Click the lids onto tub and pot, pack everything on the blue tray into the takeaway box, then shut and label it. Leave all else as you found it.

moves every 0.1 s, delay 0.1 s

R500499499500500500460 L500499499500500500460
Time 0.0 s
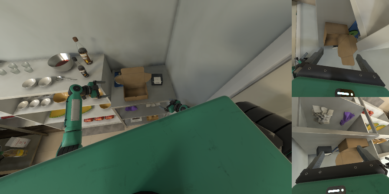C560 R543689344448562559422493438110e581645220 L424663364565558549462469587110e408643247

R501499492500500500460 L505500497503504503460
R503499481500500500460 L514501493507510508460
R503498486506500494470 L522502488511516514460
R501497503514499485500 L529503485515521518470
R496494527516497480500 L533505484518524519500
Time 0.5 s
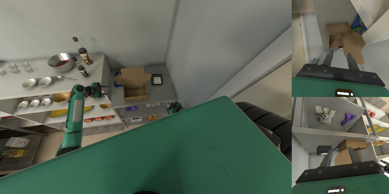C559 R544689341455561565422508438054e578643215 L433664360564563544490450586036e407643244

R490490548514496479500 L533506484518526520500
R484486551502493488500 L533507485518527520500
R479482539486489502500e508517567 L534507485518527519500
R482482522480489509500 L535507484518527518500
R488485508482491511500 L535508483518528517500
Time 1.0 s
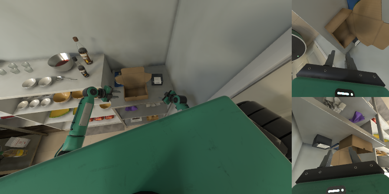C560 R535681362452569554435513425054e576652241 L452669351559572537551432552036e406644240

R493490501488494508500 L534509482518528517500
L532509483518528516500
L532510484518529515500
L532511485518530515500
L532512485518530514500
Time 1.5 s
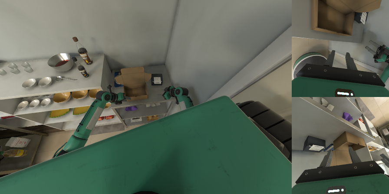C560 R533679364445571544438500421054e578652249 L471675342555578531583445490036e404643241

L533513485518530513500
L533515484518530513500
L533515484518530513500
L532515485517530512500
L531515486517529511500
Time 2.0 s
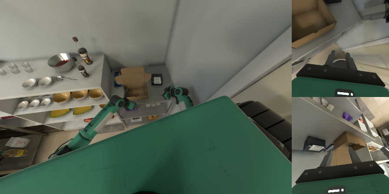C560 R533679364445571544438500421054e578652249 L489683334552581527568480430036e404641245

L526512488515525509500
L519509490511518507500
L511505493506511504500
hold
L500499499
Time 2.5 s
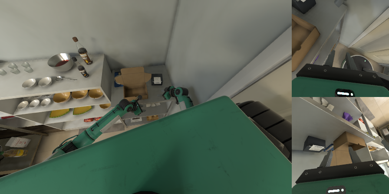C560 R533679364445571544438500421054e578652249 L498688330551582526545500411036e405640249

L499499499500500500500
L500499499
hold
R500499498
L500498498
R499498498
hold
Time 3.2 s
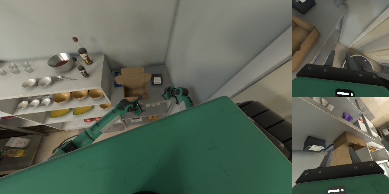C560 R533679363445571544438500421054e578652248 L498688330551582526545500411036e405640249

hold
hold
B502502498
B509509491
B518517483
B527525475
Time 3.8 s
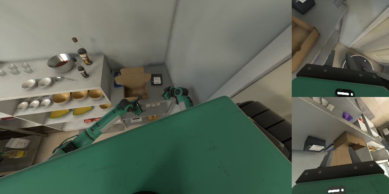C559 R532679364444570544438500421054e574652250 L497688330551582526545500411036e402641252

B534531469
B540536463
B544539459
R502500499 B546541457
B547542457
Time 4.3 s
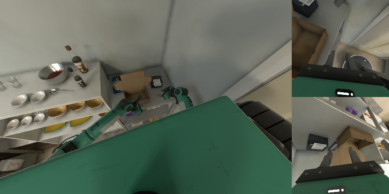C559 R533679364445571544438500421054e575652249 L498688330551582526545500411036e403640253

B546540458
B542538461
B537534465
B531528471
B523521478
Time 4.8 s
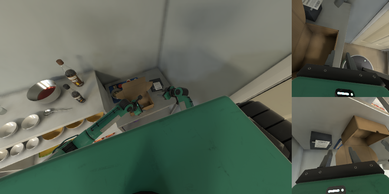C560 R534679363445571544438500421054e578652248 L499688330551582526545500411036e405640250

B514513487
L503499498
hold
hold
hold
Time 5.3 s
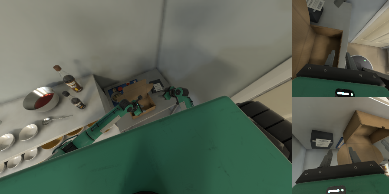C560 R533679363445571544438500421054e578652248 L498688329551582526545500411036e405641249

hold
hold
hold
hold
hold
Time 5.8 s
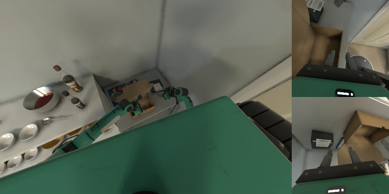C560 R533679363445571544438500421054e578652248 L498688330551582526545500411036e406640249

hold
L501511500498500504496
L502524502496500508500
L504530503496500508500
L504530502497500507500
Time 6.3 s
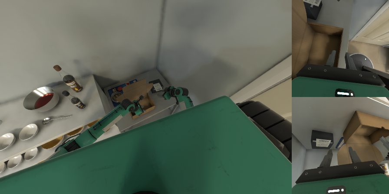C560 R533679363445571544438500421054e578652248 L499695331545586523545500411032e411641253

L504526501
L504520501
L502511500
L500502499500500500500
hold
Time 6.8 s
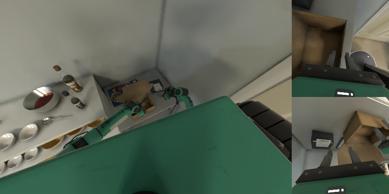C560 R533679363445571544438500421054e578652248 L501706332541589521545500411032e415642254

hold
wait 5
L499499499500500500468
hold
hold
hold
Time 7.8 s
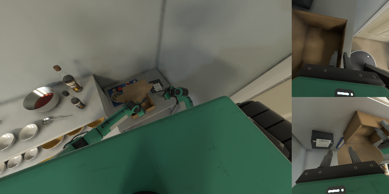C560 R533679363445571544438500421054e578652248 L500706332541589521545500411003e415642254

hold
hold
L499499498500497500500
L498498498501491500500
L496498498501484501500
L494498497501479501500
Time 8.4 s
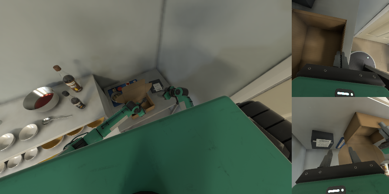C560 R533679363445571544438500421054e578652248 L500706331538589525554500416003e416644250

L494498495501476500500
L495499493501475500500
L495499493500478501500
L495499494500482501500
L495500496500486500500
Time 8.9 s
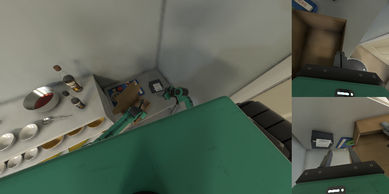C560 R533679363445571544438500421054e578652248 L497705329524589539584501446003e423650238

L495499497501488500500
L492499498501485500500
L488499500500480500500
L484499501500477501500
L481499503500476501500
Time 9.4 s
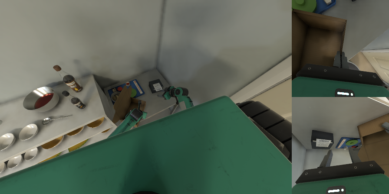C560 R533679363445571544438500421054e578652248 L492706329510589544597500476003e431652230

L477499506500475500500e516502496
L474499509500474500500e515501501
L472499511500475501500
L471499512500476501500
L472499511500479500500
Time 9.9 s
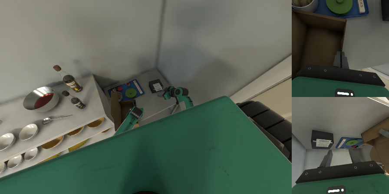C560 R533679363445571544438500421054e578652248 L478706334488589543597501525003e440653230

L477500508501484500500
L484500504501490500500
L493500501500495499500
hold
L500500499500500500500
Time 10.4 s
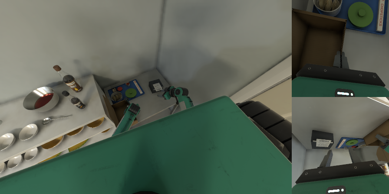C560 R533679363445571544438500421054e578652248 L470706338479589541589500545003e442653232

hold
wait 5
L500500499500500500531
hold
hold
L499499499
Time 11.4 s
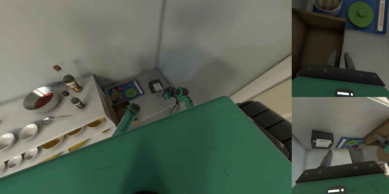C560 R533679363445571544438500421054e578652248 L470706338479589540589500545034e442653232

L500493497
L501483495
L503473491
L504465487501501500500e497501492
L506466477504503501500e492502482
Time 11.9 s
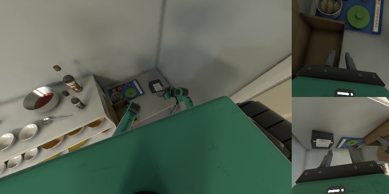C560 R533679363445571544438500421054e578652248 L471695334480589541589500545034e442653229

L509474464507506503500e488504466
L510483454509509504500e483503455
L509489449511510505500e478500449
L506494447510510504500e473496448
L502500447509511503500e468492449
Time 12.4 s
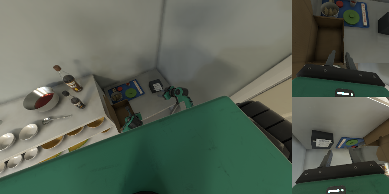C559 R533679363444571544438500421054e578652249 L476686311482579558595500530034e431653205

L497506448507511502500e464487451
L493511448505511501500e460482455
L491513451505511501500e460479460
L490513454504510501500
L492511461503509500500
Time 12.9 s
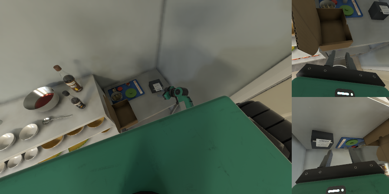C559 R533679364445571544438500421054e578652249 L473692283494572569600500509034e410644181

L495507473502506500500
L497504484501504501500
L499502493
L500500499500500500500
hold
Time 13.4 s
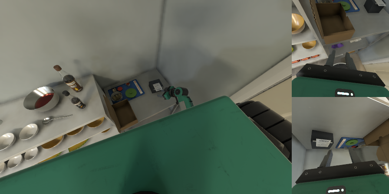C559 R533679364445571544438500421054e578652249 L471694275498571571600500502034e404639175

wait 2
B500500501
B500500508
B500500521
B500500536
L500500498 B500500549
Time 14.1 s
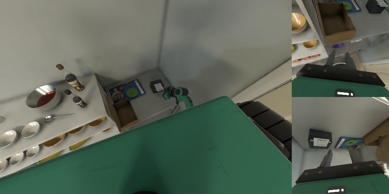C559 R533679364445571544438500421054e577652250 L471694276498571571600500503034e405639173

B500500558
B500500565
B500500569
B500500570
B500500566
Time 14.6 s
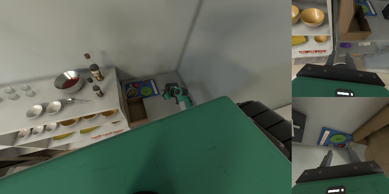C559 R533679364445571544438500421054e577652251 L471694275498571571600500503034e406639172

B500500559
B500500549
B500500537
B500500523
B500500510
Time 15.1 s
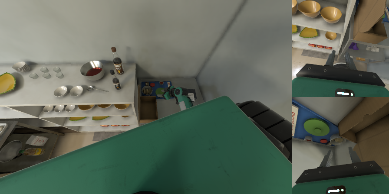C559 R533679364445571544438500421054e578652250 L471694275498571571600500503034e405639175

hold
hold
R507505505500504500500
R514513512499509499500
R522520520499513499500
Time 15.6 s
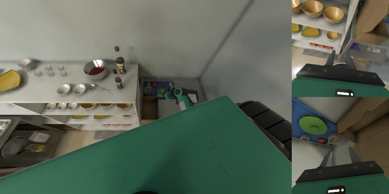C559 R535681366447571546435500424054e576653250 L471694275498571571600500503034e405639175

R528526526499516499500
R529527526498517498500
R528525524498517498500
R521519518499513499500
R514512511500509499500
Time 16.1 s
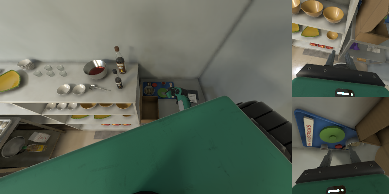C559 R549695379463574556416499446054e569654256 L471694275498571571600500503034e405639175

R508505505500505499500
hold
hold
hold
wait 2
R500499500
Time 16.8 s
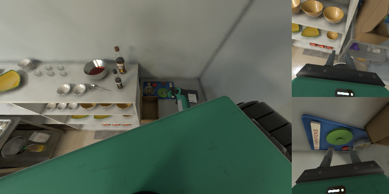C559 R552698381468574558413500451054e567654257 L471694275498571571600500503034e405639175

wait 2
R500499499
hold
R499500500
R496509505e501500506
R494519510
R493524512
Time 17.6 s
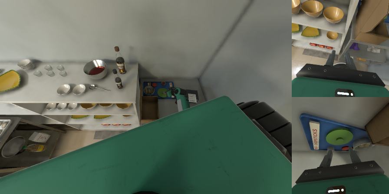C559 R551701383467574558413500451054e567654260 L471694275498571571600500503034e405639175

R493523512
R494520510
R495516508
R497509503
hold
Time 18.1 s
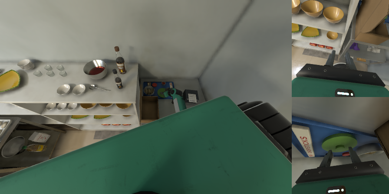C559 R547712389467574558413500451054e564654266 L471694275498571571600500503034e405639175

hold
hold
hold
R501499500500500500471
hold
hold
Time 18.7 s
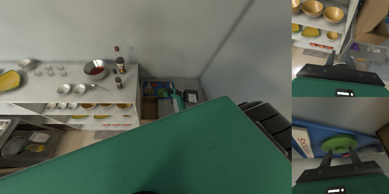C559 R548712389467574558413500451042e564654266 L471694275498571571600500503034e405639175

R500499499
hold
hold
R500493499500500500494
R500483499
R495473500
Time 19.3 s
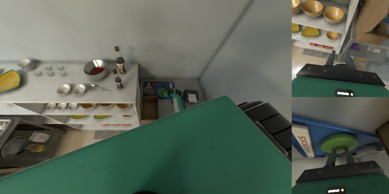C559 R548709389468575558413500451029e564654266 L471694275498571571600500503034e405639175

R487466501e494500499
R475471503e487500502
R463485505e478500506
R463494506
R472497504
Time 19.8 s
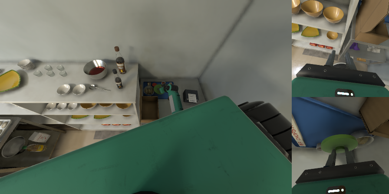C559 R533698392468575558413500451029e556654267 L471694275498571571600500503034e405639175

R484499502
R495499500
hold
hold
hold
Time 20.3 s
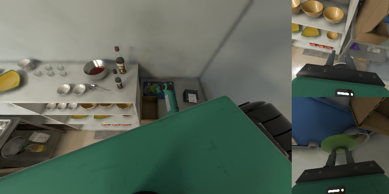C559 R529698392467575558413500451029e552653268 L471694275498571571600500503034e405639175

hold
R488499500
R475499500
R466500499
R463501499e479497502
R472507499
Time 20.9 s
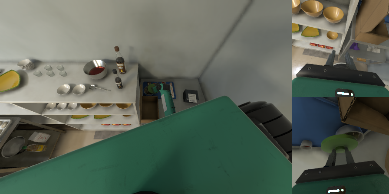C559 R517698393467575558413500451029e544652269 L471694275498571571600500503034e405639175

R485514499
R495515499
R500513499
R501514499
R501517499
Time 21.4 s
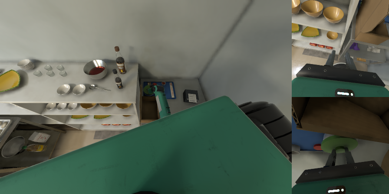C559 R511705393467574559413500451029e542652270 L471694275498571571600500503034e405639175

R501524498
R501528499498500499500
R501528499
hold
hold
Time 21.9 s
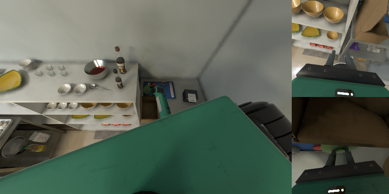C559 R511706396466571562412500452030e542652273 L471694277498570571600500503034e405639178

R500503504499500500510 L500501504
hold
hold
R501504498499500499500
hold
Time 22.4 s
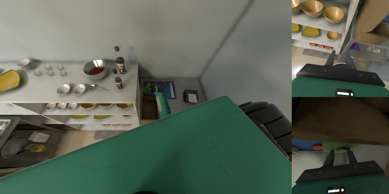C560 R511705394466571562412500452040e542652270 L471694275498571571600500503034e405639175

R501504497499500499490
R501504498
hold
R502501498499500499529
R502492498
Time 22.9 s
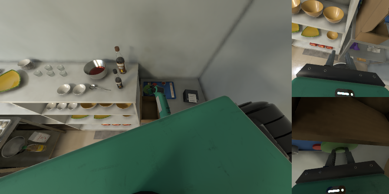C559 R511705395466571562412500452031e542652270 L471694275498571571600500503034e405639175

R504482500500499500500
R509476505500495500500e516500508
R518480510500489500500e533500520
R530494519500481500500
R539507524499475500500
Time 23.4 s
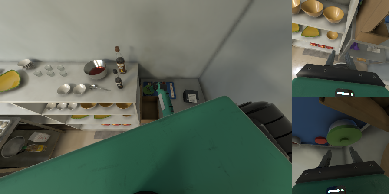C559 R516697398459571557419500441060e555652278 L471694275498571571600500503034e405639175

R540510524499476500500
R535507521500479500500
R525504514500484500500
R516501507500490500500
R507500502
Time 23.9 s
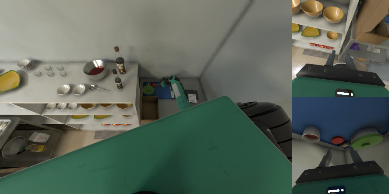C560 R533702408441571537447500415060e572644297 L471694275498571571600500503034e404639174

hold
hold
hold
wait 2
R500500498
R501500498
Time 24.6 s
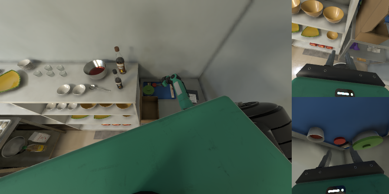C560 R534702409440571536448500414060e572644298 L471694275498571571600500503034e405639175

hold
hold
R493508503500502500500
R486517507501503501500
R483521509501503501500
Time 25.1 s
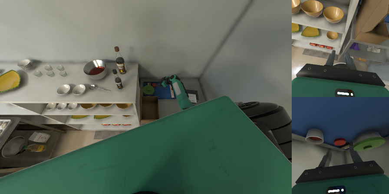C559 R531706411440571538446500416060e569643300 L471694275498571571600500503034e404639175

R484521509500503500500
R487519508
R491515505
R496507502
R499501499
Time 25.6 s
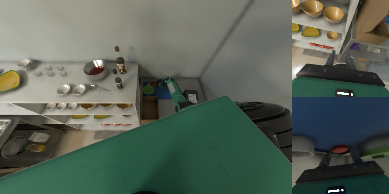C560 R525715415441571539444500417060e563640308 L471694275498571571600500503034e405639174

hold
hold
hold
hold
R501499500
hold
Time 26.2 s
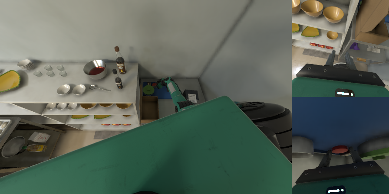C560 R525716415441571539444500417060e562640308 L471694275498571571600500503034e405639175

R501498500
hold
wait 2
R500499499500500500460
R500499498500500500460
R500499499500500500490
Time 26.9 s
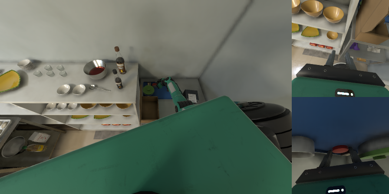C560 R526715415441571539444500417052e563640308 L471694275498571571600500503034e405639175

R500499499500500500490
R500494499500500500490
R500485499
R504476497
R511471492
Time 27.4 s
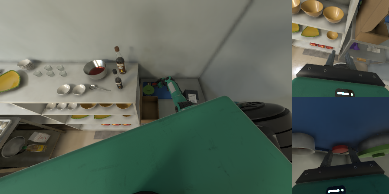C560 R526711415441571539444500417052e564641305 L471694275498571571600500503034e405639174

R520475488
R528486484
R528495484
R521498488
R512499492
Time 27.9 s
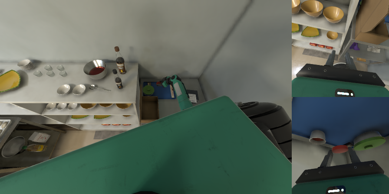C559 R538703408441571539444500417052e573645295 L471694275498571571600500503034e404639175

R505499496
hold
L500499499
hold
R504499503
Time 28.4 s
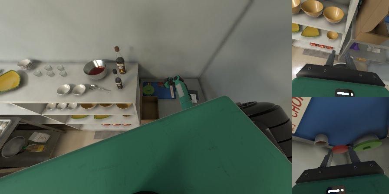C560 R540703407441571539444500417052e574645294 L471694275498571571600500503034e405639175

R511499511
R517499518
R522500523
R520504520
R512511511
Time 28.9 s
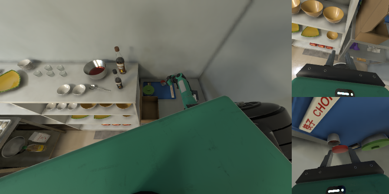C560 R549704417441571539445500417052e576639306 L471694275498571571600500503034e404639174

R504514503
R501511499
R500510499
R500513499
R500517498
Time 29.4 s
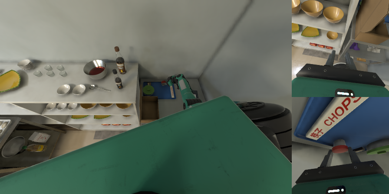C559 R551710419441570540444500417052e575636312 L471694275498571571600500503034e405639175

R500522497
R500525497
hold
hold
hold
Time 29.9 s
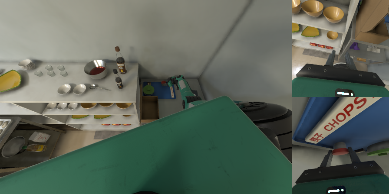C559 R551712420440569541444500417052e574635315 L471695276498571571600500503034e405639176

hold
R500507497
R500498497
R500484497
R500471497
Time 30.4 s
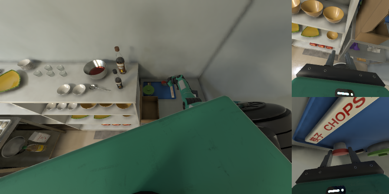C560 R550710418441571539444500417052e575637309 L471694275498571570600500503034e404639174

R500467497e511505488
R499474497
R499486499
R499495500
hold
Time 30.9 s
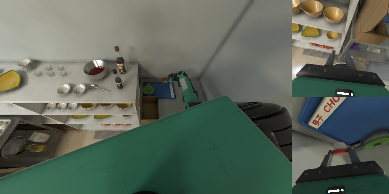C559 R550699418441571539444500417052e578639306 L471694275498571571600500503034e404639175

hold
hold
hold
R499499498
R499499498
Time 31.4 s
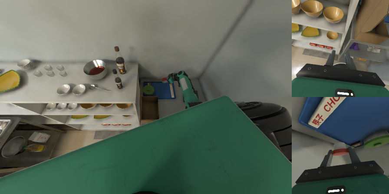C560 R550699418441571539444500417052e578639306 L471694275498571571600500503034e404639175

hold
hold
R500489498
R498479497
R491476487501499500500
R482480475500498500500
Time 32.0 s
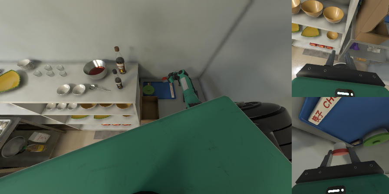C560 R550694416441571539444500417052e579641301 L471694275498571571600500503034e404639174

R473488464500497500500
R468495458500496501500
R466499456500496501500
R466500456500496500500
R467500456500496500500
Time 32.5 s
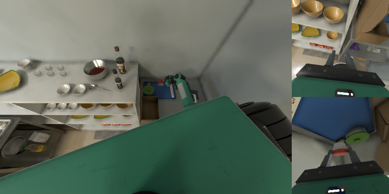C559 R534689396439571536449500414052e577649282 L471694275498571571600500503034e405639175

R468499456500496501500
R467499456500496501500
R467500457500496500500e494505469
R467500457500496500500
R468500457500496500500
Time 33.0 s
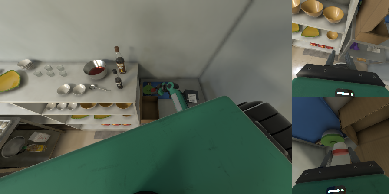C559 R516690372437571532456501410052e573653264 L471694275498571571600500503034e405639175

R470500459500496500500
R474499463500497501500
R480499472500498501500
R487499482500498500500
R494500491
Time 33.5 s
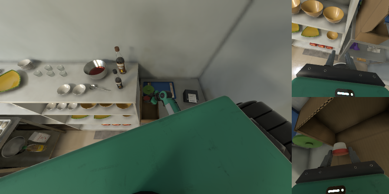C559 R502690354435571528460500408052e568654251 L471694275498571571600500503034e405639175

hold
hold
hold
hold
hold
hold
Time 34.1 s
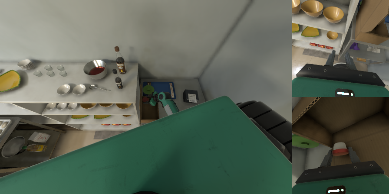C559 R501690353435571528461500408052e568654250 L471694275498571571600500503034e405639175

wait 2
R502510500
R503522500
R503529499
R503531499500501500500
R502529499
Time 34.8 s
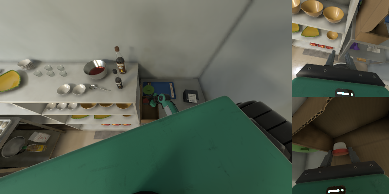C559 R501700353435571528461500408052e568654251 L471694275498571571600500503034e405639175

R501526499
R500520499
R500514499e502500504
R501507499
hold
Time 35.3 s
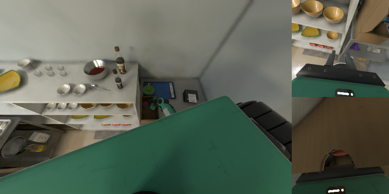C559 R502712353435571528461500408052e568654252 L471694275498571571600500503034e405639175

hold
hold
R500500499500500500510
hold
hold
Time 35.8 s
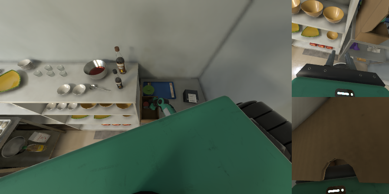C559 R502712353435571528460500408062e568654252 L471694275498571571600500503034e405639175

hold
R501497499
R501489499
R500479499
R500468499
R501461502
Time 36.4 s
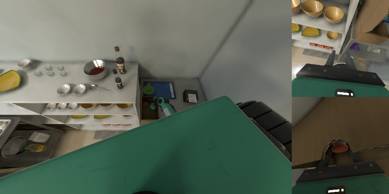C559 R502706353435571528460500408062e568654251 L471694275498571571600500503034e405639175

R506461515499504499500
R512467531498508497500
R517481545498511496500
R520493553498513496500
R519498551497513496500e491498539
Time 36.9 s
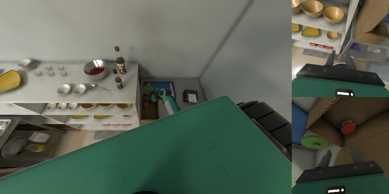C559 R508690369443574534449500414062e564654263 L471694275498571571600500503034e405639175

R518498545498512496500
R514498533499509496500
R509498521499506498500
R505499509
R502499502
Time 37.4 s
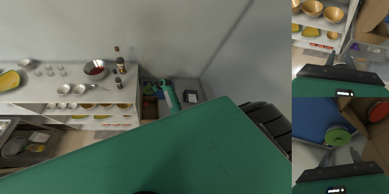C560 R515690388453579540435499424062e561652275 L471694275498571571600500503034e405639175

hold
hold
R496510502500500499492
R491521505
R489524507
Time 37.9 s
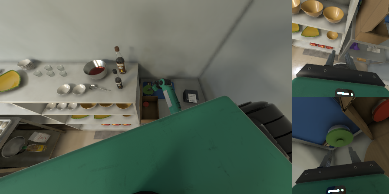C559 R513695389454579540435500424054e559652277 L471694275498571571600500503034e405639175

R490523508
R492521507
R494516505
R496508502
hold
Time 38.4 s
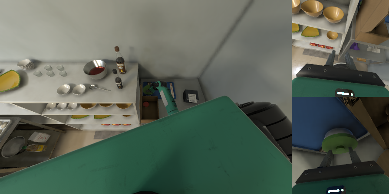C560 R509705393453579540435500424054e556651281 L471694275498571571600500503034e405639175

hold
hold
R501499499500500500471
hold
hold
hold
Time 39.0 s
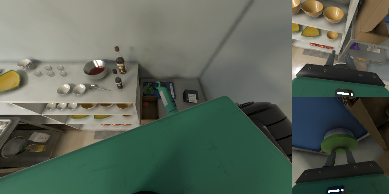C559 R509705393454579540435500424029e556651281 L471694275498571571600500503034e405639175

R501497499
R501488499500500500494
R500476499e504500500
R500465498
R500459495
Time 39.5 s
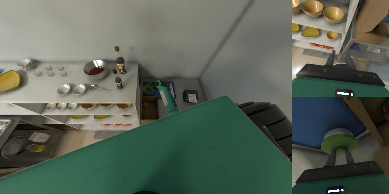C560 R509698393454579540435500424029e557651280 L471694275498571571600500503034e405639175

R499462481500501501500
R499469466
R500482453501502500500e504507458
R500494446501502500500e505506449
R499499443500502500500e503503445
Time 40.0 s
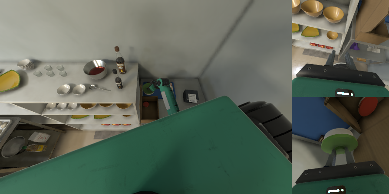C560 R509682376455579542433501426029e558654262 L471694275498571571600500503034e405639175

R499500443500502500500e501499445
R499501443500502501500e501495443
R499500444500502501500e501492443
R500499447500502500500e501489446
R500500452499502500500e501487451
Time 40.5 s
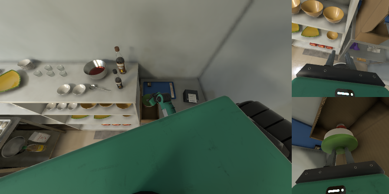C559 R508682345456579544429501429029e558651230 L471694275498571571600500503034e405639175

R500500463e501487462
R501500475500501500500e501490474
R501500488
hold
R500499500
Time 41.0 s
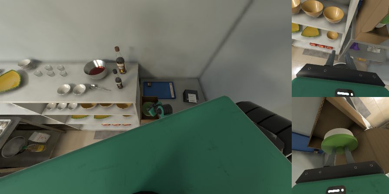C559 R509683331458579545428500431029e559647219 L471694276498571571600500503034e405639176

hold
R500501499
R501511498
R501522498
R502529499
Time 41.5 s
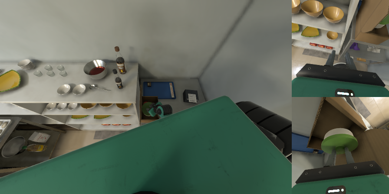C559 R508686331458579544428500431029e559647218 L471694275498571571600500503034e405639175

R502532499e506501501
R501531499e506501502
R501527499e503501503
R501521499e502501503
R501515499e502501502
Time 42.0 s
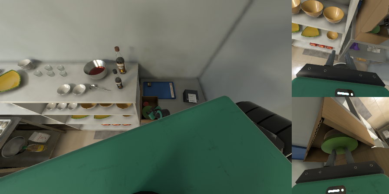C559 R509703330458579544428500431029e561647219 L471694275498571571600500503034e405639175

R500507499
R501503499
hold
hold
R501503499499500500511
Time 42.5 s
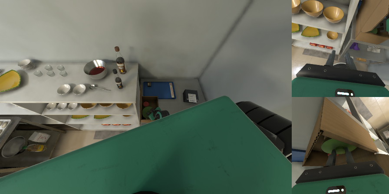C559 R509705331457578545428500431029e561647220 L471694276498571571600500503034e405639176

hold
hold
hold
R500495499
R500485499
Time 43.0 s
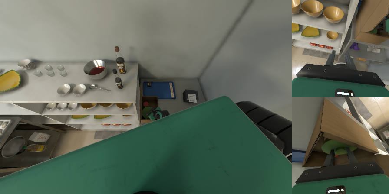C559 R509705330457579544428500431040e561647219 L471694275498571571600500503034e405639175

R501472503501498498500
R504463507502495496500e506503507
R508466518506487490500e521508525
R514480532510476483500e537512548
R517491542512470479500e545511564
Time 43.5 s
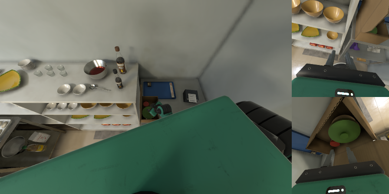C559 R512690339461581543446517418040e570650231 L471694276498571571600500503034e405639176

R517496545512468478500e545505569
R514498541510470479500e538499566
R510498536508474482500
R507498530507477485500
R505499525506480487500
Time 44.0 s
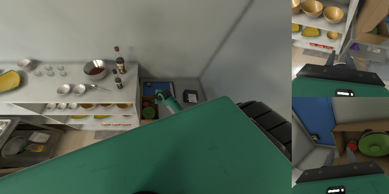C559 R518689360470587539506543410040e588650263 L471694275498571571600500503034e405639175

R504500528506478485500
R503502536507473482500
R501504543507469480500
R499505545506467478500
R497506546505467478500
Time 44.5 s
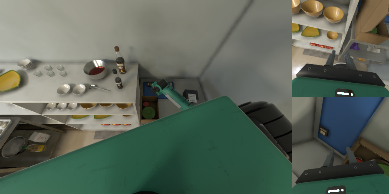C560 R519691381481591537565540435040e591642292 L471694275498571571600500503034e404639175

R494508546504466478500e484477556
R490509544503466479500e476476553
R488510545502467479500e467476549
R488509539501471482500
R490506530500478486500
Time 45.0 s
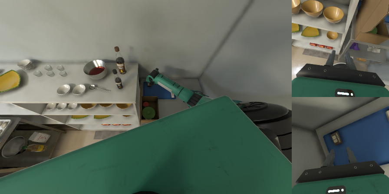C560 R514697406496594534599508490040e577629319 L471694275498571571600500503034e405639174

R494503517500486491500
R498500505
R500499499501499500500
hold
hold
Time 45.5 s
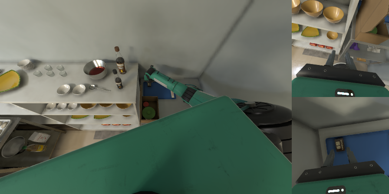C560 R512698411499594534600500503040e572627324 L471694275498571571600500503034e405639174

R499511505500500500522
R498523510
R498527511
R499527509
R500523506
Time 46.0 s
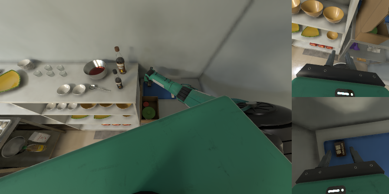C560 R512710416499594534600500503062e562626325 L471694275498571571600500503034e405639174

R501517504
R501509502
hold
hold
hold
R500499498500500500497
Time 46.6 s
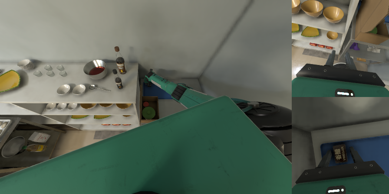C560 R511715417499594534600500503062e557625326 L471694275498571571600500503034e405639174

R500499498500500500496
hold
R501498499500500500497
hold
R500499499500500500497
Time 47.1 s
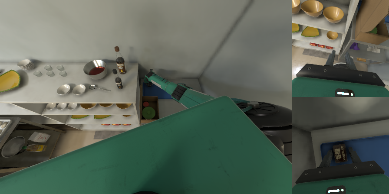C560 R512715417499594534600500503055e557625326 L471694275498571571600500503034e405639174

R500499499
R500498499500500500497
hold
R500499499500500500497
hold
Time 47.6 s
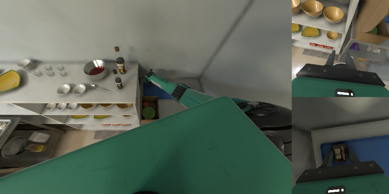C560 R511716417499594534600500503046e557625326 L471694275498571571600500503034e405639174

R500499499500500500497
hold
R500499499500500500497
hold
hold
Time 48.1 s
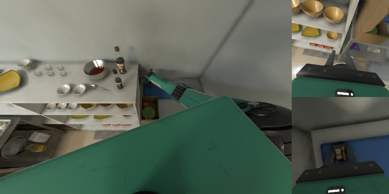C560 R511716417499594534600500503041e556625326 L471694275498571571600500503034e405639174

R501497499
R501487499
R500475499
R501464497
R501458494500497500500e529497501
R502463483500488500500e538499497
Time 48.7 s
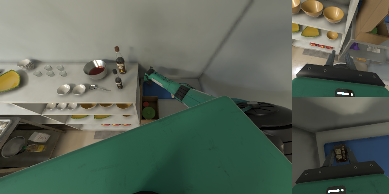C560 R512703417499594534600500504041e567625326 L471694275498571571600500503034e405639174

R503472470500480500500e544501491
R504485463500476500500
R504494460499473501500
R504499459499472500500
R504501460500473500500
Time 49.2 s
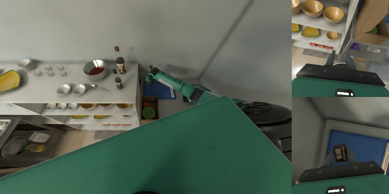C560 R513693400485594531590500544041e590625319 L471694275498571571600500503034e405639175

R504501459499473500500
R504500459499473500500
R505500459499473500500
R505500459499473500500
R505500459500473500500
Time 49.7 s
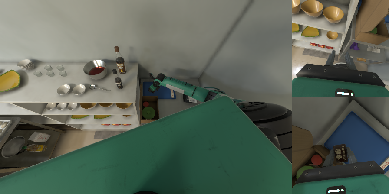C560 R516693377472594519556500583041e606621314 L471694275498571571600500503034e405639175

R505500459500474500500
R505499460499474500500
R505499463499476500500
R504500471499481500500
R503500479500487500500
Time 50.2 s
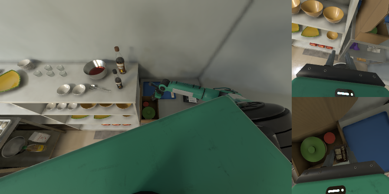C560 R518693356466594504511500599041e616616311 L471694275498571571600500503034e404639175

R501499489500493500500
hold
R500499499
hold
hold
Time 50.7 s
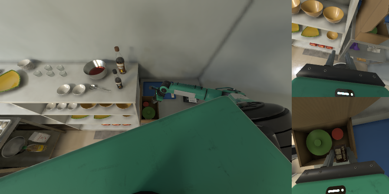C560 R519693353466594501502500600041e617615311 L471694275498571571600500503034e404639175

hold
R497510500500499500500
R494521501500498500500
R494527500500498500500
R497529500e488509501
R498528499500499500500e489509500
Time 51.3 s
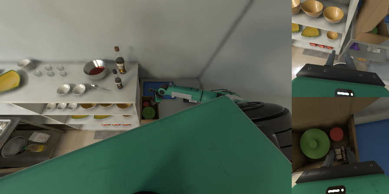C560 R517705353466594500500500600041e611619311 L471694275498571571600500503034e405639175

R500524500
R500520498
R500514499
R500507499
hold
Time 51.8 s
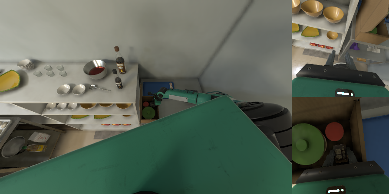C560 R517715353466594499499500600041e607623310 L471694275498571571600500503034e405639175

hold
hold
R500499499500500500509
hold
hold
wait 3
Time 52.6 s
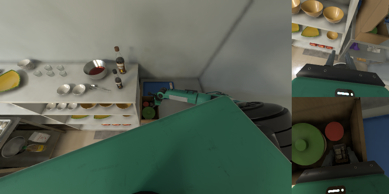C560 R517715353466594499499500600050e607623310 L471694275498571571600500503034e405639175

R500493499
R500484499
R499472499
R499461499
R506458504501506501500
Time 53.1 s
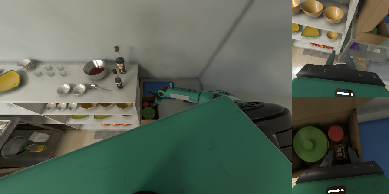C560 R517703353466594500499500600050e612619311 L471694275498571571600500503034e405639175

R518461512502516502500
R531474521503526503500
R540492529504535504500
R546504532505539505500
R548507533505540505500
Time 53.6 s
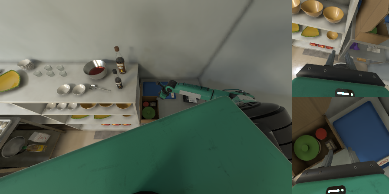C559 R534693366467591524550496586050e625612303 L471694275498571571600500503034e404639175

R548507533505541505500
R548507532506541505500
R548507531505540504500
R547507530505539504500
R542506526505534503500
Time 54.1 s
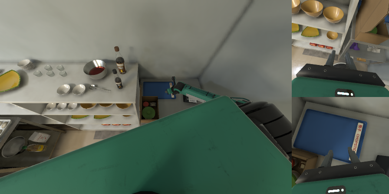C559 R562698385488586550596498526050e626618292 L471694275498571571600500503034e404639175

R532504518504526502500
R519502510502516501500
R507501504501507501500
hold
R500499498
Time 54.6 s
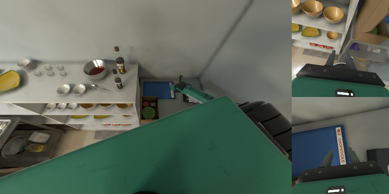C560 R571699391500584554600500500050e623623289 L471694275498571571600500503034e404639175

hold
R499503502500500499497
R498509508500500499496
R497514513
R497517514500501500497
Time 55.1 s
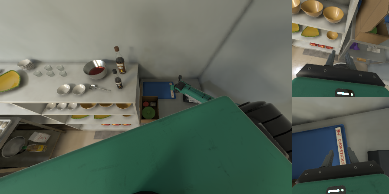C559 R571703394501584554600500500046e619625292 L471694275498571571600500503034e404639175

R498518511
R499517508500500500497
R499515507
R500513505
R500508503
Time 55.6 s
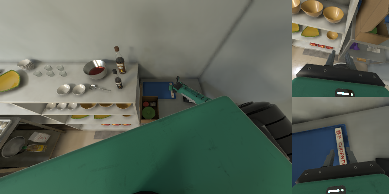C560 R571713399501584554600500499040e611630295 L471694275498571571600500503034e404639175

R500502501
hold
hold
hold
R499499499
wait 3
R499498498501500500483
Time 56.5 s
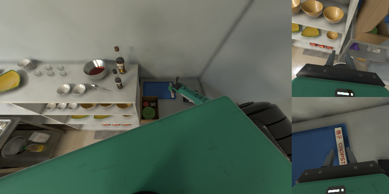C560 R571714400501584554600500499040e611630295 L471694275498571571600500503034e404639175

hold
hold
R500499500500500500497
R500492500
R500480499e511491502
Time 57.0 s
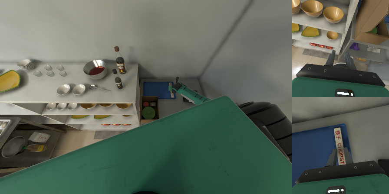C560 R570713400501584554600500499025e611630295 L471694275498571571600500503034e404639175

R499468497
R497459496
R490459489
R479467477
R469479465
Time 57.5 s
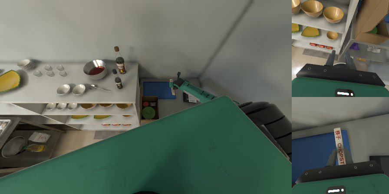C560 R566694395501584554600500499025e620624293 L471694275498571571600500503034e404639175

R463490459
R460498456e492514484
R459500455e489515484
R459500455500501500500e486517483
R459500455
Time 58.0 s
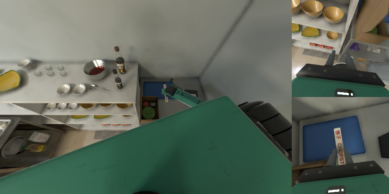C559 R544692371501584555600500498025e615632284 L471694275498571571600500503034e404639175

R460500455
R460500455
R461500456
R463499459e479515484
R470500465e482512488
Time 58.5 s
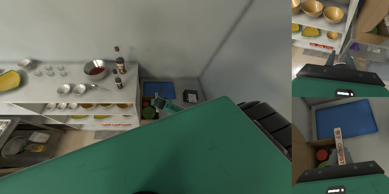C559 R523692348502584554600500498025e604642274 L471694275498571571600500503034e405639175

R478500475
R487499485
hold
hold
hold
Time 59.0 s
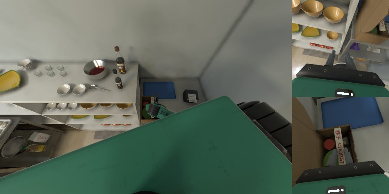C559 R516692340502584554600499498025e599645271 L471694275498571571600500503034e405639175

hold
hold
R500500499
hold
R501500499
hold
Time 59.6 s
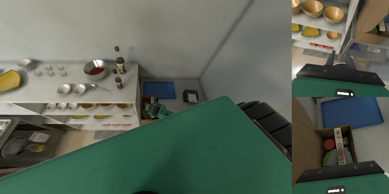C559 R516692341502584554600499498025e599645271 L471694275498571571600500503034e405639175

hold
R500508499
R500516499
R501519498
R501519498
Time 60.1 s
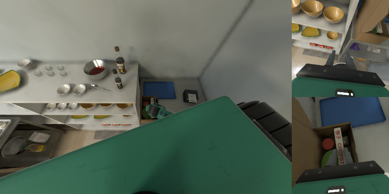C559 R517698341502584554600499498025e599645269 L471694275498571571600500503034e405639175

R500516499
R500511499
R501506499
hold
hold
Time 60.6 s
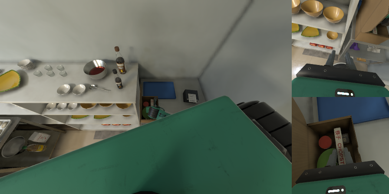C559 R517704341502584554600500498025e598646268 L471694275498571571600500503034e405639175

R500499499500500500510
hold
hold
hold
R501498499
R501491499
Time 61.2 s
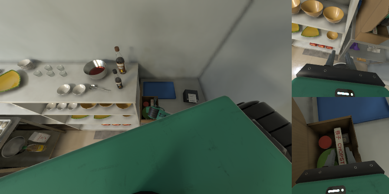C559 R517704341502584554600500498035e598646268 L471694275498571571600500503034e405639175

R500483499e504497504
R500476499e505497506
R500473499
R500477499
R500483499
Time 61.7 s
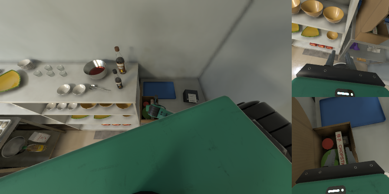C559 R517693340501584554600500498035e599645270 L471694275498571571600500503034e405639175

R500491500
R500496500
hold
hold
B500500499
B500500492
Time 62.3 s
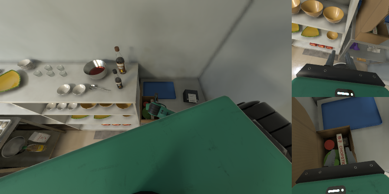C559 R517690341502584554600500498035e600645271 L471694275498571571600500503034e405639175

B500500479
B500500464
B500500451
B500500441
B500500434
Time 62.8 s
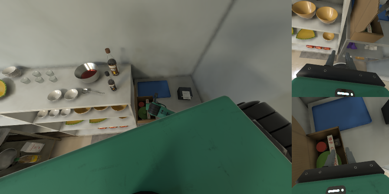C559 R517690341502584554600499498035e601645268 L471694275498571571600500503034e404639178

B500500430
B500500431
B500500434
B500500441
B500500451
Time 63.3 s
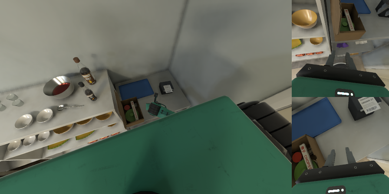C559 R517690341501584554600500498035e601644269 L471694275498571571600500503034e404639177

B500500464
B500500479
hold
hold
R499497507493494498505 L502496509499498500500 B500500500
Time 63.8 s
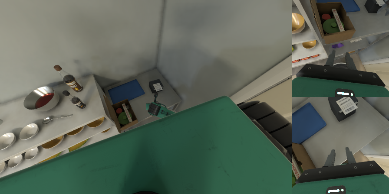C559 R517690341501584554600500498035e599644271 L471694275498571571600500503034e405639175

R498495515484488496500 L505492521498495500500
R498493523477482494500 L508489534498492499500
R497492528473478493500 L510487543497490499500
R497489530471475495500 L510485548496490500500e537522540
R497486529471473498500 L509486548496489499500e537519545
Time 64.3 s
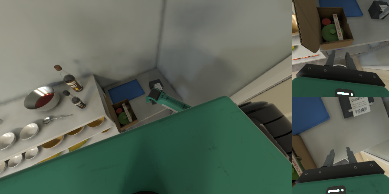C559 R515687351498598520595495530040e594639296 L475689292490574567599500516034e420649189

R497484527473471504500 L505489548497489499500
R496483524476470510500 L501493548496490499500
R497483523480470515500 L496497548496490498500
R497483522484471520500 L492501547496490498500e521503546
R498483520490472525500 L489506544496491499500e516500545
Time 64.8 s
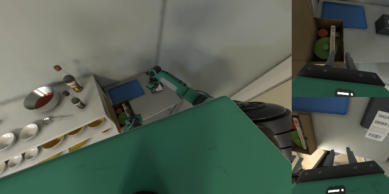C560 R513679366486595471562532572040e586628317 L475686319479579557593500536034e437654214

R498483517497474529500 L488511540497492499500e513498540
R499484514503476530500 L490519528498495499500
R500485511508477531500 L493525516
R500486508513478531500 L495527509
R501487506517481530500 L495526506
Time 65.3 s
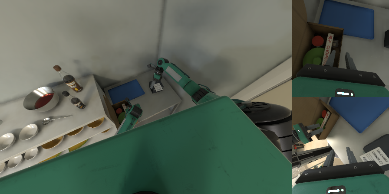C560 R513670375454578458497546589040e588626318 L471696336474582551590501545034e441653226

R501487505518483529500 L496522505
R501488504518484527500 L497516504
R501490503516487522500 L498508501
R501493501511491516500
R500496499506496508500
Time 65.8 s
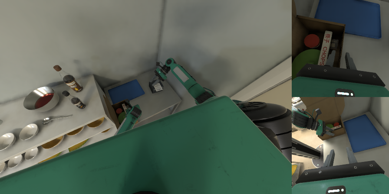C560 R514664379430562464457505590040e592628314 L469705339474582551590500544034e441653228

R499498498502499502500
hold
hold
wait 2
R499499498
R498498497
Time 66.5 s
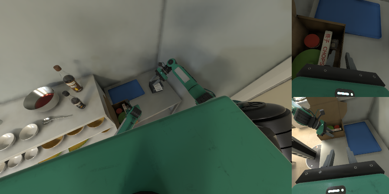C560 R514664379429560464455500589040e592629313 L469705339474582551590500544034e441653228

hold
hold
hold
L500499499500499500496
hold
hold
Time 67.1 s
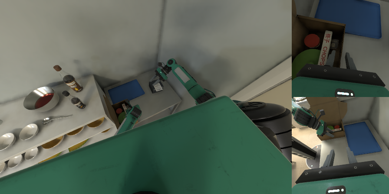C560 R514664378429560464455500589040e592629313 L469705339474582551589500545034e442653228

hold
hold
L499499499500500499496
hold
L499500499501500500496
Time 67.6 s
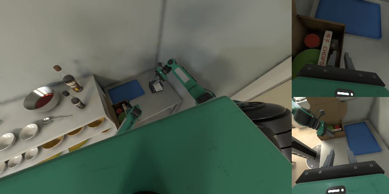C560 R514664378429560464455500589040e592629313 L469705339474582551589500545026e442653228

hold
L500499498500500500496
hold
L500499499500500500496
hold
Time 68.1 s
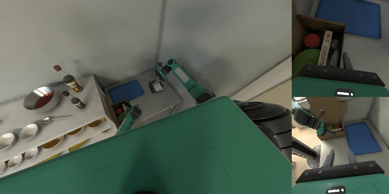C560 R514664378429560464455500589040e592629313 L469705339474582551589500545014e442653228

L499499499500500500496
hold
L499499499500500500497
hold
L500499499500500500497
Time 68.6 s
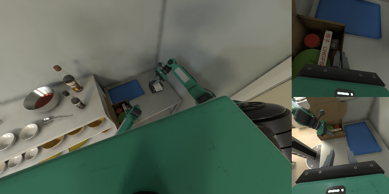C560 R514664378429560464455500589040e592629313 L469705339474582551589500545005e442653228

hold
hold
L501497498500501502500
L503492499498502505500
L509490496497505505506e499499507
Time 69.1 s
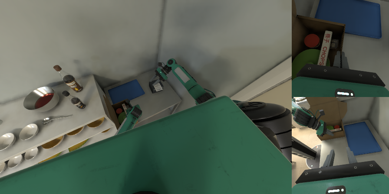C560 R514664378429560464455500589040e592629313 L470704339472582550590504544002e442653229

L518493489499512503500
L523496484500518502500
L524498482500522501500
L524499483500523500500
L522499485500524501500
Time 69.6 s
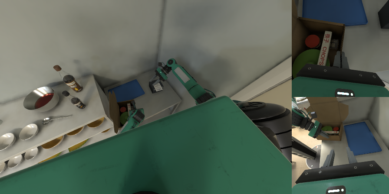C560 R514664378429560464455500589040e592629313 L482703332489581557599506511003e435653224

L520499487500524501500
L517499489500524500500e473496507
L514498492500524500500
L510498494500523501500
L507498496500519501500
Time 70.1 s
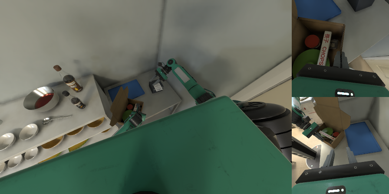C560 R514664378429560464455500589040e592629313 L492703327515581556594506465003e421651227

L504498498500514501500
L503498500500512501500
L501499500500512500500
L501498500501515500500
L501498500501520501500
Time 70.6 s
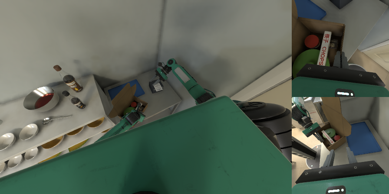C560 R514664378429560464455500589040e592629313 L494703327530581550581506441003e411647234

L502498499500522501500
L503499497500522501500
L503499496501519500500
L501498496501513500500
L500499497500510501500e491489517
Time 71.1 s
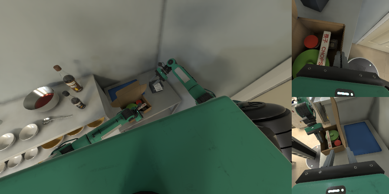C560 R514664378429560464455500589040e592629313 L496703325546581536554506416003e401639246

L500499498500509500500
L499502499498507499500
L499506500496504498500
L499505501496501498500
L499502500
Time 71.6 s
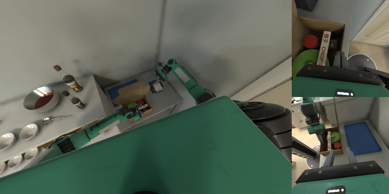C560 R514664378429560464455500589040e592629313 L496705326551582526545500411003e399636253

hold
hold
hold
L499499499500500500537
hold
hold
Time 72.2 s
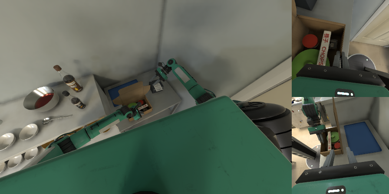C560 R514664378429560464455500589040e592629313 L495705326551582526545500411026e399635253

hold
L498493497
L495482496
L491471495
L487462493500500501500
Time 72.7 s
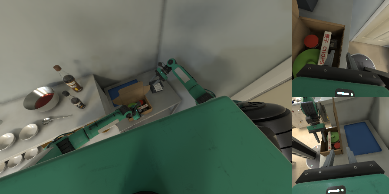C560 R514664378429560464455500589040e592629313 L494700325551582526545500411040e395634252

L482456493498500503500
L476452495497500505500
R498503498 L470452497496500508500
R495510497 L466454500495500510500
R495511496 L462459504494500510500e478469519
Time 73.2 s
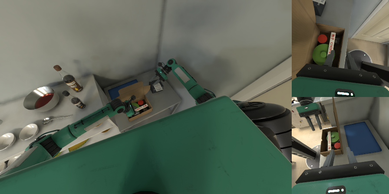C560 R514665378429560464455500589040e591629313 L481675324543588522545500411040e382623256

L459465508494500510500
R499500498 L463473510495500510500
L471483509496500508500
L474490510497500506500
L472494513497500506500
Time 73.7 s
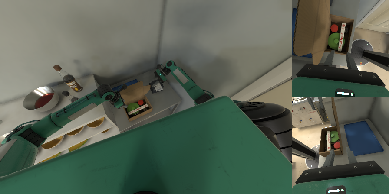C560 R513667377429560464455500589040e591630312 L462660329527595514545500411040e375610263

L467497517496500508500
L461500523495500509500
L464502522496500508500
L474502516497500506500
L485501509
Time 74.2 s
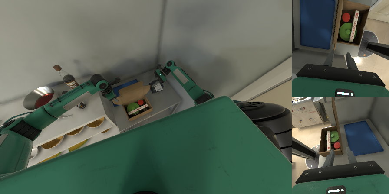C560 R513667377429560464455500589040e591630312 L444660340513599506545500411040e374603268

L494500502500500501500
hold
hold
hold
hold
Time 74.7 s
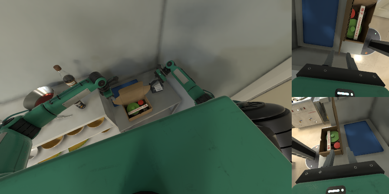C560 R513667377429560464455500589040e592630312 L441660341511599505545500411040e374603268

hold
L501499499
hold
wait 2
R493508497 L501508500
R487517495 L503518501
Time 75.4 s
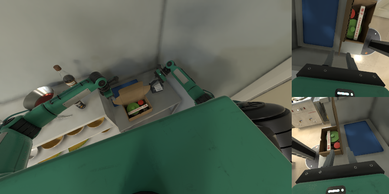C560 R513668377429560464455500589040e590630312 L442661342511599506545500411040e374603269

R486522494 L503523501
R487523494 L503523501
R489521494 L502520500
R493517494 L502516499
R496509496 L501508499
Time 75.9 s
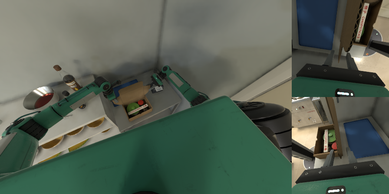C560 R506680375429560464455500589040e585633311 L443673342511599505545500411040e378608268

hold
hold
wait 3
R501499499
hold
hold
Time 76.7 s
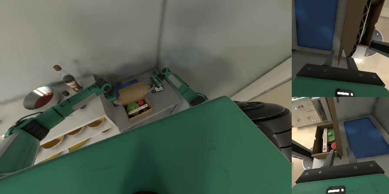C560 R505682374429560464455500589040e584634311 L443674343511599506545500411040e378608268

hold
R500498499500500500495 L500499499500500501495
hold
R500499499500500500495 L500499499500500500495
hold
R499499498500500500495 L499499499500500500495
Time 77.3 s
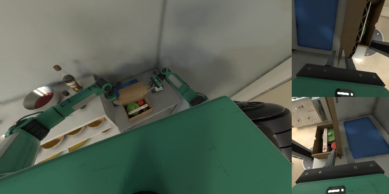C560 R505681374429560464455500589031e584634311 L443674343511599505545500411031e378608268

hold
R500499499500500500495 L500499499500500500495
hold
R500499499500500500495 L500499498500500500495
hold
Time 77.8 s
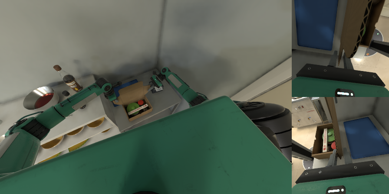C560 R505682374429560464455500589016e584634311 L443674343511599505545500411016e378608269

R500498498501500500495 L500500499501500500495
hold
R500499499500500500497 L500499498500500500497
hold
R500499499500500500497 L500499499500500500497
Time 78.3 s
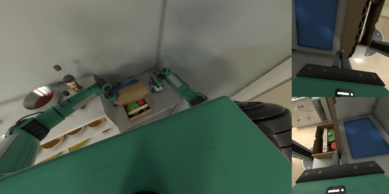C560 R505681375429560464455500589006e584634311 L443675343511599506545500411006e378608268

hold
hold
hold
R500499498500503500500 L500499498500498500500
R501499496500507500500 L501499497500493500500
R501499494500513500500 L502499495500487500500e501502498
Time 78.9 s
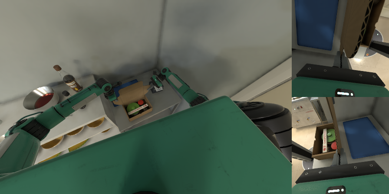C560 R506681374427560468460500592002e586635308 L444675342511599506549500413002e379609268

R501500492500519500500 L504499493500482500500e501504497
R501500490501523500500 L506499492500477500500e503507495
R501500488501526500500 L507499492500473500500
R499500487500529500500 L509499493500470500500
R497500487500531500500e506516451 L510499494500469500500
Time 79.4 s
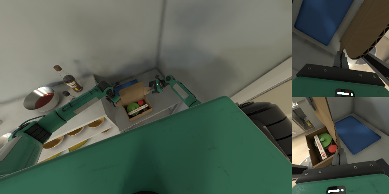C560 R506682370420560504505500600002e596642287 L446675339506599510583500444002e380614265

R495500487500531500500e496517449 L511499495500469499500
R493500487500531500500e484517449 L511499497500468499500
R491500488500531500500e469518446 L512499498500468500500
R489500488500530501500e450519443 L513499499500469500500
R488499489501529501500e435515443 L513499500500470499500
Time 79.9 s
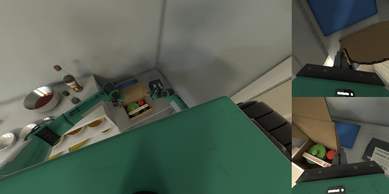C560 R505682365438561550562500578002e583651256 L451675337499599512600501502002e387621264

R487499490501527501500e427508448 L512500502500472499500
R489499492500519501500e442502464 L510500502500480499500
R493499495500507501500e475499486 L507499501500491499500
Re498500500 L505499501
hold
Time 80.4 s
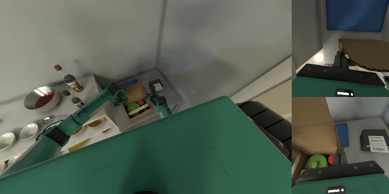C560 R503682363457561566584500555002e560653239 L455675338495599512594500534002e394625265

hold
hold
Re512501507
Re524501512
Re530500516
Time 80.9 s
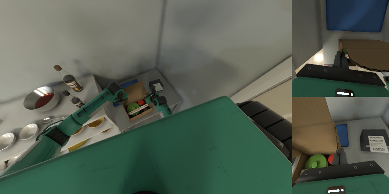C560 R503682363456561566584500555002e564653241 L455675338495599512594500533002e393625264

Re531499518
R496499497501499501500e527499516
R493499496501505501500e495501498 L506499501500494499500
R491499494501513500500e458501478 L509499502500486499500
R490499493501513501500e452498475 L508499501500486500500
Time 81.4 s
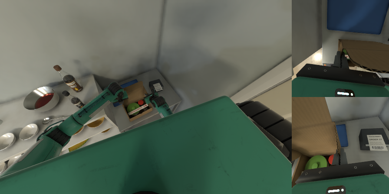C560 R502682362465560572590500544002e562653239 L455675338494599512590500545002e395627264

R490499494502508502500e467496482 L507500500501491500500
R494501493506504504500e486496484 L508502497506495502500
R497503491511501506500 L511504493510498504500
R500505489514498507500 L512506489513501506500
R500506489516495507500 L511508487515503507500
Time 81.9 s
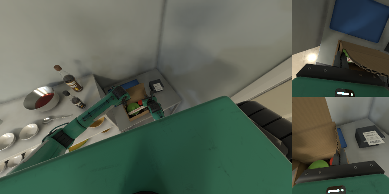C560 R502684359470547583594502533003e554650228 L458677336485596525584499555002e397630261

R500507490517494507500 L510510488516505508500
R500509490517494507500 L509511489515506509500
R499509492517493506500 L508512489514506509500e499504491
R499508492516492504500 L507512490513506508500
R499507493513493503500 L507510493510505506500
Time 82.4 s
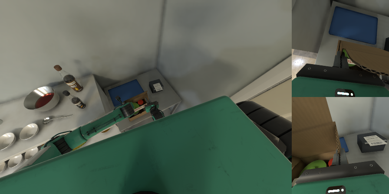C560 R505688356459514590591502542003e564650227 L460682329472581552587499548002e396634254

R498506494510495502500 L506508495507504505500
R497503496506496500500 L505505497504504503500
L504503499
hold
hold
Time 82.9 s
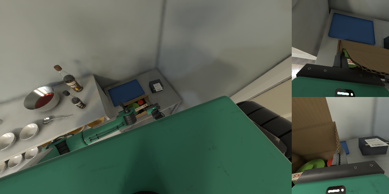C559 R505690355456505590590500544002e565650229 L461684328469575559589500546002e396635252

L504501500499502499540
L504501500499502499540
R497499498 L502501500500502500540
L501500500500501500531
L500499499
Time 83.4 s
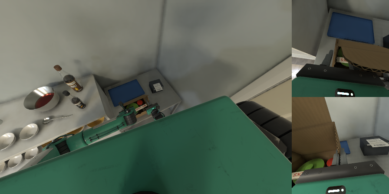C560 R504690355454506589589500546002e567650229 L462685328471575559589500545065e397635252

hold
L502496495
L506489488
L511481480500502501500
L515474473499505502500e498499501
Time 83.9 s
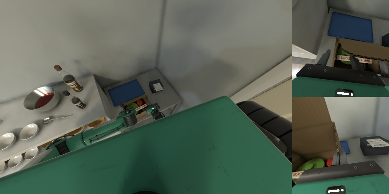C560 R504690355454506589589499546002e567650229 L464680323471575559590500544065e397636251

L517472473498513505500e494494506
L517475479496524508500e487487512
L515479484494531510500e483480517
L513483488494533512500e482477519
L513485490494533512500e483475521
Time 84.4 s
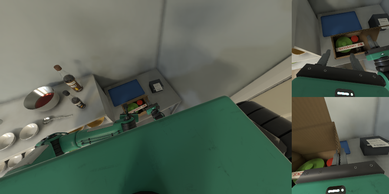C559 R504690355454506589589499546002e567650230 L473667313487577563599517499065e390628258

L513486491494533511500e484473522
L513485491494534511500e485471523
L513485491493534511500e488470524
L513485492493533511500e491468526
L513483495494533511500e494464529
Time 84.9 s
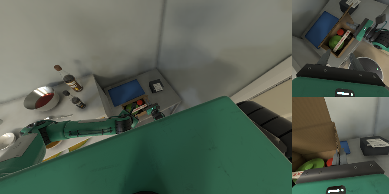C560 R504690355454506589589499546002e567650230 L480659308509584554572532438065e383612271

L513479506495529510500e499462532
L513474523496521507500
L512471537497513504500
L511471545
L510473548
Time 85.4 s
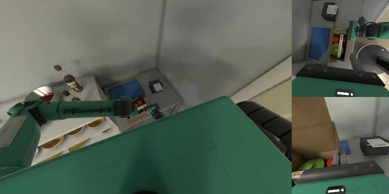C560 R504690355454506589589499546002e567650229 L487646323516588544542534416065e386593287

L509474549500500500500
L506485543e511483515
L500506534
L495523524
L494531513
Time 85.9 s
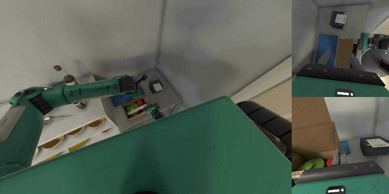C560 R504690355454506588589499546002e567650229 L488644345516589543542534416065e391589293

L497530503
L502527494
L506523488
L506522486
L505524488e504513496
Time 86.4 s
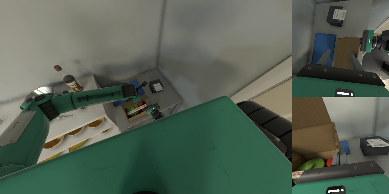C560 R504691355454505589589499546002e567650229 L490658342517588544542534416065e393597290

L503525492e504511497
L500524496
L499523499
L498522502
L496520504
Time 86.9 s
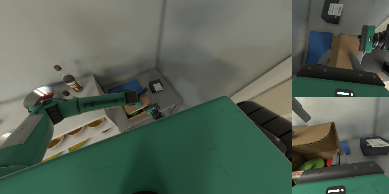C560 R504690355454505589589499546002e567650229 L490670341517588544542534416065e395603288

L495518506
L495515507
L496511506
L497506503
hold
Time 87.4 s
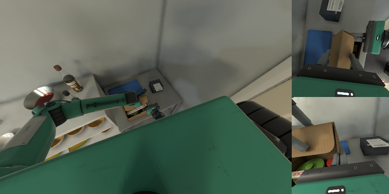C560 R504690355454506589589499546002e567650229 L488677345517589543542533416066e396605287

hold
R501499498500500500523 L499500499501500500495
hold
L500499500500500501495
hold
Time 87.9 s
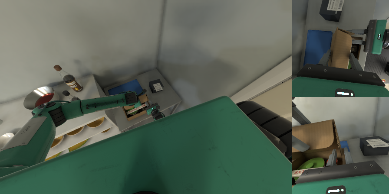C560 R504690355454506589589499546025e567650229 L488677345516588544542534416056e396605287

L501499499501500500495
hold
L500500498500500500495
R500499499
L500500499500500500495
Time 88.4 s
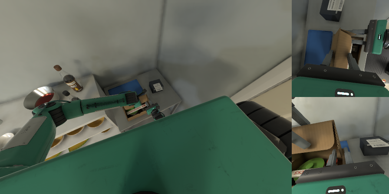C560 R504690355454506589589499546025e567650229 L488677345516588544542534416048e396605287

hold
L501500499500500500495
hold
L501500498500500500495
hold
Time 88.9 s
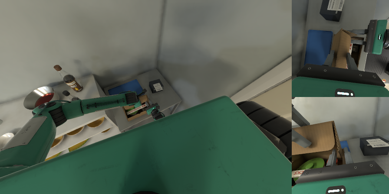C560 R504690355454506589589499546025e567650229 L488677345516588544542535416036e396605287

L500500499500500500496
hold
R500499498
R504499491
R506499487
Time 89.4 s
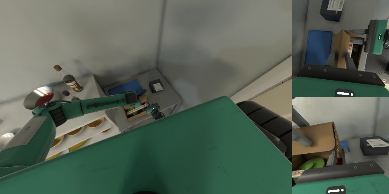C560 R505690353454506589589499546025e567650228 L488677345516588544542535416033e396605287

R505499491
hold
hold
R504499490
R510498481
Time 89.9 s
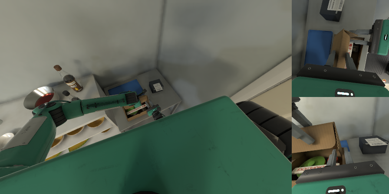C560 R507690350454506589589499546025e569649224 L488677345516588544542535416033e396605287

R514497474 L500499499
R517496473499500499500
R523492484493500496500 L500500496502500501500
R529487497487500493500 L501502493505501502500
R530484506484500490500 L502504490508502504500
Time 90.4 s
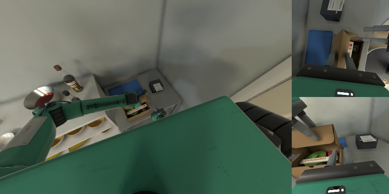C560 R518686341455518587589499546025e582643215 L488677344515587547541538417033e396606286

R527483510484501488500 L503506488510501505500
R515485510490502487500 L503510488511501506500
R501489508496501488500 L503512489511500506500
R492491508498498489500 L503513489512500505500
R489491509497495490500 L503515490512500505500
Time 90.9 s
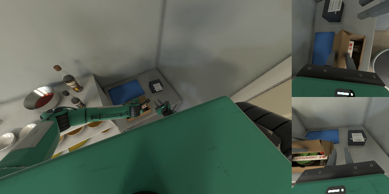C559 R524679346462542582587487547025e591642222 L490682338508576564535558427033e399614282

R489492508494492494500 L503516491511500506500
R490494505491489499500 L503516493511500506500e513514494
R491496503491489502500 L502515495510499505500e512512495
R490496501491489503500 L501513496509499504500
R483498497491490503500 L500509496507500503500
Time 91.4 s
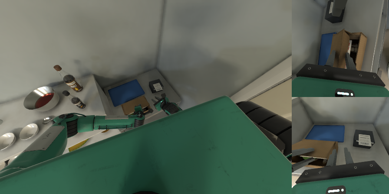C560 R517676349449554567576493564025e609640245 L491690335501562578528575440033e406622278

R476501494492491503500 L500506497504500502500
R472505490495494501500
R473508488
R476510489
R482513491
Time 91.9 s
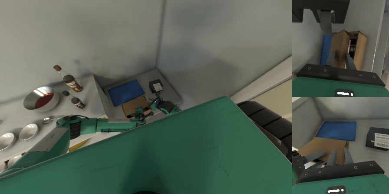C560 R504680345442558557570500571025e605643251 L492692334500559580527578443033e407624277

R489514494
R495513497
R498508498
hold
hold
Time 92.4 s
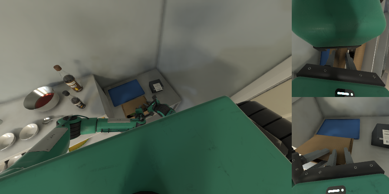C560 R501686343442558557570500571025e601645250 L492692334500559580527578443033e407624277

hold
R500499499500500500495 L499500499500500500512
hold
hold
R499499499501500500495
hold
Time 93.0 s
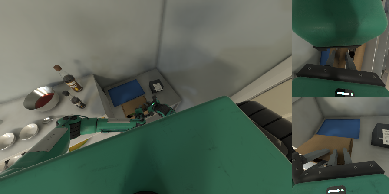C560 R501685344442557558570500571015e601645249 L492692334500559580527578443044e407624277

R500499499500500500495
hold
R500500499
L500496496
L500490489
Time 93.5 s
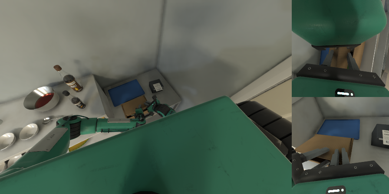C560 R501685344442557558570500571010e601645249 L492692333500560580527577443045e407624277

L499486482
L499484478
L500484478e494499498
L500487481e495498499
L500491488
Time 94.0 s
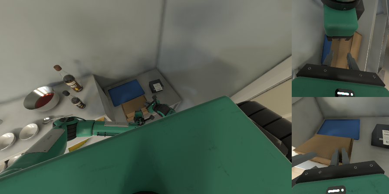C560 R501685344442557558570500571010e601645250 L492684323500559580527578443045e404623275

hold
hold
hold
hold
L491495493
R500501498 L480490486
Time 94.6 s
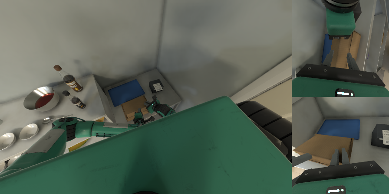C560 R501685344442557558570500571010e601645249 L490683321500560580527578443045e401623274

R500505495 L469485480e468488490
R500509492500501500500 L462483478500499498500e461484487
R500511492 L463487487495495490500
R500512494 L469493500490491482500
R501513496 L480500512488489478500
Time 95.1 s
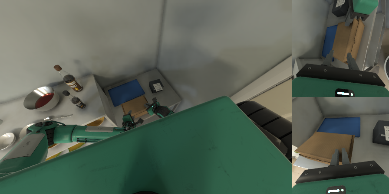C559 R501690341442557558571500570010e600645247 L472676315503566575542568439045e382616266

R502513498 L491505520487488476500e482490490
R502513499 L496507523487488475500e488491495
R501512499 L497507523487488476500
R500507498 L498506522487488476500
L498505521487489477500
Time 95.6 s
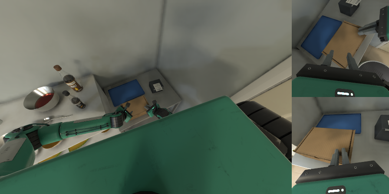C560 R502697340442557558571500570010e599645246 L469680327521578559578523442045e375612261

L498504516490491482500
L499502512494494488500
L500501505497497493500
L500500501499499498500
hold
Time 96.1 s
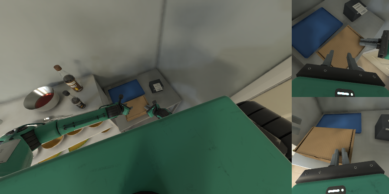C560 R502697340442557558571500570010e599645246 L468681333531579553586500450045e374611261

hold
R504489495500500500525
R507478493499501500500
R508474499497502500500
R506474508496502500500
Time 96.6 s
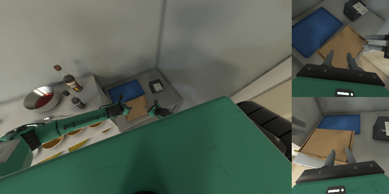C560 R504689339443559558572502569035e602644244 L468681333531579553586500449045e374611261

R503482515494503501500 L500499499
R502491521492505504500
R508496529488510511500
R515499536484514518500
R523504535483516524500
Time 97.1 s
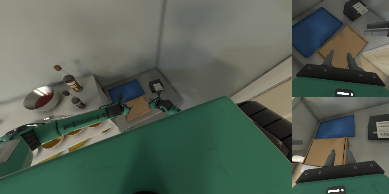C560 R508684353442561554579527555035e604644255 L468681333531579553586500449045e374611261

R528508531483518527500
R530511527484518528500
R529511524486517528500
R524508518490513521500
R517505511494509514500e525478530
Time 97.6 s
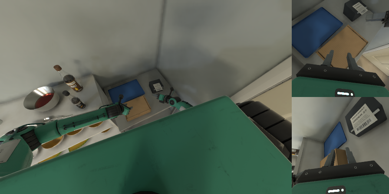C560 R523690368433544559564574518035e615636266 L468681333531579553586500449045e373611260

R510504507495507510500e527471543
R512505506495507509500e527463554
R514504506496506510500e519466547
R501499501500500500500 L501500500
hold
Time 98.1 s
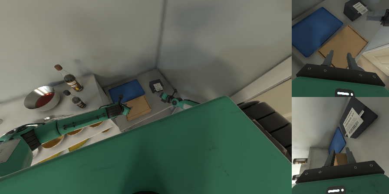C559 R526692370432540562556582509035e624627280 L469681333531579553586500449045e374611261

hold
hold
hold
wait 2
Re498503498
hold
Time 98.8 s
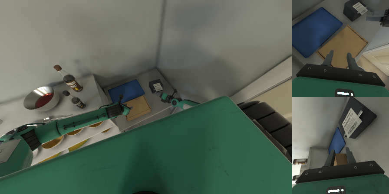C560 R526692370432540562556582509035e623627279 L469681333531579553586500449045e374611261

R499499498
Re497502498
hold
Re498501500
hold
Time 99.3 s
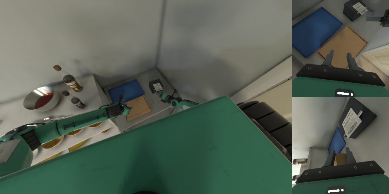C560 R526692370432540562556582509035e623628278 L468681333531579553586500449045e374611261

Re498501499
Re498502499
Re498502499
Re498502499
Re498502499
Re498502498
Re497502498
Re497503498
Re497503497
Re497503497
Re497503497
Re497504496
Re496504496
R500499498e496504495
Re496505495
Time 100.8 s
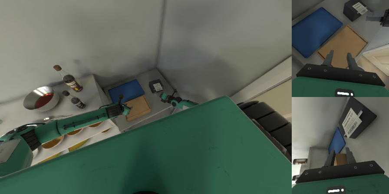C560 R526692370432540562556582509035e623628278 L468681333531579553586500449045e374611260

Re495505494
R499499498e496501497
Re497499502
Re498500502
hold
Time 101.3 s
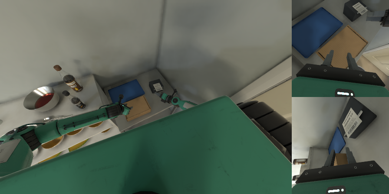C560 R525692370432540562556582509035e622629276 L468681333531579553586500449045e374611261

hold
hold
R499497501500500501500
R497494506501500503500
R496490512501500504500
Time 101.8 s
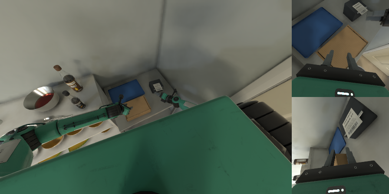C560 R525691371431538562554583509035e620631274 L468681333531579553586500449045e374611260

R497487517501501506500e483514495
R499485522500501507500e476519491
R503486522500502508500e471522487
R509488521499503509500e468522486
R515493516497503509500e464522484
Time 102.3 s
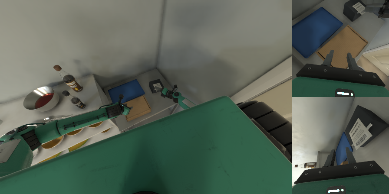C560 R527684383428528564542590508035e607641269 L469681333531579553586500449045e374611260

R521499511496504508500e462520483
R524506505495505508500e461518483
R525512498494504509500e461516483
R524517490492504508500e463514484
R521519485492504507500e467510485
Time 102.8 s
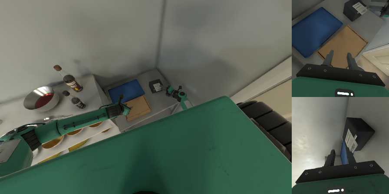C560 R540689384429524566527596494035e586650259 L469681333531579553586500449045e374611260

R517519483493503507500e471507488
R513516484494502506500e477505491
R509512487495502504500e484503494 L500499499
R505507492497501502500e491502497
hold
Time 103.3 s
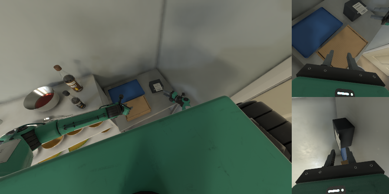C560 R547697377429524566518597483035e576653254 L469681333531579553586500449045e374611261

hold
hold
hold
R493501506
R487503514
R484503517
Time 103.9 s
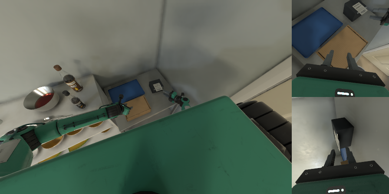C560 R544698381429524566517597483035e574653257 L468681333531579553586500449045e374611261

R483502516
R485500513
R489498510
R494498505
hold
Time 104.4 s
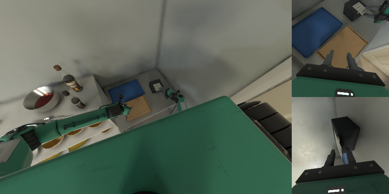C560 R537699387429524566517597483035e570653264 L469681333531579553586500449045e374611260

hold
hold
R500499499500500500465
hold
hold
hold
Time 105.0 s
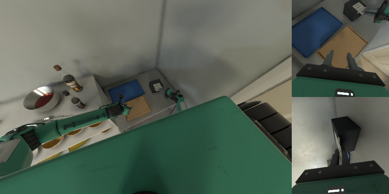C560 R537698387429524566517597484000e570653264 L469681333531579553586500449045e374611261

R501498497
R502491494
R501483490
R499478486
R489481479
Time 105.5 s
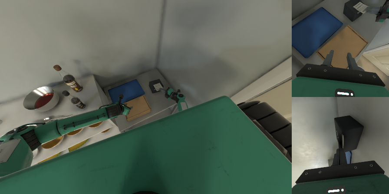C560 R537693384429524566518597483000e572653257 L469681333531579553586500449045e374611260

R475489471500499500500
R466494466
R462496464501498500500
R462496463
R463496463500498501500
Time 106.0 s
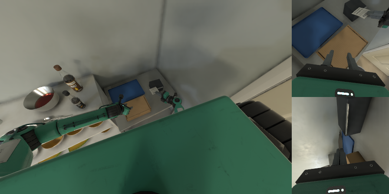C560 R521688368428525565519597484000e566653240 L469681333531579553586500449045e374611261

R463496463
R463496463500498500500
R463496463
R463496464500498500500
R463496464e489491476
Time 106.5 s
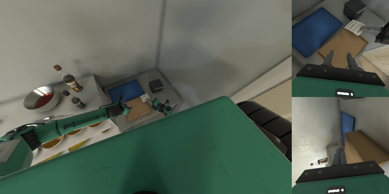C560 R500686348426525563519597484000e556649224 L469681333531579553586500449045e374611261

R463496464501498500500e500492479
R469501470e510496489
R478510481500499501500e509500500
R487516492
R494517501
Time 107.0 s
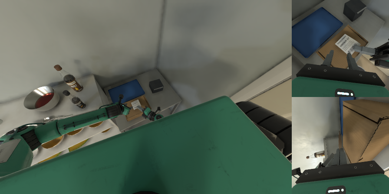C559 R483689334425524561519597485000e558647219 L469681333531579553586500449045e374611261

R498513503
hold
hold
hold
hold
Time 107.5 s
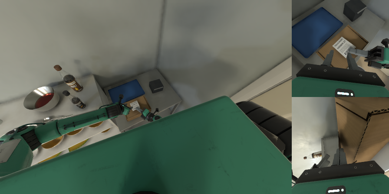C560 R482693335425524561518597485000e557648220 L469681333531579553586500449045e374611261

hold
R502500500
hold
hold
hold
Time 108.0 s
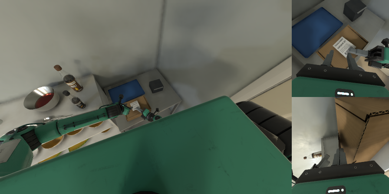C560 R483693335425524561519597485000e557648220 L469681333531579553586500449045e374611261

L506503506500500500495
L511508515
L516513523500500500495
L520516528
L520517528500501500495
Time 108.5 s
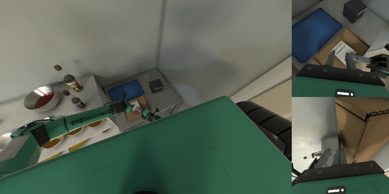C560 R483693335425524561519597485000e557648220 L475687343531579553586500449035e383614268

L517518524
L510518514501500500495e518505512
L504517505e511505505
L501514501500500500495e508506500
L500512499e506506499
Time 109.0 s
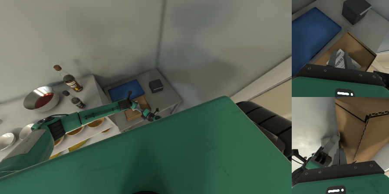C560 R483693335425524561519597485000e557648220 L480697350532579553586500448020e392618273

L500507498500500500495
hold
L501506498499500500495
hold
L502506497499500500497
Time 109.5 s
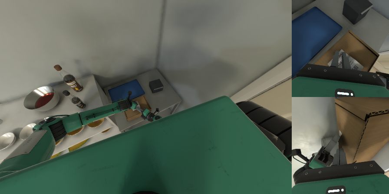C559 R483693335425524562518597484000e557648221 L479697351532578554586500448011e392618273

R500499499500499499512
L502506497499500500497
hold
hold
R502499499
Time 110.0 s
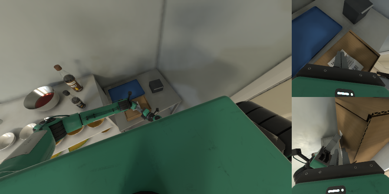C559 R483693335425525561519597484012e557648221 L479698351532578554586501448000e392618273

R508499494
R515498489 L503504497
R521497487
R527497489
R537494502
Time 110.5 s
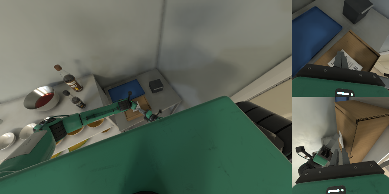C559 R492692330425525561519597484012e563645215 L479698351532578554586501449000e392618273

R545491515
R548490522
R545491522 L503503497
R535492518 L504495495
R523495512 L505489491
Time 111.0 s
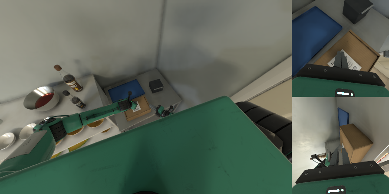C560 R514687339424525561519597484012e578646220 L480697350532578553586500448000e391618272

R511497505 L507490485
L508499479
L505507485
L502510493
L503499495
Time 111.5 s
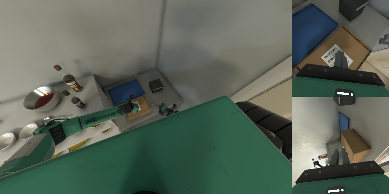C559 R517687341425525561519597485012e579646222 L483698343532579553586500448000e392622269

L504488491e496496501
R500499499 L506492485
L508501481
L506508487
L502509495
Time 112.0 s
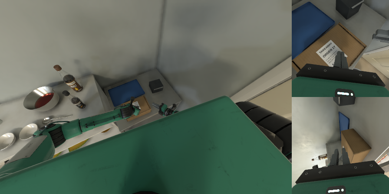C559 R517687341425524561519597485012e579646222 L486697337532579553586500448000e391623266

L500499499
L500488499
L500489499
L500495499
hold
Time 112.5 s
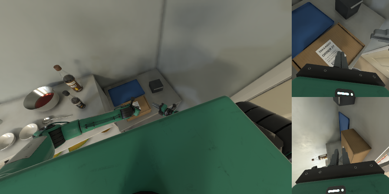C560 R517687341425525561519597485012e579646221 L486694336532579553586500448000e390623266

hold
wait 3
R499500498 L500499500
hold
R500499499
hold
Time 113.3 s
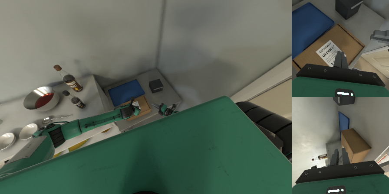C560 R517687341425525561519597485012e579646221 L486694337532579553586500448000e390623266

hold
R500499499500500500540 L500499499500493500536
R500499499500500500540 L499498499500484500500e512514492
R500499498500500500540 L499498499500477500500
R501500499500500500522 L499497500500472500500
L499498499500470500500
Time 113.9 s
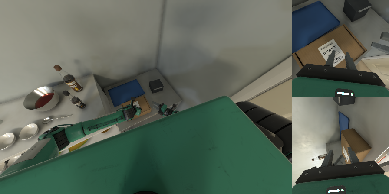C560 R517687341425525561519597484060e579646221 L485694337517579559596500473036e398631261

R500499499 L498498499500470501500e534521492
L498499499500473501500
L499500499501477500500
L499501498500483500500
L499503498500488500500e515505501
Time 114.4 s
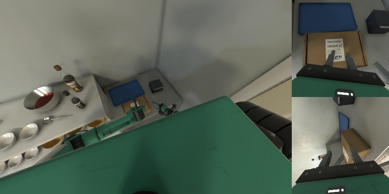C560 R517687341425525561519597484060e579646221 L485694337486579560597500523036e414640257

L499507499501492500500
L500510498500496500500
L500503499
L499495501
L495492509
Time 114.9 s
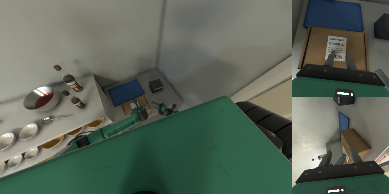C560 R517687341425525561519597484060e579646221 L484696337480579558594500533036e417641257

L491494517
L492502516
L496508509
L498501503
L498492502e497496505
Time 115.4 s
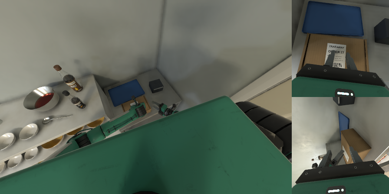C560 R517687341425525561519597484060e579646221 L481697344480579558595500533036e417640259

L494492511e496493509
L490498519e499493511
L492505515
L497509505
L499498496
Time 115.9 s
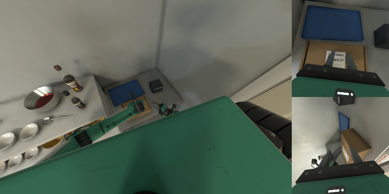C560 R517687341425525561519597484060e579646221 L478697350480579558595500533036e417638263

L498484488
L495477474
L493475460e477502482
L491474454e476502480
L492475454e478502478
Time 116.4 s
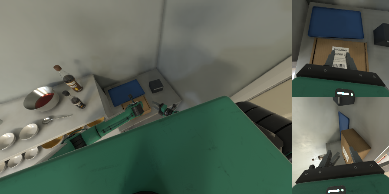C560 R517687341425525561519597484060e579646221 L476687337480579558595500532036e407639255

L493476455e481501479
L493477458e484501481
L495482467e488501485
L496488478
L498494488
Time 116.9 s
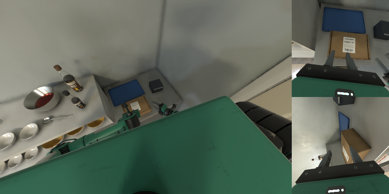C559 R517687341425525561519597484060e579646222 L473675317481579558595500532036e399639246

hold
hold
hold
hold
hold
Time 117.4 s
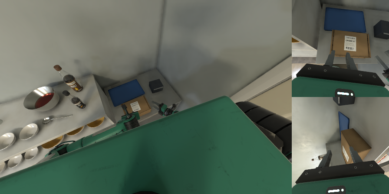C560 R517687341425525561519597484060e579646222 L472675315480579558595500533036e399639245

hold
hold
hold
hold
hold
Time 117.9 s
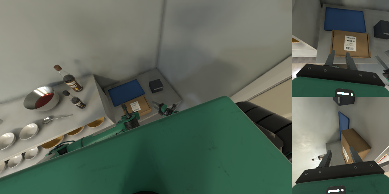C559 R517687341425525561519597484060e579646222 L472675315480579558595500533036e399639246

hold
hold
hold
hold
hold
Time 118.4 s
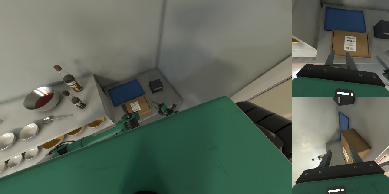C559 R517687341425525561519597484060e579646222 L472675315480579558595500533036e399639245

done
